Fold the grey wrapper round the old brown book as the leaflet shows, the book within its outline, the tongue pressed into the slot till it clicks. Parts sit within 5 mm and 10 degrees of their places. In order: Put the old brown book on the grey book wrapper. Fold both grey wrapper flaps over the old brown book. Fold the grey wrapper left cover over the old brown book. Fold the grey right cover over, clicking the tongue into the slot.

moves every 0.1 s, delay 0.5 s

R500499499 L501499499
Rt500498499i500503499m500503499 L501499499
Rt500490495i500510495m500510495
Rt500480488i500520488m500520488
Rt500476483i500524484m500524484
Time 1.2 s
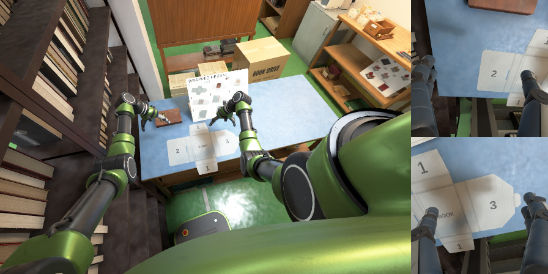C560 R529705390498600508600501507126t500425646i512574647m488574647e550644300 L431692379504600506597495525126t500575645i512426647m488426647e432625287

Rt500481486i500520486m500520486
R501500499t500489491
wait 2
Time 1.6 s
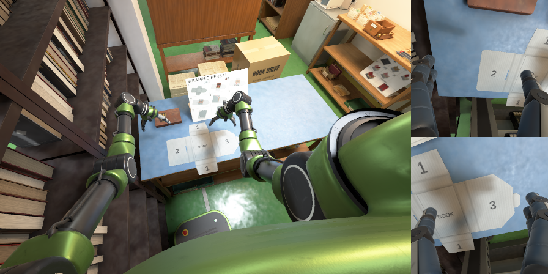C560 R529705390498600508600501507126t500416641i512582643m488582643e550644300 L431692378503600506597495525126t500575645i512426647m488426647e431625287

R500501499t500501500i500499500m500499500
R497507497503499500500t500505504i500494504m500494504
R494515495506497500500t500506504
R491525492510496500500t500506503i500494503m500494503
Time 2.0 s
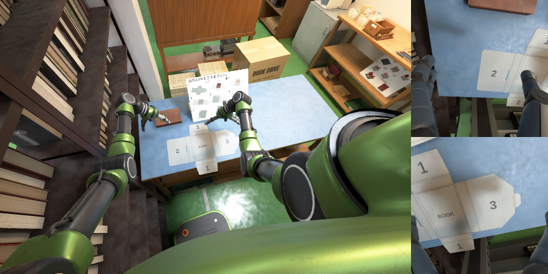C560 R529705390498600508600501507126t500398627i512602629m488602629e550644300 L431692379504600506597495525126t500575645i512426647m488426647e431625287

R488533491513495500500t500502501i500498501m500498501
R485541488516494500500t500508505i500493504m500493504
R483546487518493500500t500500501i500499500m500499500
R482549486519493501500t500500501i500499500m500499500
R483549487519493501500t500498498
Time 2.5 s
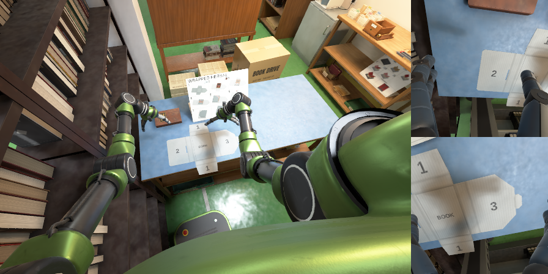C560 R528708389498599512600501509126t500402631i512597632m488597632e549645297 L431692379504600506597495525126t500575645i512426647m488426647e431625287

R488541490514495501500t500499499
R494531493
R498521497
R500516498
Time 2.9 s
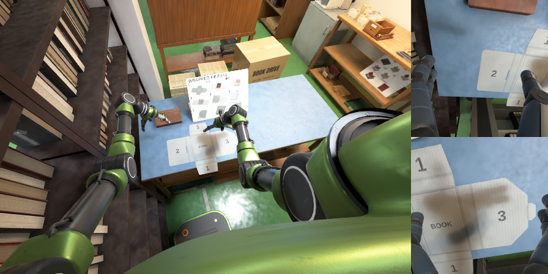C560 R523722386497596528599499516126t500408634i512592635m488592635e548649288 L431692379504600506597495525126t500575645i512426647m488426647e431625287

R500511499
R501508499
hold
hold
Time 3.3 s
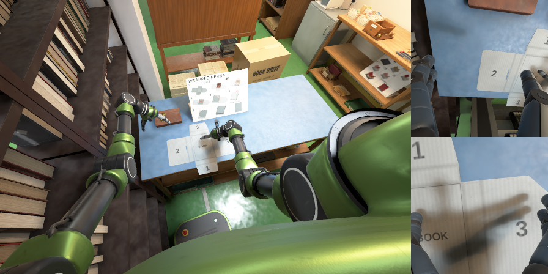C560 R519735384494591542598497521126t500406633i512592635m488592635e548650285 L431692379504600506597495525126t500575645i512426647m488426647e431625287

Rm500502499
hold
hold
Rt500499499i500503498m500504498
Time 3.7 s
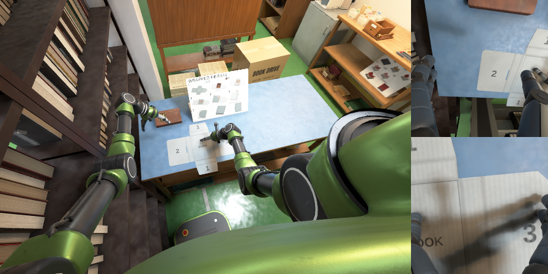C560 R519738384494590542598497521126t500405633i512592635m488592635e548649287 L431692379504600506597495525126t500575645i512426647m488426647e431625287

R500502499m500504498
R496502499500499500500t500498498m500504498
R490502499500498500500
R480501500500495499500t500498499
R469501501500493499500m500499501
R459501502500490499500m500498501
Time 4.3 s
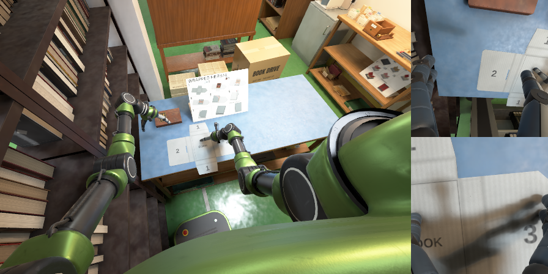C560 R519738384494590542598497521126t500405632i512592634m488596633e548649287 L431692379504600506597495525126t500575645i512426647m488426647e431625287

R452501502500489499500t500499499m500498501
R448500502500488499500m500498501
R447501501500488500500m500498501
R450501501500488500500t500500499
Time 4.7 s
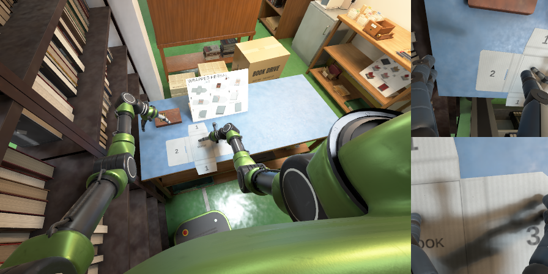C560 R513739385492590542597498525126t500403631i512593634m488598631e546648289 L431692379503600506597495525126t500575645i512426647m488426647e431625288

R455501500500490500500t500500499m500498501
R465501499500492499500t500499500
R475501499500494499500m500498501
R486498499t500498499
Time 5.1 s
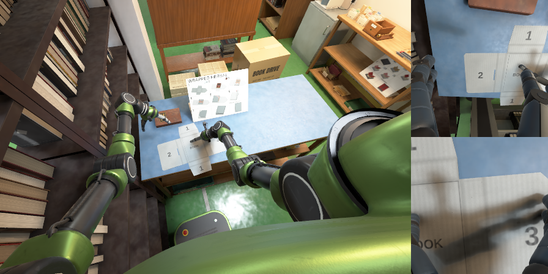C560 R497739386487590541593497537126t500403631i512593634m488596632e540645297 L431692379503600506597495525126t500575645i512426647m488426647e431625287

R493494498
R498486498
R500477499
R501469499m500501500
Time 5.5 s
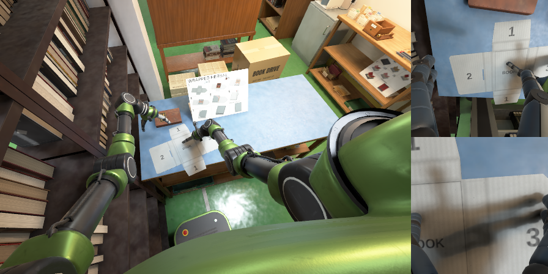C560 R485739386483590539589497545126t500403631i512593634m488595633e534640304 L431692379503600506597495525126t500575645i512426647m488426647e431625287

R501467498m500501499
R501475499t500501500
hold
hold
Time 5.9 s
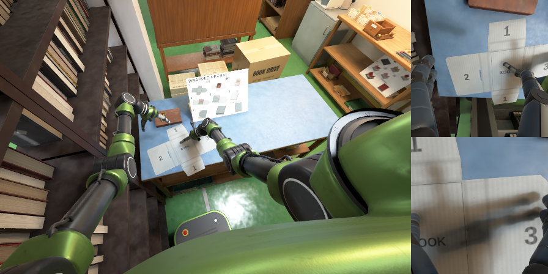C560 R483735386483591539588497547126t500403631i512593634m488594634e535641302 L431692379504600506597495525126t500575645i512426647m488426647e432625287

hold
hold
Rt500498499
Rm500502499
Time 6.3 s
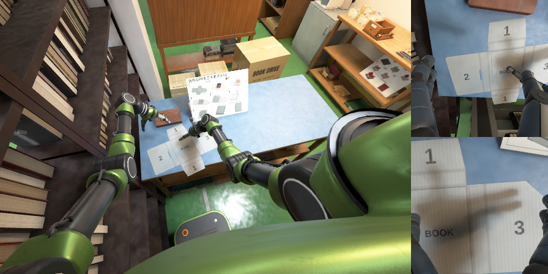C560 R483727386483591539588497547126t500405632i512593634m488594634e536644297 L431692379504600506597495525126t500575645i512426647m488426647e431625287

R501499499
R502498498
hold
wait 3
R503497489500495498500i500499501m500499501 L504501489501505503500t500491500i500509500m500509500
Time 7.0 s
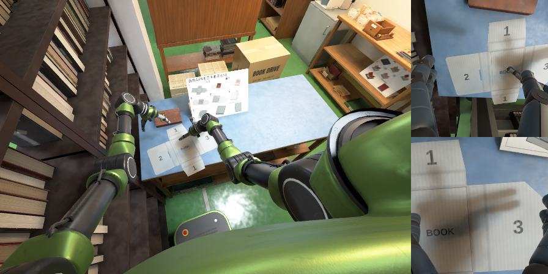C560 R483727386483591539588497547126t500404631i512593634m488595633e536644297 L431692379504600506597495525126t500575645i512426647m488426647e432625287

R506495478500489496500t500505503i500495503m500496503 L506504479502511506500t500488500i500512500m500512500
R508492465500483494500t500503502i500498501m500496502 L510507468503517508500t500489500i500511500m500511500
R510490458501480492500t500504503i500496502m500497502 L511507462504519509500t500489499i500511499m500511499
R510490454502478491500t500511507i500491505m500491505 L512508459505521510500t500489500i500511500m500511500
R511490454502477491500t500501501i500501500m500499500 L512509459506521510500t500489500i500511500m500511500
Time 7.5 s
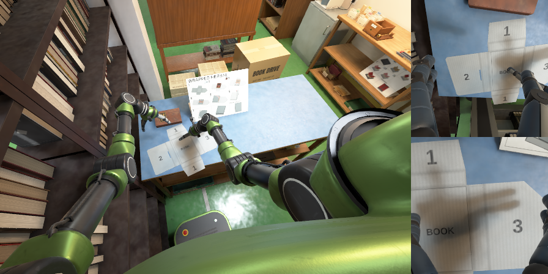C560 R484726386483591539588497547126t500404631i512593634m488595633e537645296 L431692379503600506597495525126t500575645i512426647m488426647e432625287

R510490454502477491500 L512509459506521510500t500488500i500512500m500512500
R510490454503477492500 L511509459507521509500t500488500i500512500m500512500
R510490454504476492500m500502499 L511509458507521509500t500499500i500501500m500501500
R511490453504476492500i500501499 L511510457508522508500t500492500i500506500m500506500
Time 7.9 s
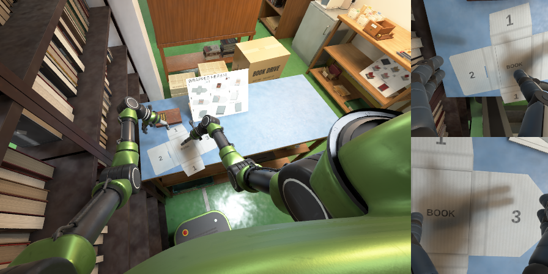C560 R486724375482592536578490562126t500407634i512589636m488591635e540649286 L434695369496599510600503508101t500560646i512442647m488442647e436636275

R511490454505476492500 L512510457508522508500t500497500i500503500m500503500
R511490454505477493500 L512510457509521507500t500496500i500505500m500505500
R510490454506477493500 L512509457510521506500t500494500i500505500m500505500
R510490455506477494500 L511510456510521506500t500484498i500512499m500512499
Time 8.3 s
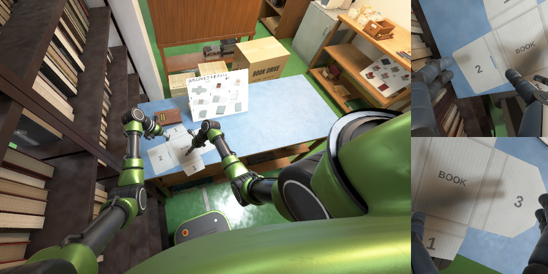C560 R489721360482592535558481580126t500408635i512590636m488590636e543652275 L437698356489597520598514484073t500546646i512455647m488455647e440645261

R510490455507477494500 L511510456511521505500t500496500i500503500m500503500
R510490455507477495500 L511510456511521505500t500504500i500498500m500498500
R511491455508477496500 L511510456511521504500
R511491455508476496500 L510510457511520503500
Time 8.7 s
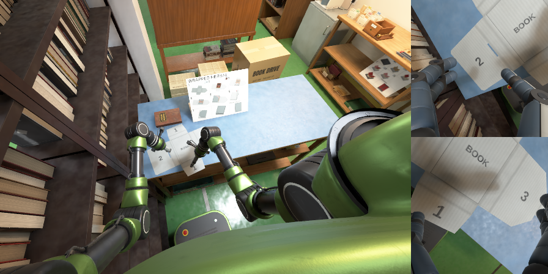C560 R492717346480592535533472590126t500408635i512591636m488591635e548654263 L440701343487594532590525463067t500543646i512458647m488458647e444651244

R511491455508476497500 L509509462510517502500
R510490456509476497500 L507507469508514501500
R510490456509477498500 L505504480505509500500
R511491457509477499500
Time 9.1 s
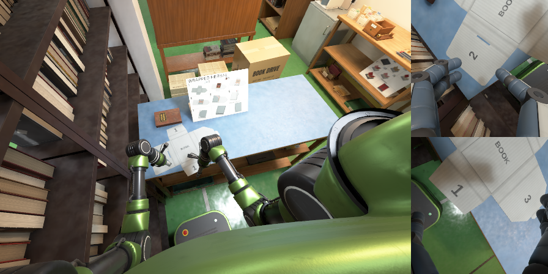C560 R495714331477590537506464593126t500408635i512591636m488591635e555654252 L444704330491588546577536447058t500538646i512462647m488462647e446654225

R511491457509477499500
R510492459508477500500
R509492463507480500500
R508493470506483501500
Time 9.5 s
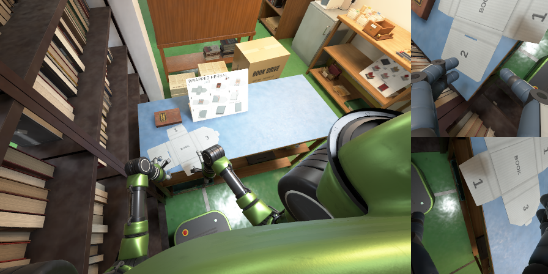C560 R498711317470587538480455587126t500408635i512591636m488591635e564651241 L447707319499583556565543438064t500541646i512460647m488460647e448654212

R505495480504489501500
hold
hold
hold
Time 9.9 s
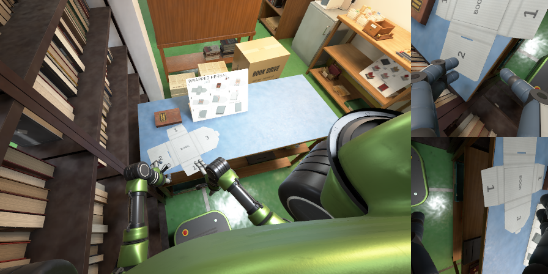C560 R501708303460584538459447574126t500408635i512591635m488591635e576647232 L447707317501582558564544437064t500541646i512460647m488460647e448653211

hold
hold
hold
R500501500
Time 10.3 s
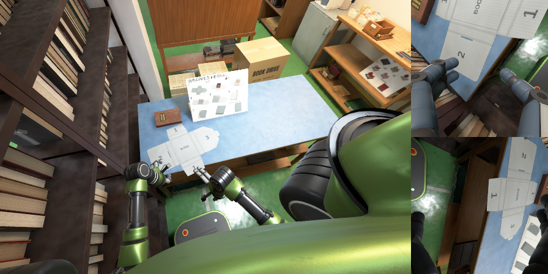C560 R502707297455582536451444566126t500408635i512591635m488591635e581644229 L447707317501582557564544437064t500541646i512460647m488460647e448653211

hold
hold
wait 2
B500497506
B501492517
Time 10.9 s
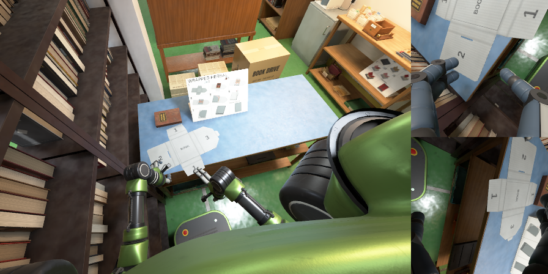C560 R502707297455582536451444566126t500408635i512591635m488591635e581644229 L447707317501582557564544437064t500541646i512460647m488460647e448653211

B502486530
B502480541
B502475551
B503471560
B504468567
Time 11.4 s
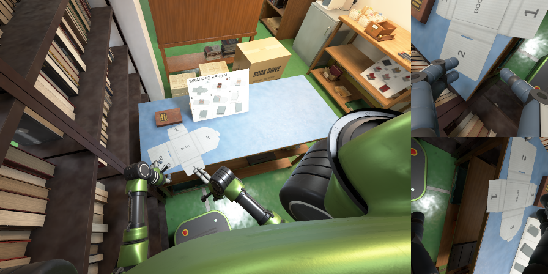C560 R503707297455582536450444566126t500408635i512591635m488591635e582644230 L447707317501582557564544437064t500541646i512460647m488460647e449653211

B505466572
B505464575
B505464576
B505465575
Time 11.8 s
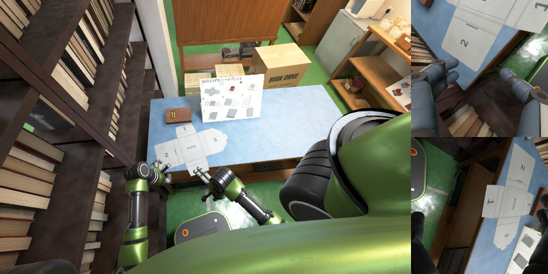C560 R502707297455582536451444566126t500408635i512591635m488591635e581644229 L447707317501582557564544437064t500541646i512460647m488460647e448653211

B505466572
B504466569
B503471560
B502477550
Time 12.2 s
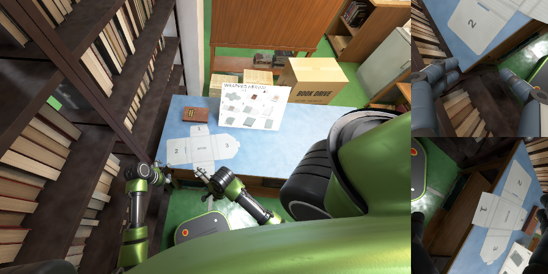C560 R502707297455582536451444566126t500408635i512591636m488591635e580644229 L447707317501582557564544437064t500541646i512460647m488460647e448653211

B501483539
B501488528
B502493516
hold
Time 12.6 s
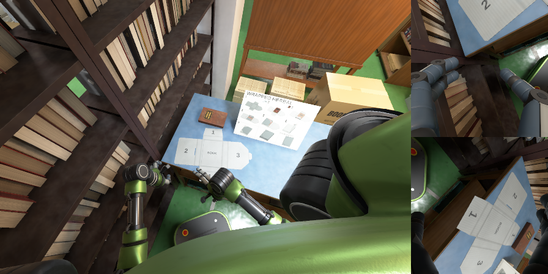C561 R500707292455582535451444567126t500408635i512591635m488591635e579644224 L445707312500582557564544437064t500541646i512460647m488460647e445653203

hold
hold
hold
hold
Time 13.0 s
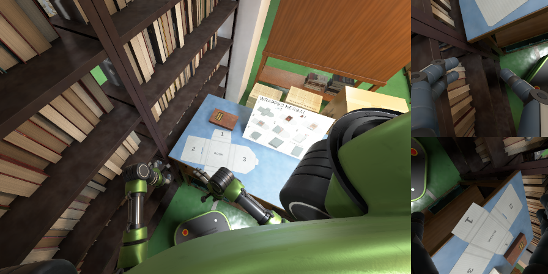C560 R502707298455582536450443566126t500408635i512591635m488591635e581645231 L447707318501582558564544437064t500541646i512460647m488460647e448654213

hold
hold
hold
R503500511501495499500 L505497502500507502500
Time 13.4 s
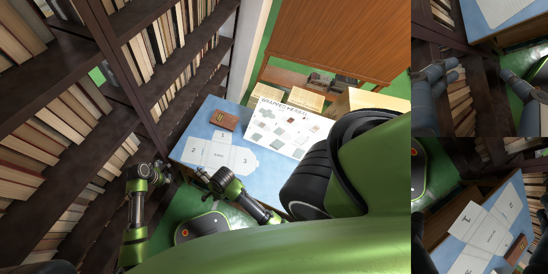C560 R502707296455582536451444566126t500408635i512591636m488591635e581644228 L447707317501582557564544437064t500541646i512460647m488460647e448653210

R506499522503490499500 L509494502500515503500
R509498535505485497500 L513491502501521504500
R512498545507482496500 L514490502501523504500
R515498552508480494500 L515490503502524505500
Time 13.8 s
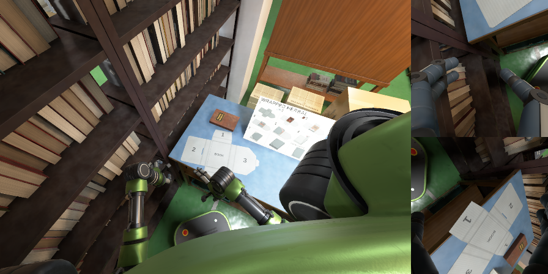C560 R502707297455582536451444566126t500408635i512591635m488591635e581644229 L447707317501582557564544437064t500541646i512460647m488460647e448653211

R517498556509479493500 L514490503502524505500
R517497558510480491500 L515490503502524505500
R517496559511480490500 L515490503502523504500
R517495560511481489500 L515490503503523504500
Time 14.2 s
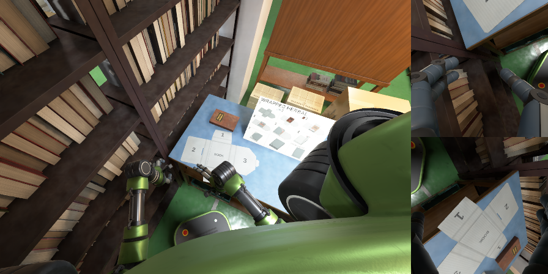C560 R504707307452581533441442556126t500408635i512591635m488591635e572647229 L451705318508582557549547426064t500541646i512460647m488460647e447654214

R517495560512481489500 L515490503503524504500
R517495561512481488500 L514490503504524504500
R517495561512482487500 L514490503503524504500
R516495562512482487500 L514490502504523503500
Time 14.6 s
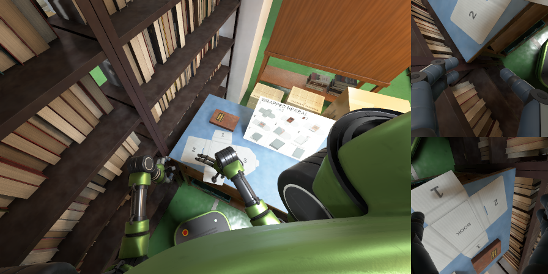C560 R510706325451582530425443534126t500408635i512591635m488591635e561651236 L456702319519581555525551417064t500541646i512460647m488460647e447654217

R516495562511482487500 L515490503504523503500
R516495562511482487500 L515490503504524502500
R516495562511482487500 L515490503504524502500
R517495562510482487500 L515490503505524502500
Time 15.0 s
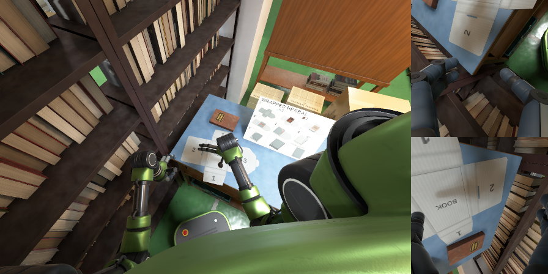C560 R515705345455584530414450510126t500408635i512591635m488591635e554654248 L461699320530580552500554416064t500541646i512460647m488460647e446654220

R517495562510481487500 L513491503505522502500
R517495562510481487500 L509493501504516501500
R515496561509480488500 L505496500
R515496559508480488500
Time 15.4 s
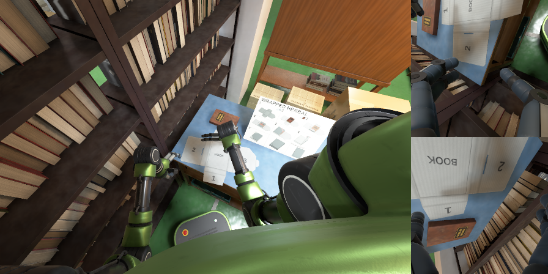C560 R521704365460586531408463486126t500408635i512591635m488591635e549654262 L466696321541579546477558422064t500541646i512460647m488460647e446654224

R514497557508479489500
R514498555507479490500
R513498552506478491500
R512499548505477493500
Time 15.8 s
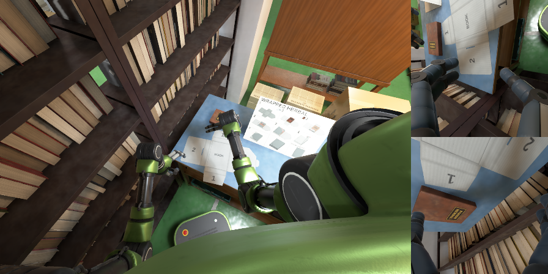C560 R526703386466588532410478463126t500408635i512591635m488591635e547652276 L469693322548578540461560431064t500541646i512460647m488460647e447654226

R511501543505477494500
R509503536504476496500
R508504530503476497500
R506505522502476498500
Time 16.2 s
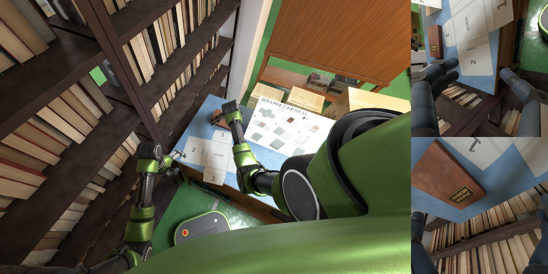C560 R531702404469590530420492441126t500408635i512591635m488591635e546648291 L469693322549578540460561431064t500541646i512460647m488460647e447654226

R505506516502478500500
R503504509502484500500
hold
R500499500501496500500
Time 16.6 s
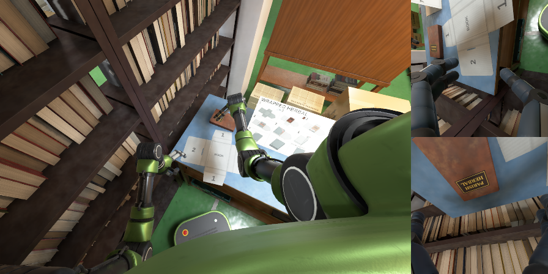C560 R534704417466591524439498421126t500408635i512591635m488591635e548642303 L469693321549578540460561431064t500541646i512460647m488460647e447654226

hold
hold
hold
hold
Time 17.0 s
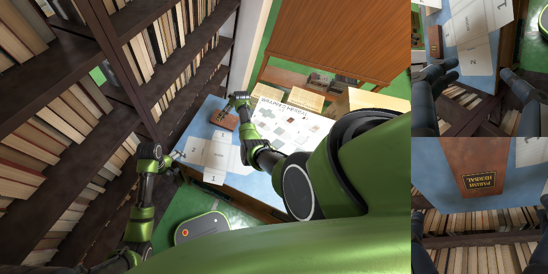C560 R536706421462591518456500410126t500408635i512591635m488591635e550638310 L469693321549578540460561431064t500541646i512460647m488460647e446654226

hold
hold
R499498498 L500499498
hold
hold
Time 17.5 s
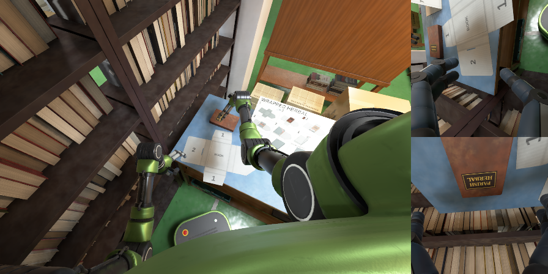C560 R536705421462591518457500410126t500408635i512591635m488591635e550638310 L469693321549578540460561431064t500541646i512460647m488460647e446654226

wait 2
R500501498 L499501499
R500507498e500508501 L499508499e500508502
R500516498e500516502 L499517499e500517502
R500526499e500523502 L500526499e500524501
R500531499e500525503 L500531499e500527501
R500530499e500526503 L500530499e500528501
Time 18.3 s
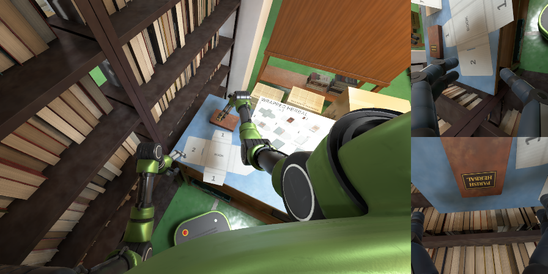C560 R536705421462591518457500410126t500408635i512591635m488591635e550638310 L469693321549578540460561431064t500541646i512460647m488460647e446654226

R500528499e500526502 L500529498e500528501
R500524499e500527501 L499525498e500528502
R499517499e500525500 L499518498e500525503
hold
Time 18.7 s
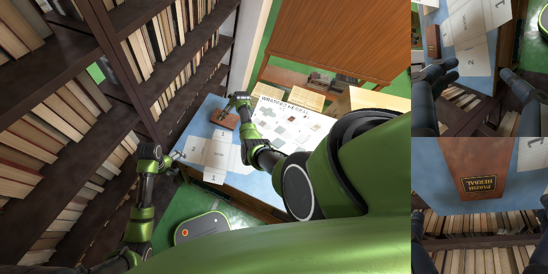C560 R536706421462591518457500410126t500408635i512591635m488591635e550639310 L469694321549578540460561431064t500541646i512460647m488460647e446655226

R499502499
L500500499
hold
hold
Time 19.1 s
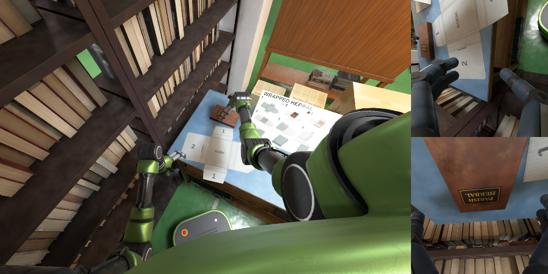C560 R536707421462591518457500410126t500408635i512591635m488591635e550639310 L469694321549578540460561431064t500541646i512460647m488460647e446655225

R500510496t500510507i500492506m500492506
R501521494t500513509i500489508m500488508
R501528494t500513508i500488508m500488508
R501527496t500513506i500488507m500488507
R500522498t500513503i500488504m500489504
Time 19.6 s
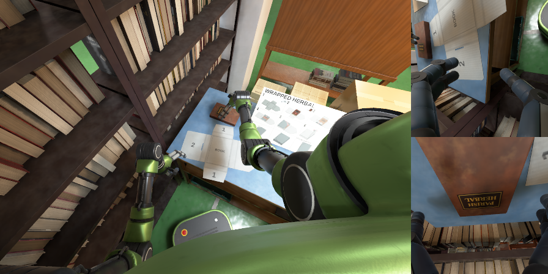C560 R535705421462591518457500410126t500408635i512591635m488591635e550638310 L469693321549577540460561431064t500541646i512460647m488460647e446654226

R500517498i500488503m500489503
R500511498t500506500i500492501m500492501
R500507498t500499500i500499500m500494500
Rt500512504i500491503m500492503
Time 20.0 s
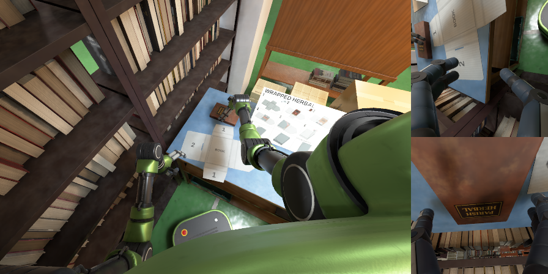C560 R536713420462591518457500410126t500422644i512579644m488579644e550637311 L469693321549578540460561431064t500541646i512460647m488460647e446654226

Rt500525505i500482505m500484505
Rt500536504i500475505m500476505
Ri500474505m500475505
Rt500531503i500473505m500474505
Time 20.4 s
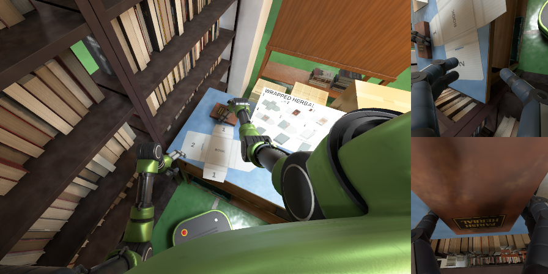C560 R536717420462591518457500410125t500429644i512571646m488570646e550636313 L469693321549577540460561431064t500541646i512460647m488460647e447654226

Ri500472505m500473505
hold
hold
hold
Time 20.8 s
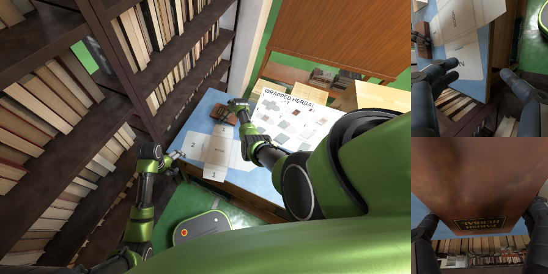C560 R536717420462591518457500410121t500433646i512571646m488570646e550636313 L469693321549578540460561431064t500541646i512460647m488460647e446654226

R498496492500505500500 L491501502
R496491485500510500500 L481503506
R495486477500516500500 L469505510
R493483471501520500500 L462506512
R492483463501523500500 L459507513
R492485456501525500500 L460506513
R491485450500525500500 L466505511500500501500
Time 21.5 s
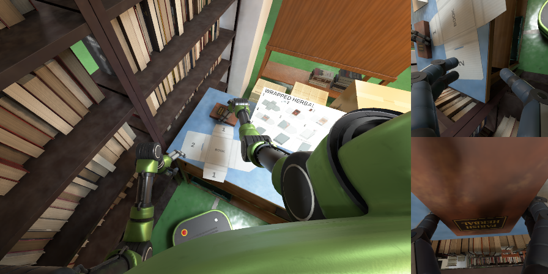C560 R536717418463591519453499412120t500433645i512571646m488570646e549638310 L467693322549578540460561431064t500541646i512460647m488460647e446654226

R491487446500525500500 L473504508
R490489443500525500500 L483502504
R490491440500525500500 L491501501
R489492439500525500500
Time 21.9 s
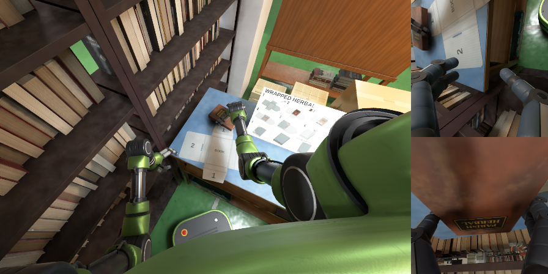C560 R534713408468591528434500425120t500433645i512571646m488570646e547646294 L455695327549577540461561431064t500541646i512460647m488460647e445653231

R489494439500525500500
R488496440500524500500
R489497443500524500500
R490499447499524500500
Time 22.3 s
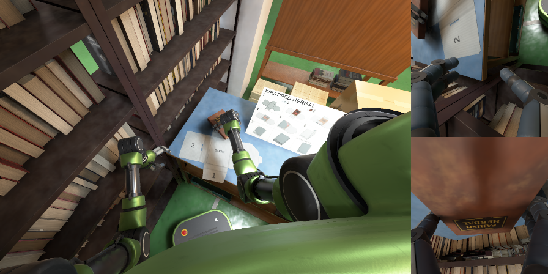C560 R531710390477591536415500447120t500433645i512571646m488570646e547652276 L448697329549578540460560431064t500541646i512460647m488460647e444653234

R490500451499525500500
R491502457499525500500
R492504463499524500500
R494506472499524501500
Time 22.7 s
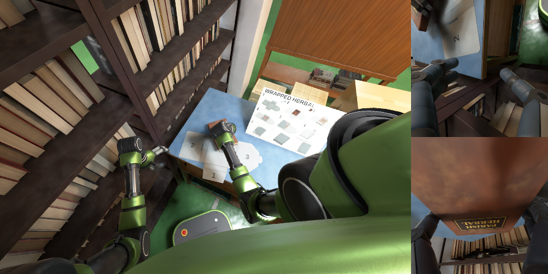C560 R527709371488590541404500473120t500433645i512571646m488570646e548654263 L448697329548578540460560431064t500541646i512460647m488460647e444653235

R495507480499523501500
R497505489499517500500
hold
R499500497
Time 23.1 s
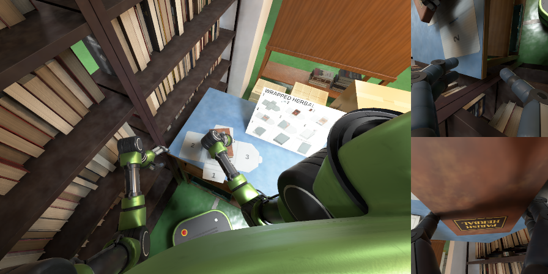C560 R525709357501590543400500500120t500433645i512571646m488570646e550654258 L448697329548578540460560431064t500541646i512460647m488460647e444653235

hold
hold
hold
R502503497501500501500
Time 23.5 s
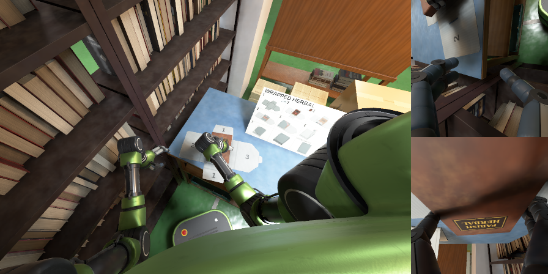C560 R524711352509590542402500521120t500433645i512571646m488570646e549654260 L448697329548578540460560431064t500541646i512460647m488460647e444653235

R503508496502500501500
R504511496
R502511497
R501509498
R500506499
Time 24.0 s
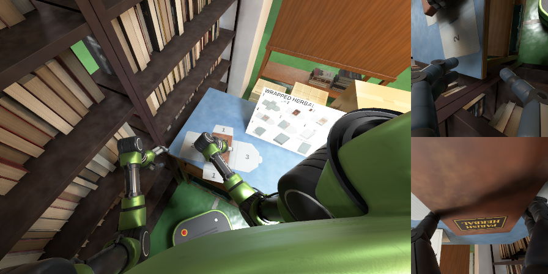C560 R524712352510591541402500522120t500433645i512571646m488570646e549654260 L448697329548578540460560431064t500541646i512460647m488460647e444653235

R500503499
hold
hold
hold
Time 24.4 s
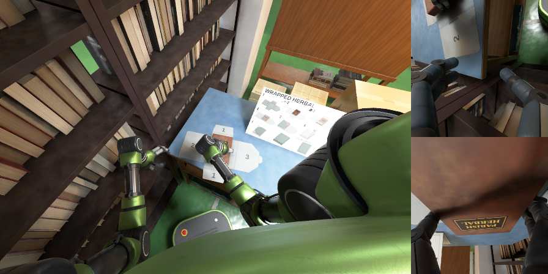C560 R525715351509590543402499522120t500433645i512571646m488570646e549654259 L448697329548578540460560431064t500541646i512460647m488460647e444653235

hold
hold
R500499499
hold
R501500499
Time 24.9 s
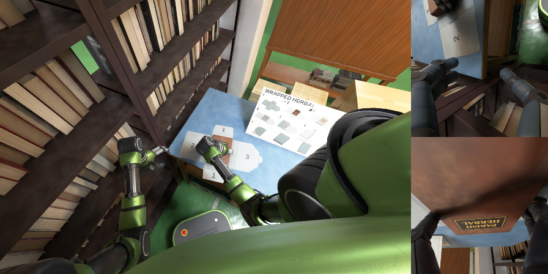C560 R525717352509590543402500522120t500433645i512571646m488570646e549654260 L448697329548578540460560431064t500541646i512460647m488460647e444653235

hold
hold
R500498499500500500500
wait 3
R500499499t500525504i500476505m500478505
Rt500510503i500490503m500491503
Rt500499500i500501500m500501500
Rt500498500i500502500m500502500
Rt500498500i500503500m500503500
Rt500497501i500503500m500503500
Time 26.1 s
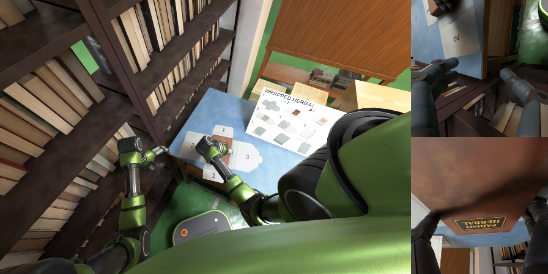C560 R525717352510590543402500522123t500432645i512572646m488571646e549654260 L448697329548578540460560431064t500541646i512460647m488460647e444653235

Rt500489497i500509496m500509496
Rt500487496m500506497
Rt500492497i500505498
Ri500501500
Rt500501500i500498501
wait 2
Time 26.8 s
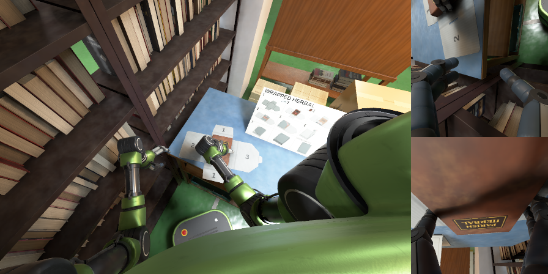C560 R525717352509590543402500522126t500421643i512580643m488579644e549654260 L448697329548578540460560431064t500541646i512460647m488460647e444653235

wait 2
R501497499
R501493499501500501500
R501487499
R500480499
R500474499
R500470499
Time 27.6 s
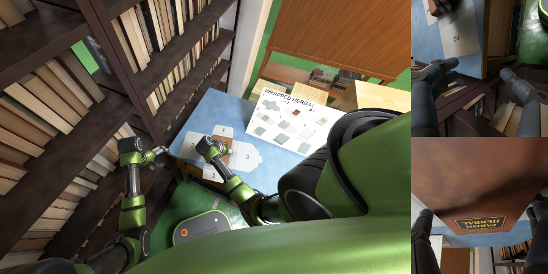C560 R525717352509590543402500522126t500419642i512580643m488580643e549654260 L448697329548578540460560431064t500541646i512460647m488460647e444653235

R500476499
R500485500
hold
hold
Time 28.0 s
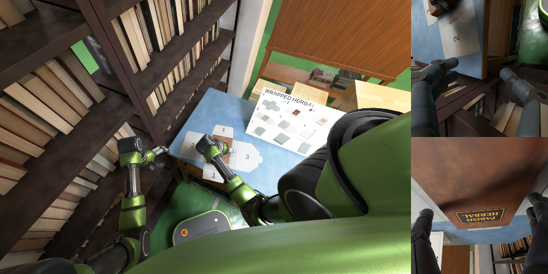C560 R525711352508590543402499522126t500419642i512580643m488580643e550654259 L448697329548578540460560431064t500541646i512460647m488460647e444653235

R501499499
hold
R501498501500499500500t500506503i500493503m500493503 L502500499
R503496506500496502500t500511503i500488503m500488503 L505500498
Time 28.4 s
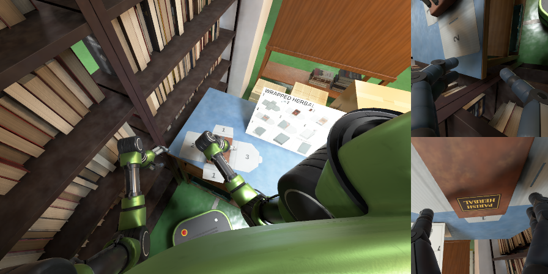C560 R525705352508590543402499522126t500419642i512580643m488580643e550654259 L448697329548578540460560431064t500541646i512460647m488460647e444653235

R504494512499492505500t500511503 L509501496
R506492516499489506500t500510501i500489501m500490501 L513502495
R507491518498487507500t500513501i500487501m500486501 L516502494
R508491520498487507500t500513500i500488500m500487500 L519502494
R508491522498486508500t500512500i500488500m500488500 L522503493
R508491523498486508500t500512500i500489500m500488500 L524503492
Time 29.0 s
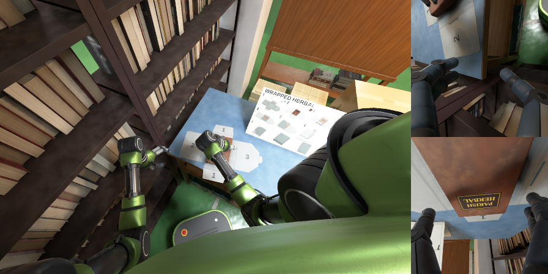C560 R525705353507590543402498520126t500426645i512572646m488572646e550654259 L449697329548578540460560431064t500541646i512460647m488460647e444653234

R508491523498487508500t500512500i500488500m500488500 L526503492
R508492524498487507500t500512500i500488500m500488500 L528503491
R508493524497487507500t500512500i500488500m500488500 L530504490
R508494525497487507500t500512500i500488500m500488500 L531504490
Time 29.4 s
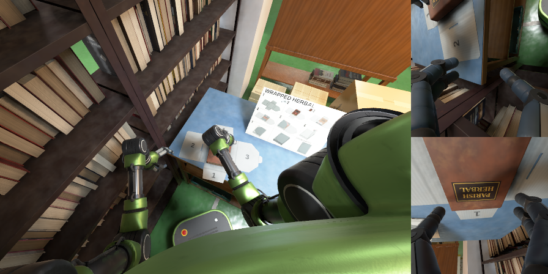C560 R527702359493591541401490506100t500441646i512557647m488557647e550654259 L454698328548578540460560431064t500541646i512460647m488460647e445653232

R508495524497487507500t500503500i500498500m500498500 L531503490
R508496524497487507500t500511498i500492499m500492499 L531503490
R509497524497486507500t500501500i500499500m500499500 L531503490
R508498524496486507500t500511498i500491499m500491499 L532503490
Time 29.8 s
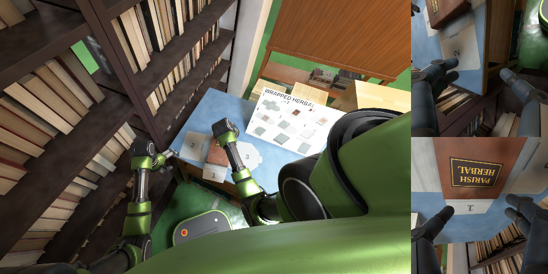C560 R529700367479591536402481491072t500455646i512544647m488544646e549654264 L462699325548578540460560431064t500541646i512460647m488460647e446654229

R508499523496487507500t500500501i500499501m500499501 L532503490
R508501523496487507500i500499500 L532504490
R507502522495487507500 L531504490
R507504521495487507500 L531504489
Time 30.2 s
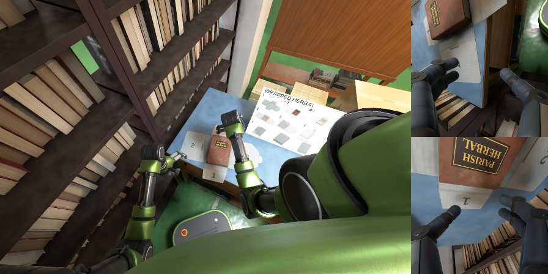C560 R531699375467590528406473478053t500465645i512535646m488535646e548653272 L472700322548578540460560431064t500541646i512460647m488460647e447654226

R507505520495487506500t500499500 L531504489
R506507518495487506500 L531504489
R505508517495487506500 L531504490
R504510515494487506500 L530505490
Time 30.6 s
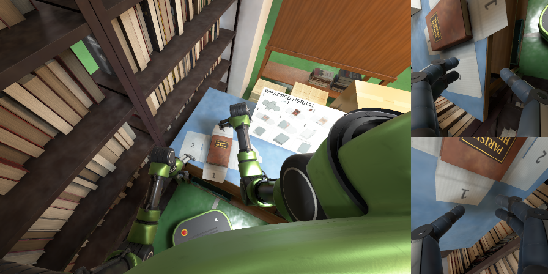C560 R534699383456588518413464465049t500467645i512532647m488533647e549651282 L483702320548578540460560431064t500541646i512460647m488460647e447654224

R504512513494487506500 L530505490
R503513511494487506500 L530506490
R503514509493488506500 L530508490
R502515506493488505500 L528512490
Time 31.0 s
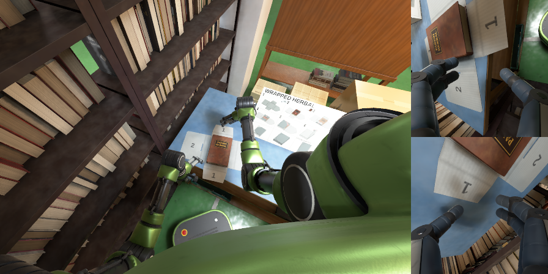C560 R535701389448585505422455456050t500466646i512533646m488533647e551647293 L493703316548578540460560431064t500541646i512460647m488460647e447654224

R501516504494489504500 L523514492
R500516501 L514516495
R500515499 L507515498
R499513498 L502513499
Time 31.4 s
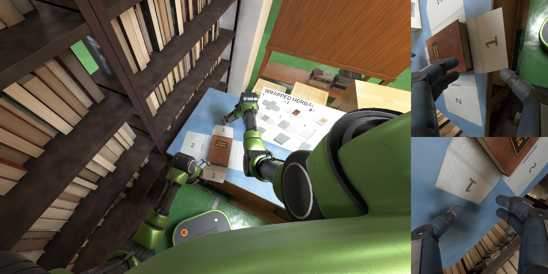C560 R536705393442581491433446448050t500466646i512533646m488533647e553641305 L503705314548578540460560431064t500541646i512460647m488460647e448654224

R499509497500499500500 L500510499
R499505498
R500502498500500500500
hold
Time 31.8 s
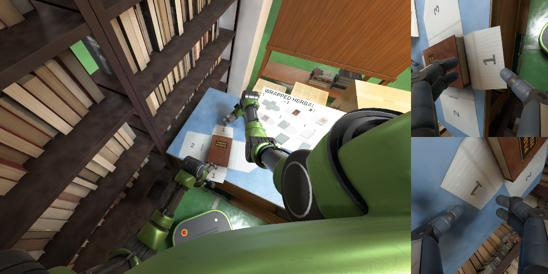C560 R537711394440577479442440445050t500466646i512533646m488533647e554636313 L510710312548578540460560431064t500541646i512460647m488460647e449654225

R499501498
Rt500497500
hold
R497501495t500496501 L500500500
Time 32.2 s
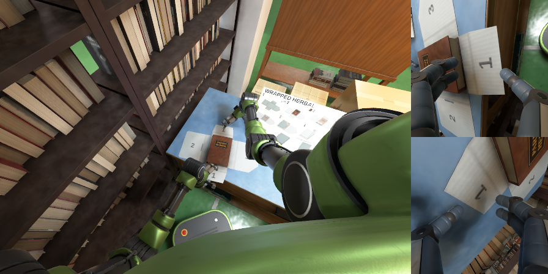C560 R537714395440577478442440444049t500467645i512533646m488533647e554635314 L510713312548578540460560431064t500541646i512460647m488460647e449654226

R495501492 L500500502
R494501490499499501500t500496501 L501499504
R495501488t500496501 L501498506
R496498490 L501495505
R498494492499500500500t500496501 L501492504t500499500
R498490493 L500488503t500498500
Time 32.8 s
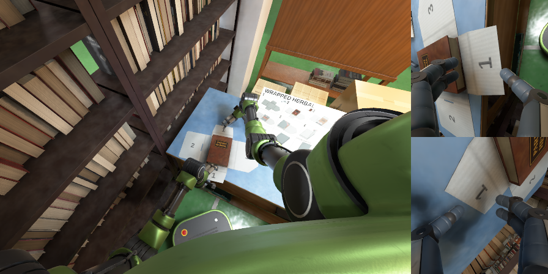C560 R537714394440577479442440444049t500467645i512533646m488533647e554635313 L510713312548578540460560431064t500541646i512460647m488460647e449654226

R499487493 L500486502t500498500
R498484493t500502500 L501483503
R498483492t500504499 L501482505t500496500
R497483490t500506499 L502482508t500495500
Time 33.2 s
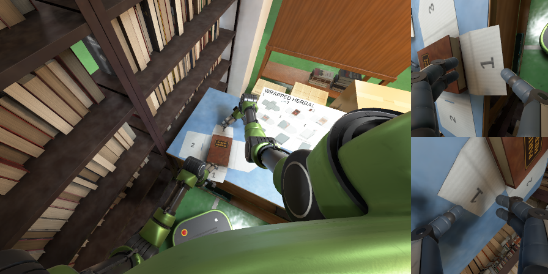C560 R536713392440577478443440444052t500464646i512533646m488533647e554637311 L511713314548578540460560431065t500543645i512460647m488460647e450654228

R497484488t500507499 L502483510
R496485486t500509499 L503484512t500493500
R496487483t500510499 L503485513
R495489482t500510499 L504487515t500492500
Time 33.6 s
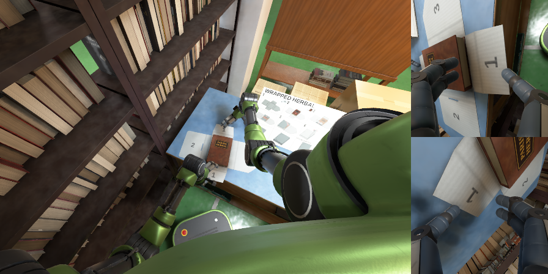C560 R535709391440577478443440444056t500460646i512533646m488533647e553639308 L511708314548578540460560431066t500544645i512460647m488460647e450654228

R495491481 L504489516502501499500t500491500
R495494484t500506500 L503492513
R496496489499500501500 L502495509
R499498504499500502500t500502500 L499498495502499499500
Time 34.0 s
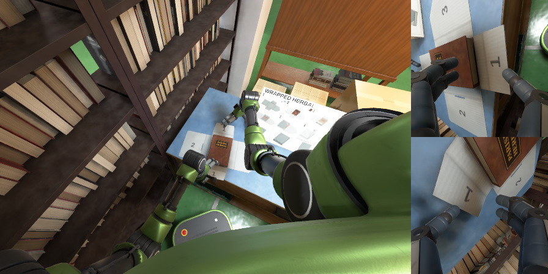C560 R535704389441578479442441444055t500462645i512533646m488533647e553642304 L511703317548579539460559430067t500545645i512460647m488460647e452653231

R504498519500499503500t500499501 L494499479502498498500t500499500
R508505526500498504500t500497501 L490507471502496497500t500501500
R511515525501498504500t500497501 L486516471503495496500t500502500
R511525515501498505500t500496500 L486526480503495496500t500504500
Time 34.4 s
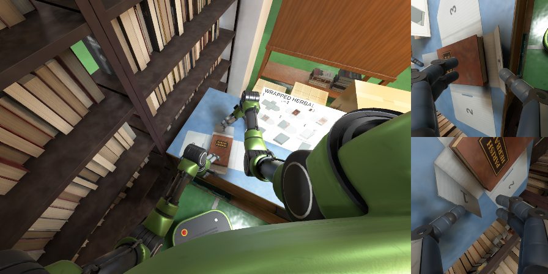C560 R534701384441578478442440444046t500470645i512533646m488533647e552644300 L512700322549578539459560431060t500537645i512460647m488460647e454653235

R510531507501498504500 L488531488503495496500t500504500
R507525501501498503500 L492526495502496497500
R504515499 Lt500502500
hold
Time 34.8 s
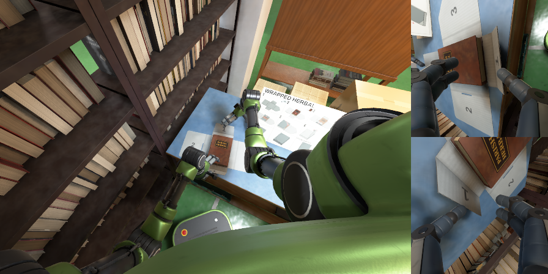C560 R535702389438575477445438444047t500470645i512533646m488533647e554639307 L511700316549576542462562431059t500536645i512460647m488460647e449654227

R500501498501500500500
hold
R499499498
R499499495t500493500i500507500m500506500 L500500503500500499500
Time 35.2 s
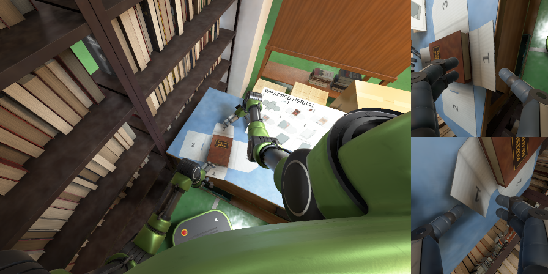C560 R538710392435572476450436442050t500466645i512533646m488533647e556636313 L507709313550573547469565431063t500540645i512460647m488460647e447654221

R498498486501501501500t500485500i500515500m500515500 L501500512501499498500
R496498476501501502500 L502500522
R493498468 L504501528
R492494467501499501500t500496500 L504497528500499499500
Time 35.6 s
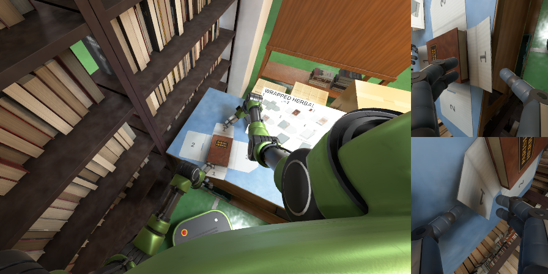C560 R539711392435572476450436441050t500466645i512533646m488533647e556636312 L507710313550573547469565431063t500541645i512460647m488460647e446654221

R493487471503497500500t500497500 L503490522499496499500
R494477475504494499500 L501480519497493499500
R494470473505493498500 L500472520496490498500
R494468468506492498500 L501470525496490498500
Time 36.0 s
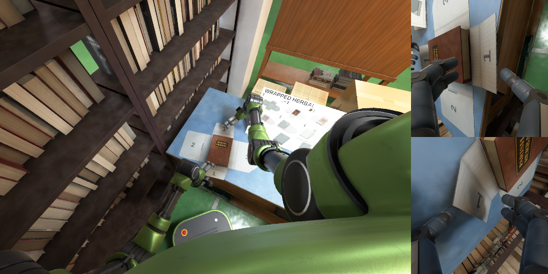C560 R538711388434572477450436441075t500454646i512545647m488546647e556641304 L508710317551572548471566431063t500541645i512460647m488460647e448654225

R493472462506492498500t500501500 L502473531496490498500
R492478458506492499500t500502500 L504479536496490498500
R492487455506492499500 L505486539496490498500t500498500
R493496456506492499500t500503500 L505494539496490498500
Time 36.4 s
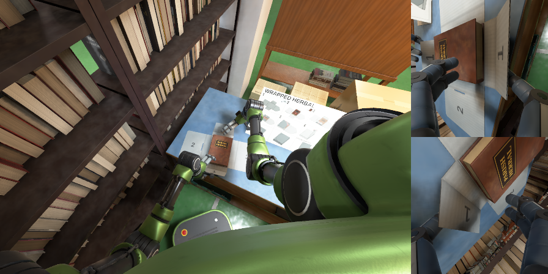C560 R536707379436573478452439437081t500450645i512547646m488548647e554647293 L509707325549572549475565429064t500542645i512460647m488460647e451653232

R494504461506492499500 L503502534496490498500
R496509468506492499500 L501508527497490498500t500498500
R498512476506493500500t500502500 L499511519497490498500
R500513482506493500500 L498512513497489497500
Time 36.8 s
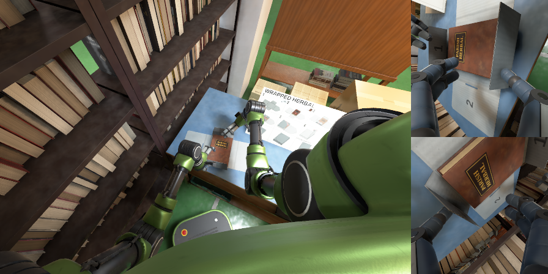C560 R534698367440576478456445429082t500449645i512547646m488548647e552651279 L510699336545574551485562423065t500542645i512460647m488460647e455651242

R501513487507493500500 L497512509496489497500
R502512491506494500500 L497511506497491497500
R502511495504496500500 L497510502
R501510497504498499500 L498509499
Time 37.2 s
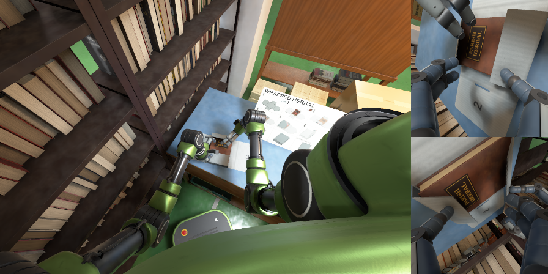C560 R532700356443579478462451422080t500451645i512547646m488548647e551654267 L510700347541575552495559419063t500541645i512460647m488460647e458648251

R499508497507498497500t500499500 Lt500501500
R498506494511498495500 L499503498
R498506493514498493500
R498507492515498493500t500497500
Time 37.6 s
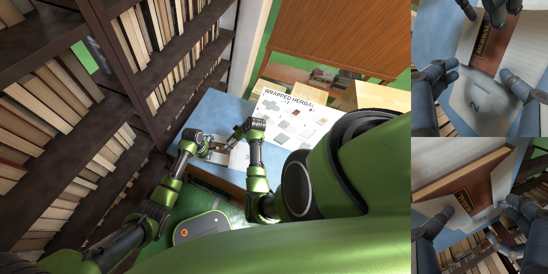C560 R533704352444580480468457416079t500452645i512547646m488548647e551654262 L510704350537576553506555417063t500540645i512460647m488460647e458647254

R498508492515498494500t500496501 Lt500503501
R498509493516498494500
R498510493516498495500t500496501 Lt500504501
R498509494514499496500t500496500
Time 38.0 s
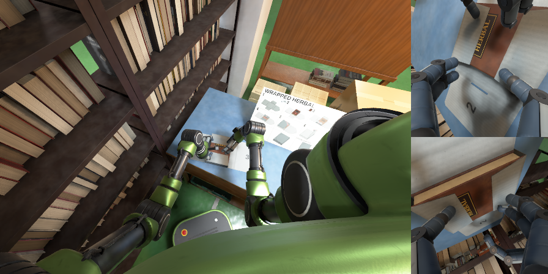C560 R533707351447584486469465411077t500453645i512547646m488548647e550654256 L510705350537576554508555417061t500539645i512460647m488460647e458647254

R499507496t500496500 Lt500505500
R499505498504500499500
Lt500506500
hold
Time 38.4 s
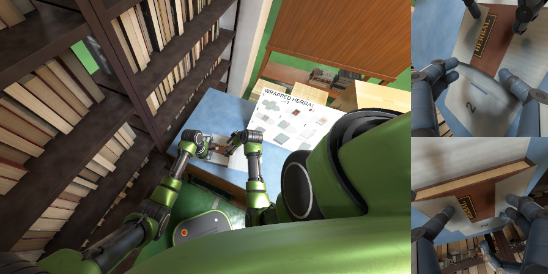C560 R533709350454589500469484406078t500452646i512547646m488548647e550653246 L510705350537576554508555417061t500539646i512460647m488460647e458647254

Lt500506500
Lt500501500i500503500m500503500
L497500498501505503500t500496500i500505500m500505500
L494497499501512507500t500495500
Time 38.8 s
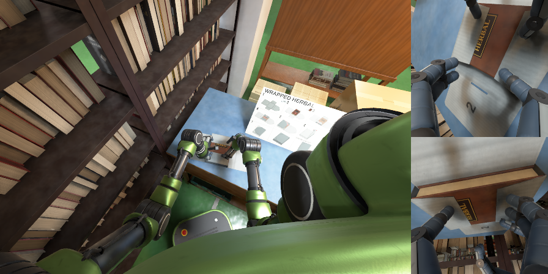C560 R533710349456589509470495405081t500450646i512548646m488548647e550653241 L510705351537576554508555417062t500539646i512460647m488460647e458647255

Rt500502500i500497501m500498500 L488495501502518509500i500505500m500505500
Rt500506500i500494501m500495500 L483494503503521510500t500495499
L477495504504522510500t500488498i500509499m500509499
Ri500495501m500497500 L471496504505522511500t500499500i500501500m500501500
R499503498t500503500i500496501m500500499 L466498504505522510500
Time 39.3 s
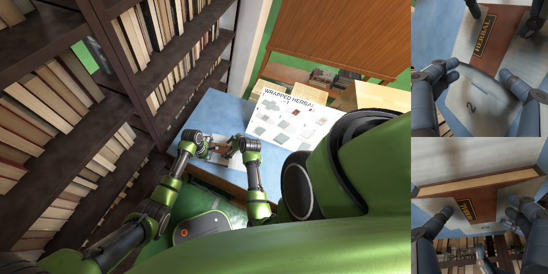C560 R533710349456590509470495405081t500450646i512548646m488548647e550653241 L509705350537576553505556417057t500538646i512463647m488463647e458647255

Rt500501500i500497501m500502500 L463500504506522510500
Ri500498500 L460502505506522510500
Rt500499500m500502500 L459503505506522509500
Rm500502500 L458504506507522509500t500501500
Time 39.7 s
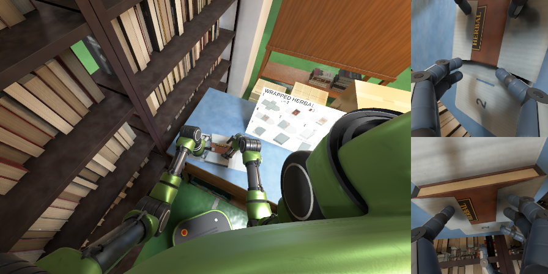C560 R533710349456590509470495405076t500453646i512548646m488544647e550653241 L503704351540579547480558421043t500529644i512469646m488469646e458646257

Ri500499500 L458505505508522508500
Rt500499500 L460506505509522508500
L463507504509522508500
L467508504509522507500
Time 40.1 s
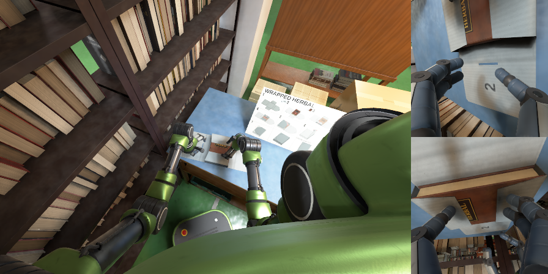C560 R533710349456590509470495405076t500454646i512548646m488545647e550653241 L492704353543580541455559433049t500533645i512467647m488467647e455646258

Rt500499500 L472508504509522506500
L478509503510522505500
Rm500501500 L484509502510521505500
L491511500508516504500
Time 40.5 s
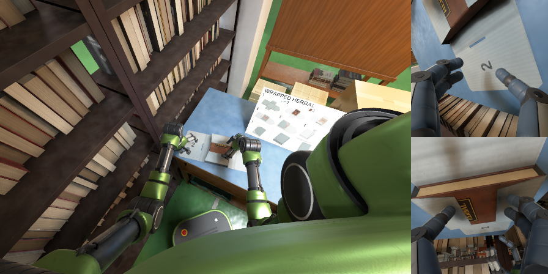C560 R533710349456590509470495405077t500453646i512548646m488547647e550653241 L478706355546581537435559452049t500534645i512467647m488467647e451647257

L496513499
L499513499503504501500
Rt500499500 L500512499
L500508499
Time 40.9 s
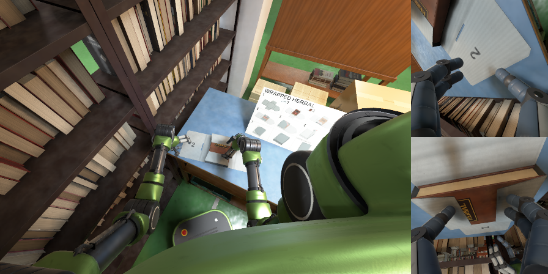C560 R533710349456590509470495405078t500453645i512548646m488547647e550653241 L470709356550580534422558477049t500534645i512467647m488467647e449647255

hold
hold
hold
L504502500
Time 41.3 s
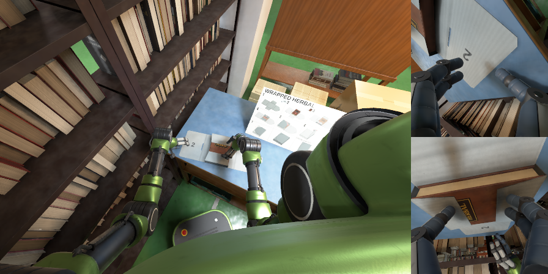C560 R533710349456590509470495405078t500453645i512548646m488547647e550653241 L468713356551579532419557489049t500534645i512467647m488467647e448648255

L508502500499500499500t500503501
L511502499
L512501497t500504501
L509497497
L506493497t500505501
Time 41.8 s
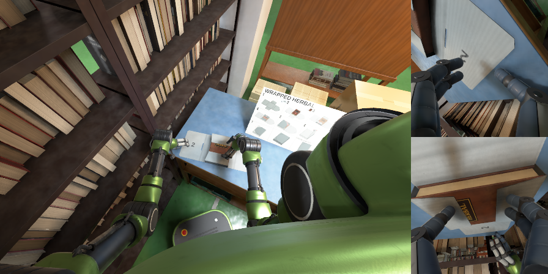C560 R533710349456590509470495405078t500453645i512548646m488547647e550653241 L468714356551579533418557490048t500532645i512467647m488467647e449648255

L504489497
L504485498
L505477497t500499500
L507472497t500497500
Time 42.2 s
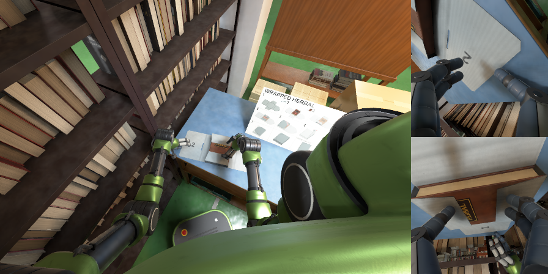C560 R533710349456590509470495405078t500453645i512548646m488547647e550653241 L471714357551579532419557489049t500533645i512467647m488467647e449648255

L510467496t500496500
L514467495t500495500
L518468494t500494499
R500503499500500500500 L521470494t500493499
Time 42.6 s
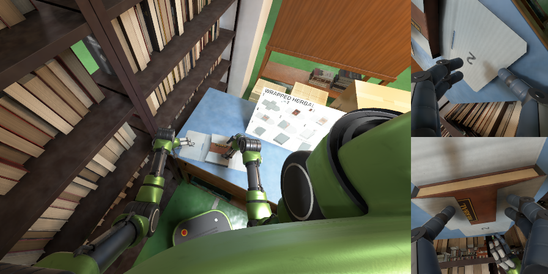C560 R533710349457590509470495405078t500453645i512548646m488547647e550653241 L472710356552579532419557489054t500539646i512467647m488467647e450648254

L525472493t500492499
L524474494t500492499
L510479497500500496500
L493486501501501494500t500494500
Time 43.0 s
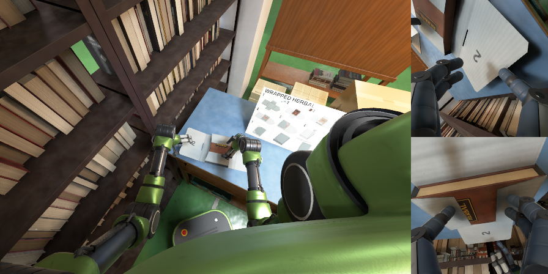C560 R533710349457590509470495405078t500453645i512548646m488547647e550653241 L475700355551579533418557489054t500539646i512467647m488467647e451648253

L479500504501501493500
L474513504502501494500t500501500
L474524504502501494500t500503500
L476529503502501495500t500504500
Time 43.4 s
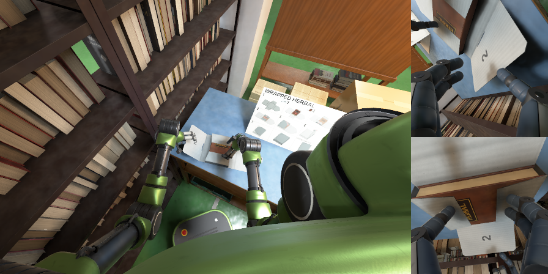C560 R533710349457590509470495405078t500453645i512548646m488547647e550653241 L481691354551580532418557489049t500534645i512467647m488467647e452648254

L481532503502501495500
L486535501502501495500
L489537500502501495500
L492535500502500495500
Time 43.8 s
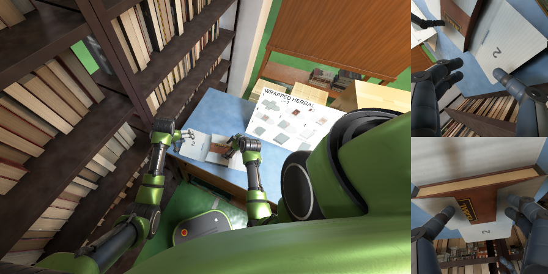C560 R533710349457590509470495405078t500453645i512548646m488547647e550653241 L475691355557575533422562491046t500530645i512467647m488467647e449648253

L494525500
L497514499
hold
L500501499500500500500
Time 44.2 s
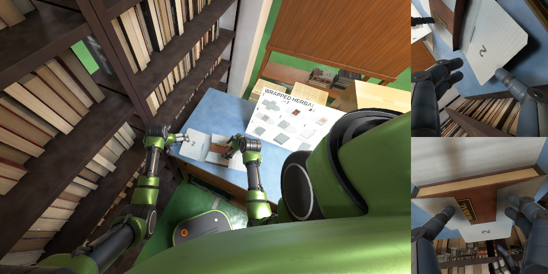C560 R533710349457590509470495405078t500453645i512548646m488547647e550653241 L470702356562571533426567493049t500533645i512467647m488467647e447649252

hold
hold
L518497494500501498500
L534492489501501496500
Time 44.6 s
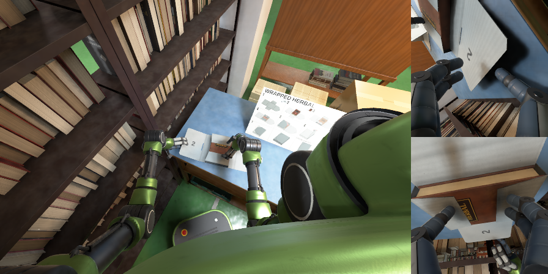C560 R533710349457590509470495405078t500453645i512548646m488547647e550653241 L468710356565568534429570494049t500533645i512467647m488467647e446649252

L539477487498497495500
L535460489494492496500
L533449492490489496500
L536447492488488496500
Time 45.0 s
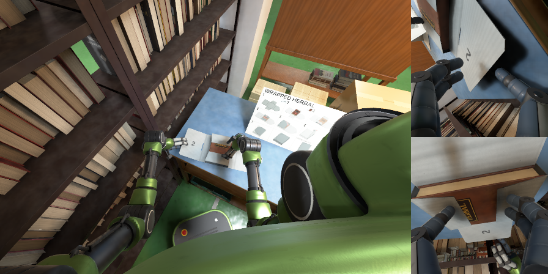C560 R533710349457590509470495405078t500453645i512548646m488547647e550653241 L469710356565568534429570494049t500533645i512467647m488467647e446649252

L539454491488487495500
L541461490488487495500
L543470489488487495500
L545477488489488495500
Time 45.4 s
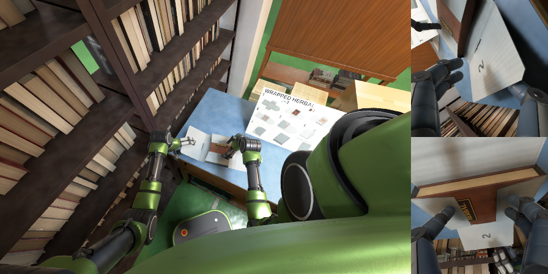C560 R533710349457590509470495405078t500453645i512548646m488547647e550653241 L481700352566567535433573486049t500534645i512467647m488467647e449650249

L546485488489488494500
L545491488489488493500t500500501
L543498488489487493500
L540504488490487493500
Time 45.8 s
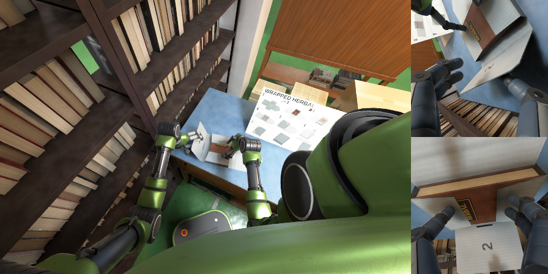C560 R533710349457590509470495405078t500453645i512548646m488547647e550653241 L494686350564568536440573467049t500534645i512467647m488467647e452649252

L537509488490487492500
L532513489491488492500
L522510492493492494500
Lt500500499
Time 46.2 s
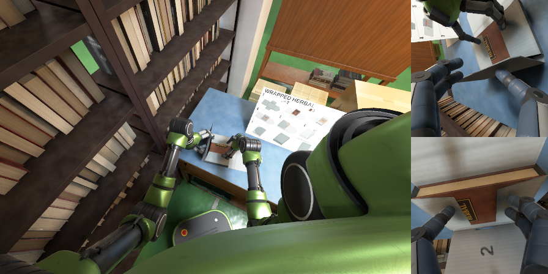C560 R533710349456590509470495405078t500453645i512548646m488547647e550653241 L508683346563568537451572450050t500534646i512467647m488467647e456648253

hold
hold
L501500499
hold
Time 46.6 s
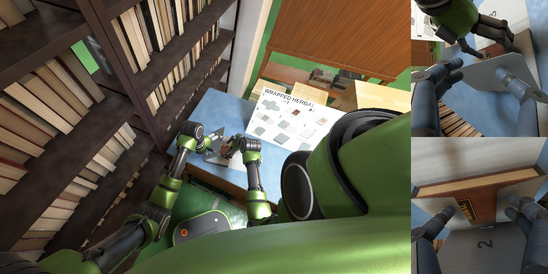C560 R533710349456590509470495405078t500453645i512548646m488547647e550653241 L519686343563567538464569437049t500534646i512467647m488467647e459648253

R501500498500502500500t500499500i500500501 L501502499499498500500
R504495497499505500500t500498500m500501500 L501506499498495499500
R514489494499510500500t500497500i500502501m500502500 L502510499496493498500
R529483489499516500500t500497500i500502500m500503500 L502513499495492497500
R543483484500520499500t500497500 L501514500494490496500
R553485482500523499500 L498517500492487495500t500501501
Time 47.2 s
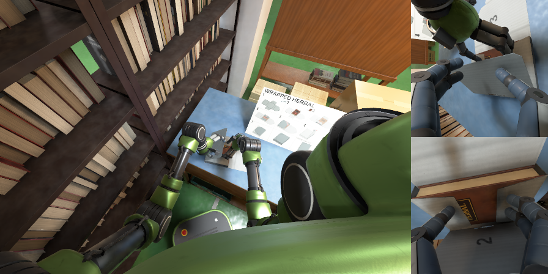C560 R533710349456590509470495405078t500453645i512548646m488547647e550653241 L520686343564567538466569436049t500534645i512467647m488467647e459648253

R552489489500524500500t500499500 L496519501490485493500
R542492504500525500500 L494521501490484492500
R530494519500525500500 L492521502490484492500
R523496526500525499500 L491520502490484491500
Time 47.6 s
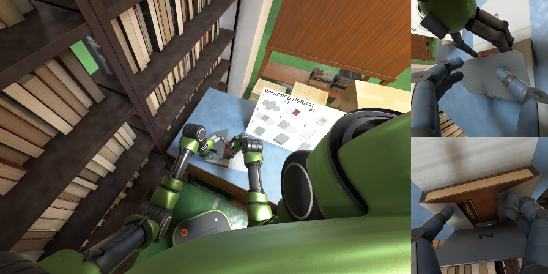C560 R539707347458590513459494409083t500450645i512550647m488549647e548652236 L521690342562567540473566430049t500534645i512467647m488467647e459648252

R520497527500525499500 L491518501491485491500
R519498524500525500500 L492517499492485490500t500501500
R517499519500525500500 L494516498492485490500
R517500514500525500500 L497514497493485489500
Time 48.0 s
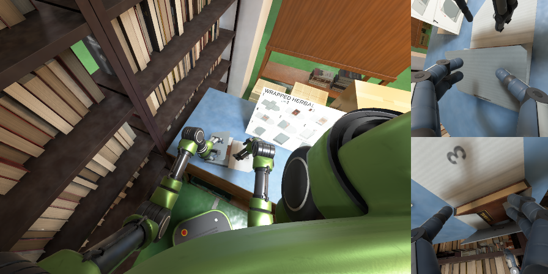C560 R554703346462590524436494423085t500449645i512550646m488550647e545651235 L520696343560567543490560421050t500534646i512467647m488467647e458648253

R515502509500525500500 L500513497494487490500
R514504504500525500500 L502513497t500501499
R513506497500525500500 L503511498
R512508491500525499500
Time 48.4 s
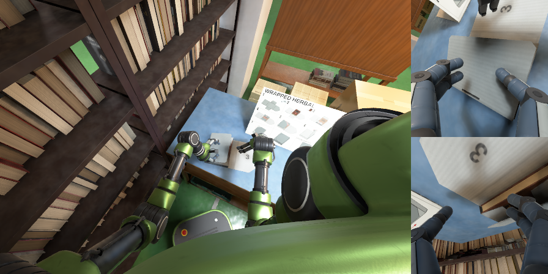C560 R561703354471590533417493444085t500449645i512550646m488550647e547653241 L517702344560566546510551415049t500534646i512467647m488467647e456649251

R511509485500525500500
R510511480500525500500
R509513475500525500500 L500502499t500503501
R508514470500525500500
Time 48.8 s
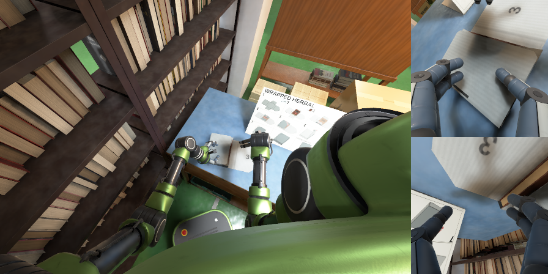C560 R567704357481590540405493470085t500449645i512550646m488550647e549653244 L517707344560563550526544414049t500534645i512467647m488467647e455649249

R507515466500525500500 Lt500504502
R507516463500525500500
R505516468500521500500 Lt500505502
R503517479
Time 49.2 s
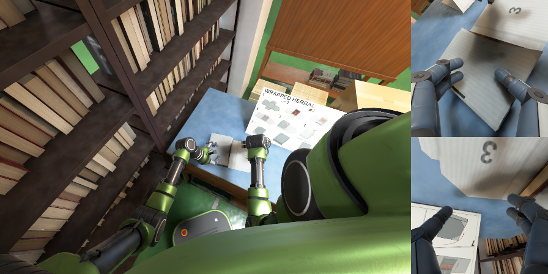C560 R571707353492590544400493497085t500449645i512550646m488550647e549653242 L518707344560563550526543414048t500532644i512467647m488467647e455649250

R501515490 Lt500506501
R500513497
R500510499
Lt500506501
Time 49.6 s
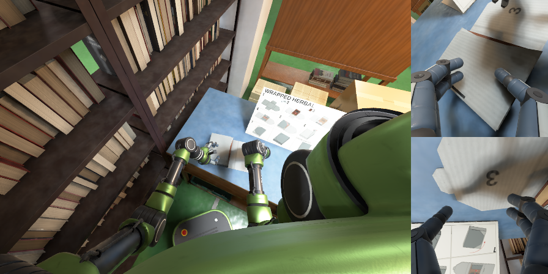C560 R573712343505590544404493525085t500449645i512550646m488550647e549651236 L518707344560563550526543414048t500532645i512467647m488467647e455649250

Lt500507501
R500502499500500501500
hold
Lt500507501
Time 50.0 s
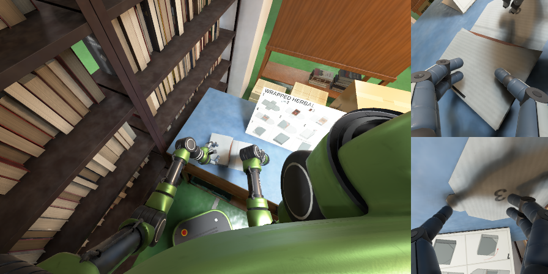C560 R574717339508590544406493533085t500449645i512550646m488550647e550651236 L518707344560563550526543414048t500533645i512467647m488467647e455649250

hold
R499502500500500502500 Lt500508501
R497502501
R494501502t500501501
R493501503500500501500
R493500503499502498500
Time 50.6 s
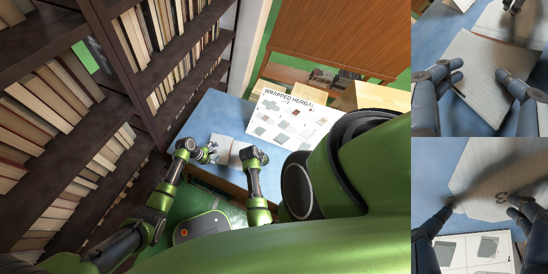C560 R574718339509590544406493533085t500448645i512550646m488550647e550651236 L518707344560562550526543414049t500533646i512467647m488467647e455649250

R494498503498503495500t500505501 Lt500508501
R494497503497504494500t500504500
R494496503497504494500t500504500i500497500m500498500
R492494503499502497500t500509500i500494500m500494500 Lt500509501
R491493502500500501500t500514500i500490500m500491500
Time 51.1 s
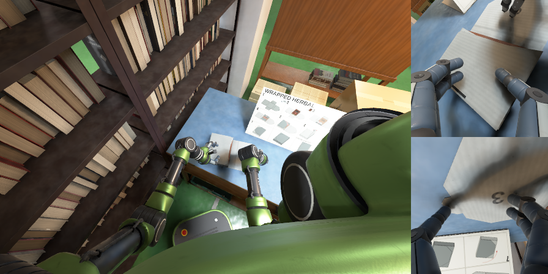C560 R572718340509590543406494534087t500447646i512550646m488550647e551652237 L518707344560562550526543414049t500533646i512467647m488467647e455649250

R491492501500498509500t500513500i500493500
R491492501500496516500t500504500i500505500m500505500
R494492500501495522500
R499491499501495525500i500508500
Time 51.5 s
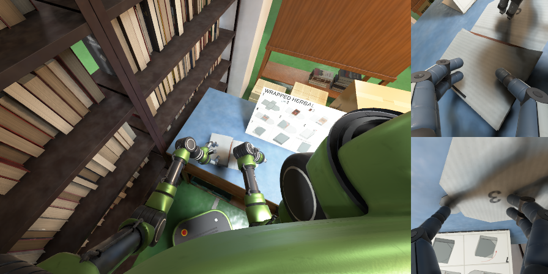C560 R571716341517590540407501538086t500445645i512547646m488548647e552652240 L518707344560563550526543414049t500534646i512467647m488467647e455649250

R507486497502495527500t500506501
R516482495503496528500t500509501
R525485493503497528500t500510501
R531491493504497528500t500508501
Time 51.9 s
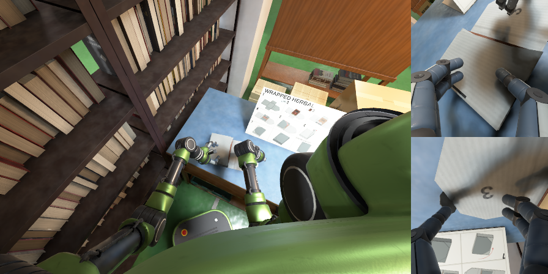C560 R568713341505591540407490535085t500445645i512546646m488547647e551652239 L518707344560562550527544414049t500534646i512467647m488467647e455649250

R531501493504498526500
R526508494504499524500t500499500
R517507496503500517500t500496500 Lt500508500
hold
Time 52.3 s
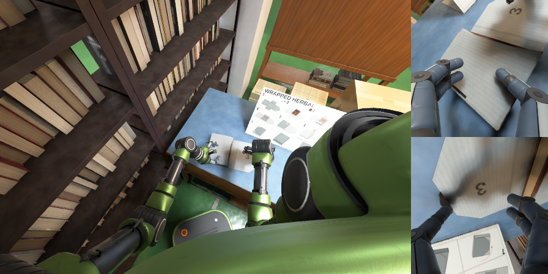C560 R572709340476588541413462531083t500450645i512550646m488550647e545652240 L518707344560562550527543414050t500534646i512467647m488467647e455649250

Rt500497500
hold
hold
R500500499
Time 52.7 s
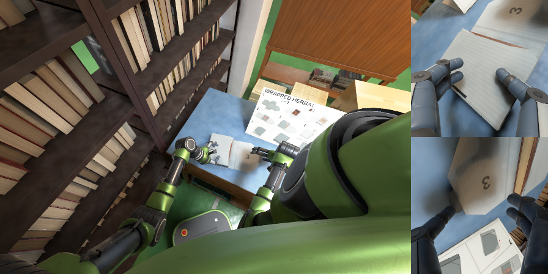C560 R580710338453576544426438527081t500452646i512550646m488550647e543653248 L518707344560562550527543414050t500534646i512467647m488467647e455649250

R499501500501499500500 Lt500507501
R497502500
R495501501
R493499501
R492496501 Lt500507502
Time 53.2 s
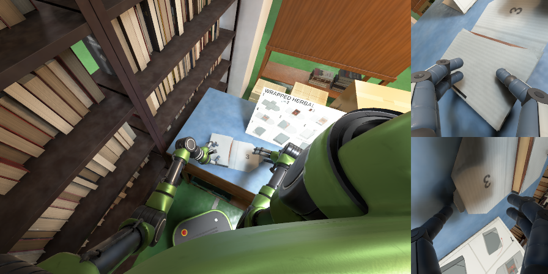C560 R580710338451575544428436527084t500449646i512550646m488550647e544653249 L518707344560562550527543414050t500535645i512467647m488467647e455649250

R492495501
R492495501
R492496501
R491497501
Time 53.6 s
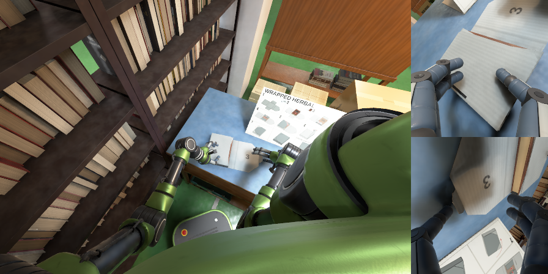C560 R579710339450574545428436526084t500449646i512550646m488550647e544653248 L518707344560562550527543414050t500534645i512467647m488467647e455649250

R490497502
R489498502
R488500502
R489502501
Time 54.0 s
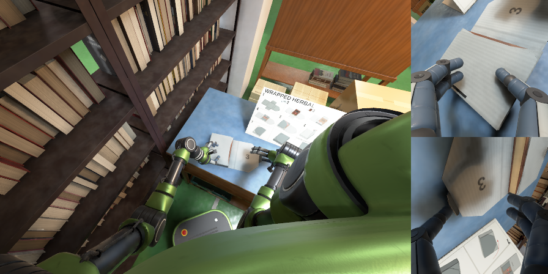C560 R577709339450574545428436526085t500449646i512550646m488550647e543653248 L518707344560562550527543414050t500534646i512467647m488467647e455649250

R490505501 Lt500507500
R493506501t500501500
R495506500t500502500
R499500499
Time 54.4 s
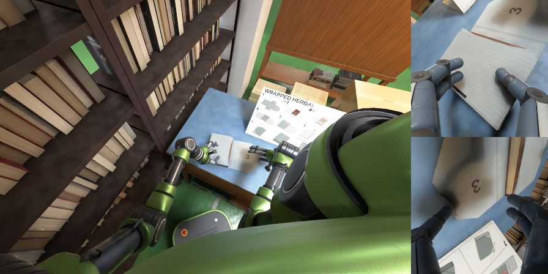C560 R573708340450574545428436526085t500448646i512550646m488550647e543653246 L518707344560562550527543414050t500534646i512467647m488467647e455649250

R503494498
R507490495 Lt500508501
R512490491 L500504498
R512495485
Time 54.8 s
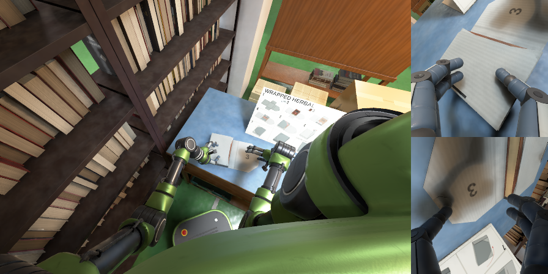C560 R571710341451575545427436526084t500449645i512550646m488550647e543653245 L518707344560562550527543414049t500534645i512467647m488467647e455649250

R508500479t500499500
R502504479
R496506483
R494507489
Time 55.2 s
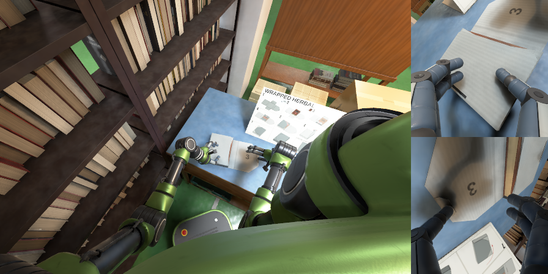C560 R573708339450574545428436526084t500450645i512550646m488550647e543653245 L518707344560562550527543414050t500534645i512467647m488467647e455649250

R495508494 Lt500507501
R498507497
R499505498
hold
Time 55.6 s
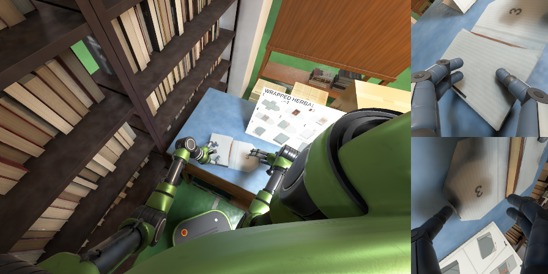C560 R574709334450574545428436526084t500449646i512550646m488550647e540652243 L518707344560562550527543414050t500534645i512467647m488467647e455649250

R499502499500500501500
hold
Rt500498500
hold
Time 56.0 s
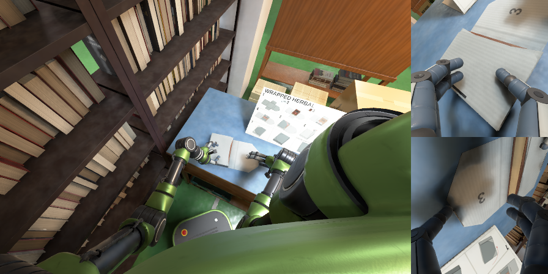C560 R573711332450574545428436526083t500450645i512550646m488550647e539652242 L518707344560562550527543414050t500534645i512467647m488467647e455649250

R496501499t500497500
R493501500 Lt500507502
R490501500500501502500
R489500501t500497500
R492497501 Lt500508501
R494493500
R496489500
R496484500t500503501
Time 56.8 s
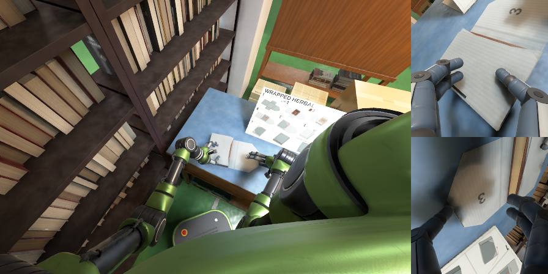C560 R572711332450574545428436526083t500450645i512550646m488550647e539652241 L518707344560562550527543414049t500534646i512467647m488467647e455649250

R495477501t500505501
R492470501t500506501 Lt500508500
R489465502t500508501
R485464503t500509501
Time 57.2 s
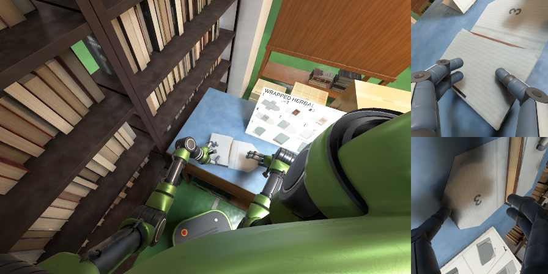C560 R570709333450574545428436526089t500444645i512550646m488550647e539652240 L518707344560562550526543414049t500534646i512467647m488467647e455649250

R481465504t500510501
R477467505t500511501
R474470505t500511500
R474473505t500511500
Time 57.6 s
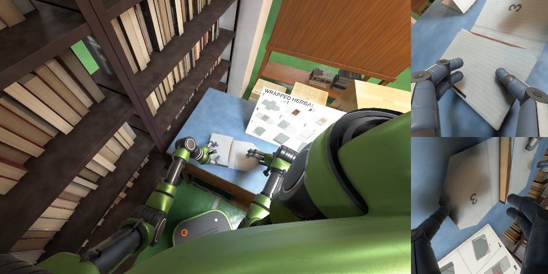C560 R569702333450574545428436527090t500443645i512550646m488550647e539651239 L518707344560562550527543414049t500534646i512467647m488467647e455649250

R488478502502499503500t500510501 Lt500509501
R506485497503500504500t500508501
R520500495t500504501
R525515493503500503500t500498500
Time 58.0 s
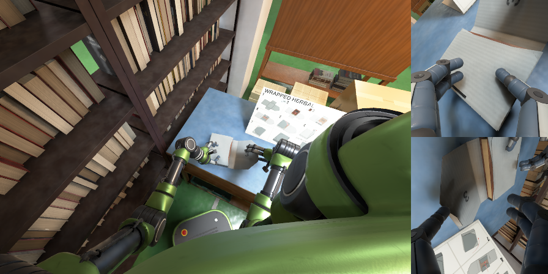C560 R564690334451575545428436527088t500446645i512550646m488550647e540651238 L518707344560562550527543414049t500534645i512467647m488467647e455649250

R526526492503500502500t500494500 Lt500508501
R525531492503500502500t500493500
R520535494503501501500
R515538496503501501500
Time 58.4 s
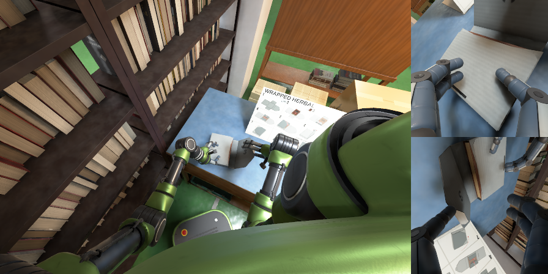C560 R562684334449573546429435526077t500456646i512550646m488550647e540651238 L518707344560562550527543414050t500534645i512467647m488467647e455649250

R511540497503501501500
R509538498
R506527499 Lt500507501
R503515499501500500500
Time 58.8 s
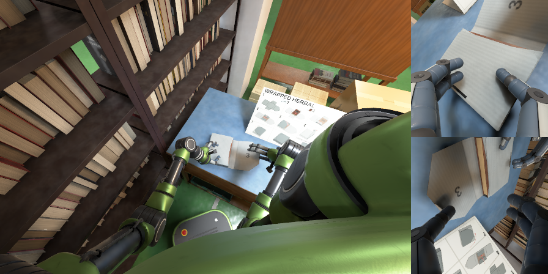C560 R570692332447570548431432523082t500451646i512550646m488550647e537651240 L518707344560562550527543414050t500535645i512467647m488467647e455649250

hold
hold
hold
hold
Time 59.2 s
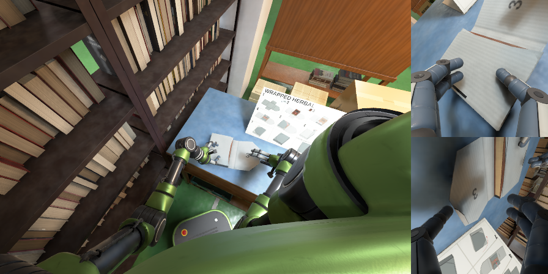C560 R574704332446568550432430522084t500449646i512550646m488550647e537652241 L518707344560562550527543414050t500535645i512467647m488467647e455649250

R481494503501501500500 L496503497501499501500
R464486508 L492503496501498500500
R458471511501501501500 L486503495501496499500
R463458512 L479504493502494498500
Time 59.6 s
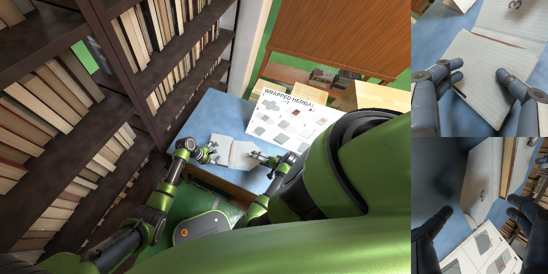C560 R574707332446567551432430521084t500449646i512550646m488550647e537652242 L518707344560562550527543414050t500534645i512467647m488467647e455649250

R464449514500501501500 L475504492502492497500
R461447516 L472504491502491497500t500506501
R457452517 L472504492502492497500
R455460518500501501500 L474504492502493497500
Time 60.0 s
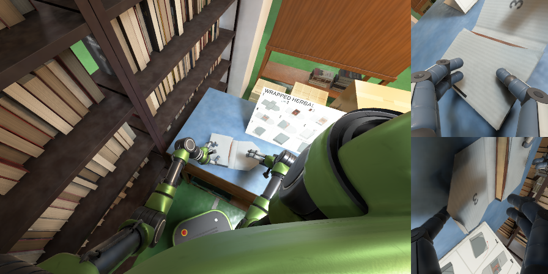C560 R566703334447567552432430522084t500449646i512550646m488550647e536651236 L516707344560561552529543415050t500535646i512467647m488467647e454650248

R452469519t500500499 L480505494502494498500t500504500
R449477520499501501500 L485504495
R447485520 Lt500503500
R448492520 L494504497501499501500
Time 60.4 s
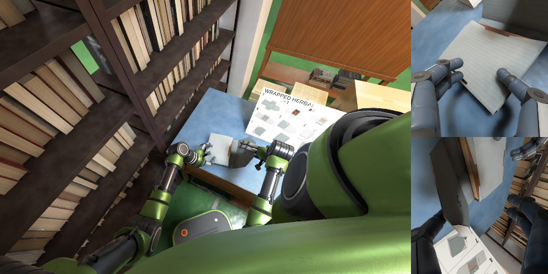C560 R554687339447567552433430523084t500449646i512550646m488550647e542651235 L508707342557558558539543419052t500536646i512467647m488467647e451652241

R450499520499500500500 Lt500503500
R452505519 Lt500502500
R456510518499501501500 L498504498500500502500
R462514516t500500501
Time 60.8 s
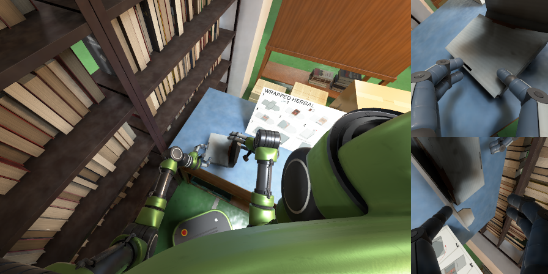C560 R538678346448567552433430524085t500449645i512550646m488550647e549652239 L503707341556555562545543421051t500536646i512467647m488467647e449653237

R471519514498500502500 Lt500502501
R480522513498499502500
R487523511497499502500t500501500
R492522511496499503500 L498503499t500501500
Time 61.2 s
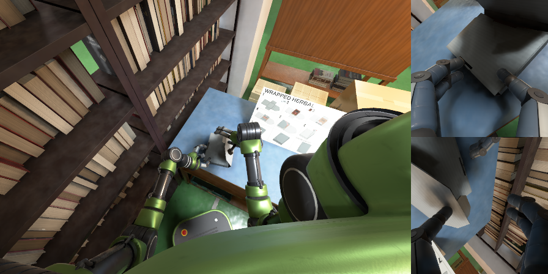C560 R522680352448568552433430526085t500449645i512550646m488550647e552653246 L503707341556555562545543422051t500535646i512467647m488467647e449653236

R495521510496499503500
R498520509496499503500
R499518509496499503500 L498503499
R500516508496499503500t500499500
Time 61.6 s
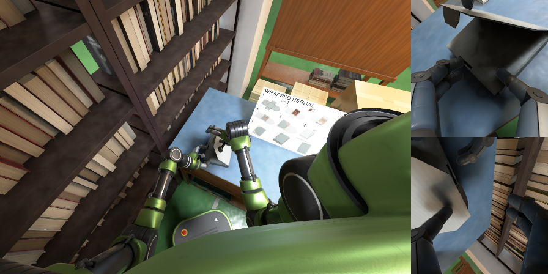C560 R515686357447568550435429527084t500449646i512550646m488550647e552654252 L503707341556555562545543422051t500535646i512467647m488467647e449653236

R501512508496499502500
R502509508496499502500
Lt500501500
Rt500499500
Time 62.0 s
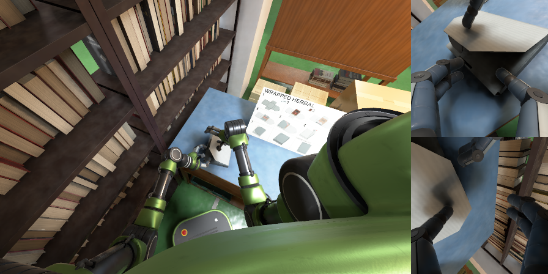C560 R513693360444569546437428530083t500450646i512550646m488550647e551654256 L503707341556555562545543422050t500535646i512467647m488467647e449653236

R500500500
hold
hold
L494497500500503503500
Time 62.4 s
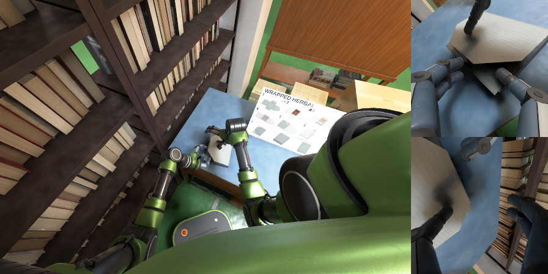C560 R514697363442569542438428532084t500449646i512550646m488550647e550654260 L503707341556555562545543422050t500535646i512467647m488467647e449653236

L489493502499506505500
L482491509498509506500
L477493516497511506500
L477500524496512507500t500499500
L481507528495511507500
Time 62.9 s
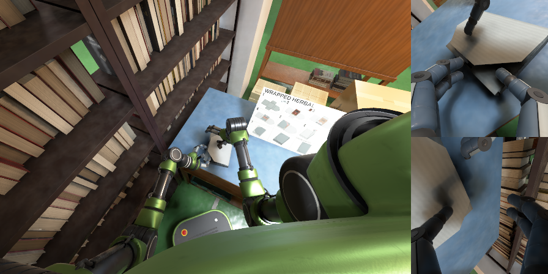C560 R514697363442569542438428533084t500449646i512550646m488550647e550654261 L503707341555556562545543421050t500534645i512467647m488467647e449653236

L491512526496508505500
L501514519
L507510510
Rt500499499 L508505503
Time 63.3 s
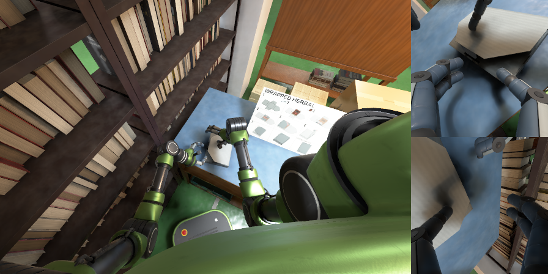C560 R514697363442570542438428533084t500449646i512550646m488550647e550654260 L497706345558561554533543416051t500535646i512467647m488467647e449651244

L506501499
L504500498
Rt500499500
L501500499
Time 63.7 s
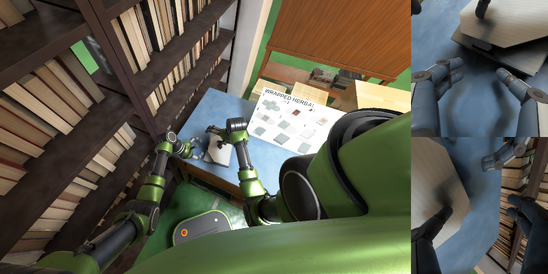C560 R514697363442570542438428533084t500449646i512550646m488550647e550654260 L495710351559565547525541412050t500534646i512467647m488467647e450647256

hold
hold
Rt500500501 L501499499
Rt500501501
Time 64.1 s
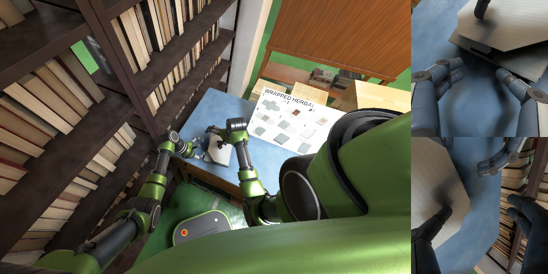C560 R514697363442569542438428533085t500448645i512550646m488550647e550654260 L497710352559565547525541412050t500534645i512467647m488467647e450647257

L501499498
hold
hold
hold
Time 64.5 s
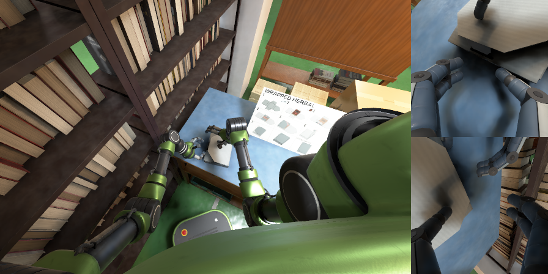C560 R514697363442569542438428533085t500448645i512550646m488550647e550654260 L497710352559566547525541412050t500534645i512467647m488467647e451647257

R500501499500499500500
R499503499
R499504499
R498505499t500500499 L501499499
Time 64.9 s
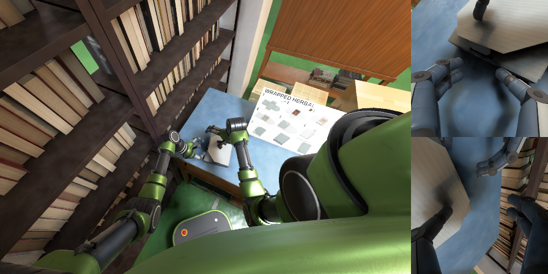C560 R514697363442569542438428533084t500449646i512550646m488550647e550654260 L497710352559566547525541412049t500534645i512467647m488467647e451647257

R498505499
R498505499
R499504499 L501499499
L502499499
R500501499 Lt500501500
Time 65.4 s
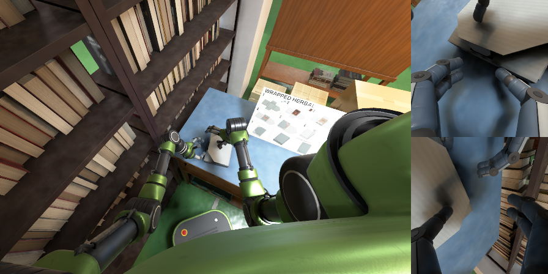C560 R514698363441570541438428532084t500449646i512550646m488550647e550654260 L497710352559566547525541412049t500534645i512467647m488467647e451647257

Rt500499500
hold
hold
R500500499t500499501
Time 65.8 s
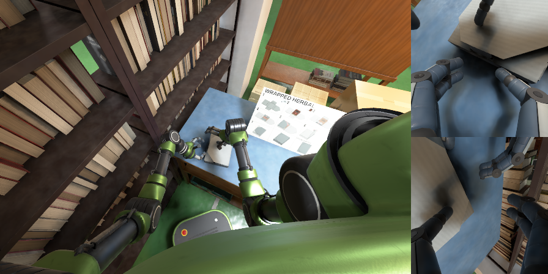C560 R513699363441570541438428532084t500449645i512550646m488550647e550654260 L498710352559566547525541412049t500534645i512467647m488467647e451647257

R499501499
R499502499
R499503499
hold
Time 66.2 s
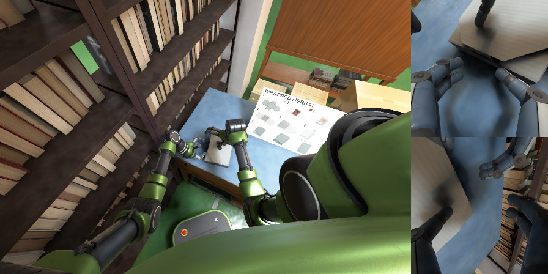C560 R514700363441570541438428532084t500449645i512550646m488550647e550654260 L498710352559566547525541412050t500534645i512467647m488467647e451647257

R500502499
R500502499
hold
Rt500499499
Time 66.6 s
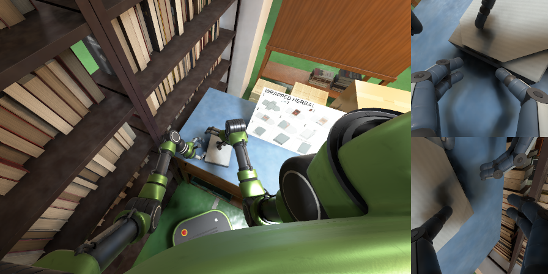C560 R513700363441570541438428532085t500448646i512550646m488550647e550654260 L498710352559566547525541412050t500534645i512467647m488467647e451647257

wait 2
Rt500498500
R499500499501500501500t500494500i500503500m500503500 Lt500505500i500496500m500496500
R499496499t500484500i500512500m500512500 L497498499500500499500t500515500i500487500m500487500
R500491498t500480499i500513500m500512500 L493496500t500527499i500479500m500479500
R504483496501502500500t500480498 L487491500501500502500t500532498i500478500m500478500
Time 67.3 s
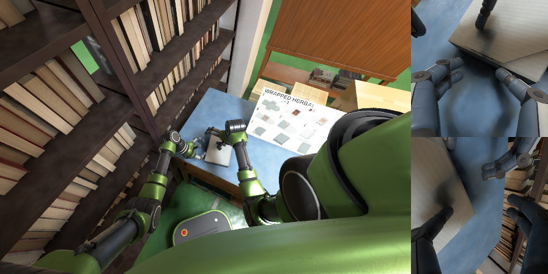C560 R513701363441570541438429532083t500450645i512550646m488550647e550654260 L498710352559566547525541412050t500534645i512467647m488467647e451647257

R507478494501505498500t500483497 L483486499501501506500t500527497
R507476491501509496500t500488497 L487481494502503510500t500513498
R506478487500512494500t500502500 L493478488503504514500t500496501
R508479481500514492500t500508502 L494474483505505516500t500490502
R511480477500515492500t500509502 L491471482506505518500t500491502
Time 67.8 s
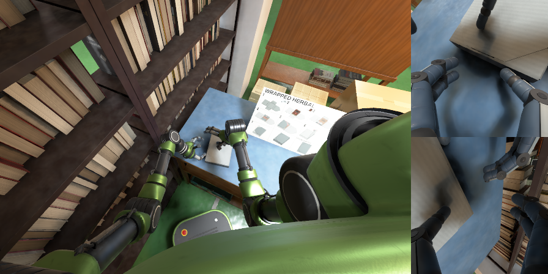C560 R513699363441569542438428532104t500440646i512561647m488560647e550654260 L497710352559565547525541412081t500551646i512453647m488453647e450647257

R512481475500514492500 L489471481506505517500t500495501
R511485475499513493500 L490473483505504516500
R508489479499511494500 L492479485504504512500
R506493484499508496500m500501500 L495485489503503509500
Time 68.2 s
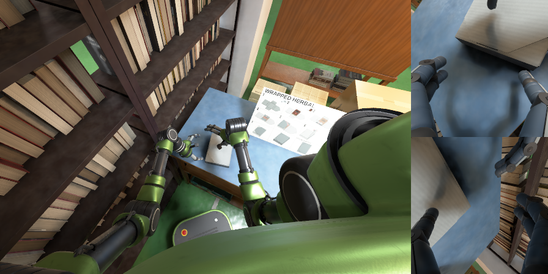C560 R516692360449572548438431538117t500428644i512563646m488562647e551654256 L493704350553570547517546413107t500567644i512442647m488442647e450648252

R503496490 L497492493
hold
L499498498
hold
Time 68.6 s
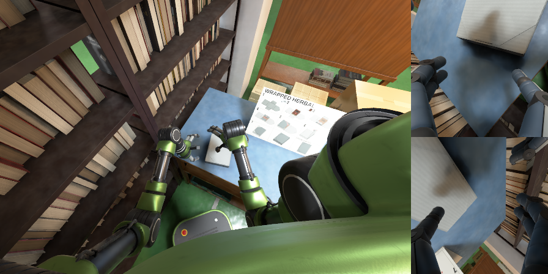C560 R520687353463576554439437548110t500435645i512563646m488562647e553654250 L490695345542576549503553415101t500560646i512442647m488442647e451650247

hold
hold
hold
hold
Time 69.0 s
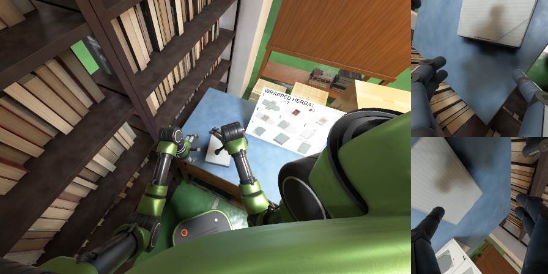C560 R521686350469577555440439552111t500435645i512563646m488563647e553654248 L488692342538578550498555416100t500560646i512442647m488442647e451651245

R500500499
hold
hold
hold
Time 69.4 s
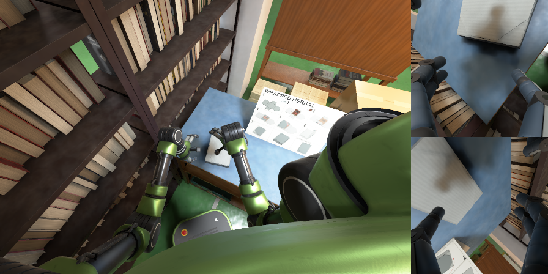C560 R521686350469577555440439552111t500435645i512563646m488563647e553654248 L488692342538578550498555416100t500560646i512442647m488442647e451651245

hold
hold
hold
hold
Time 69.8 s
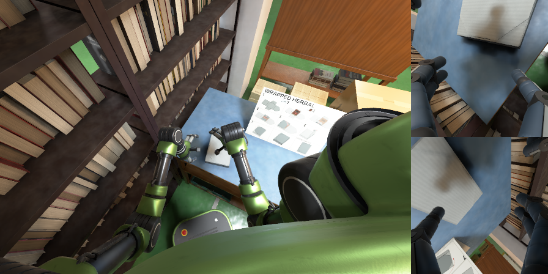C560 R521686350468577555440439552111t500435645i512563646m488563647e553654248 L488692342538578550498555416100t500560646i512442647m488442647e451651245

done
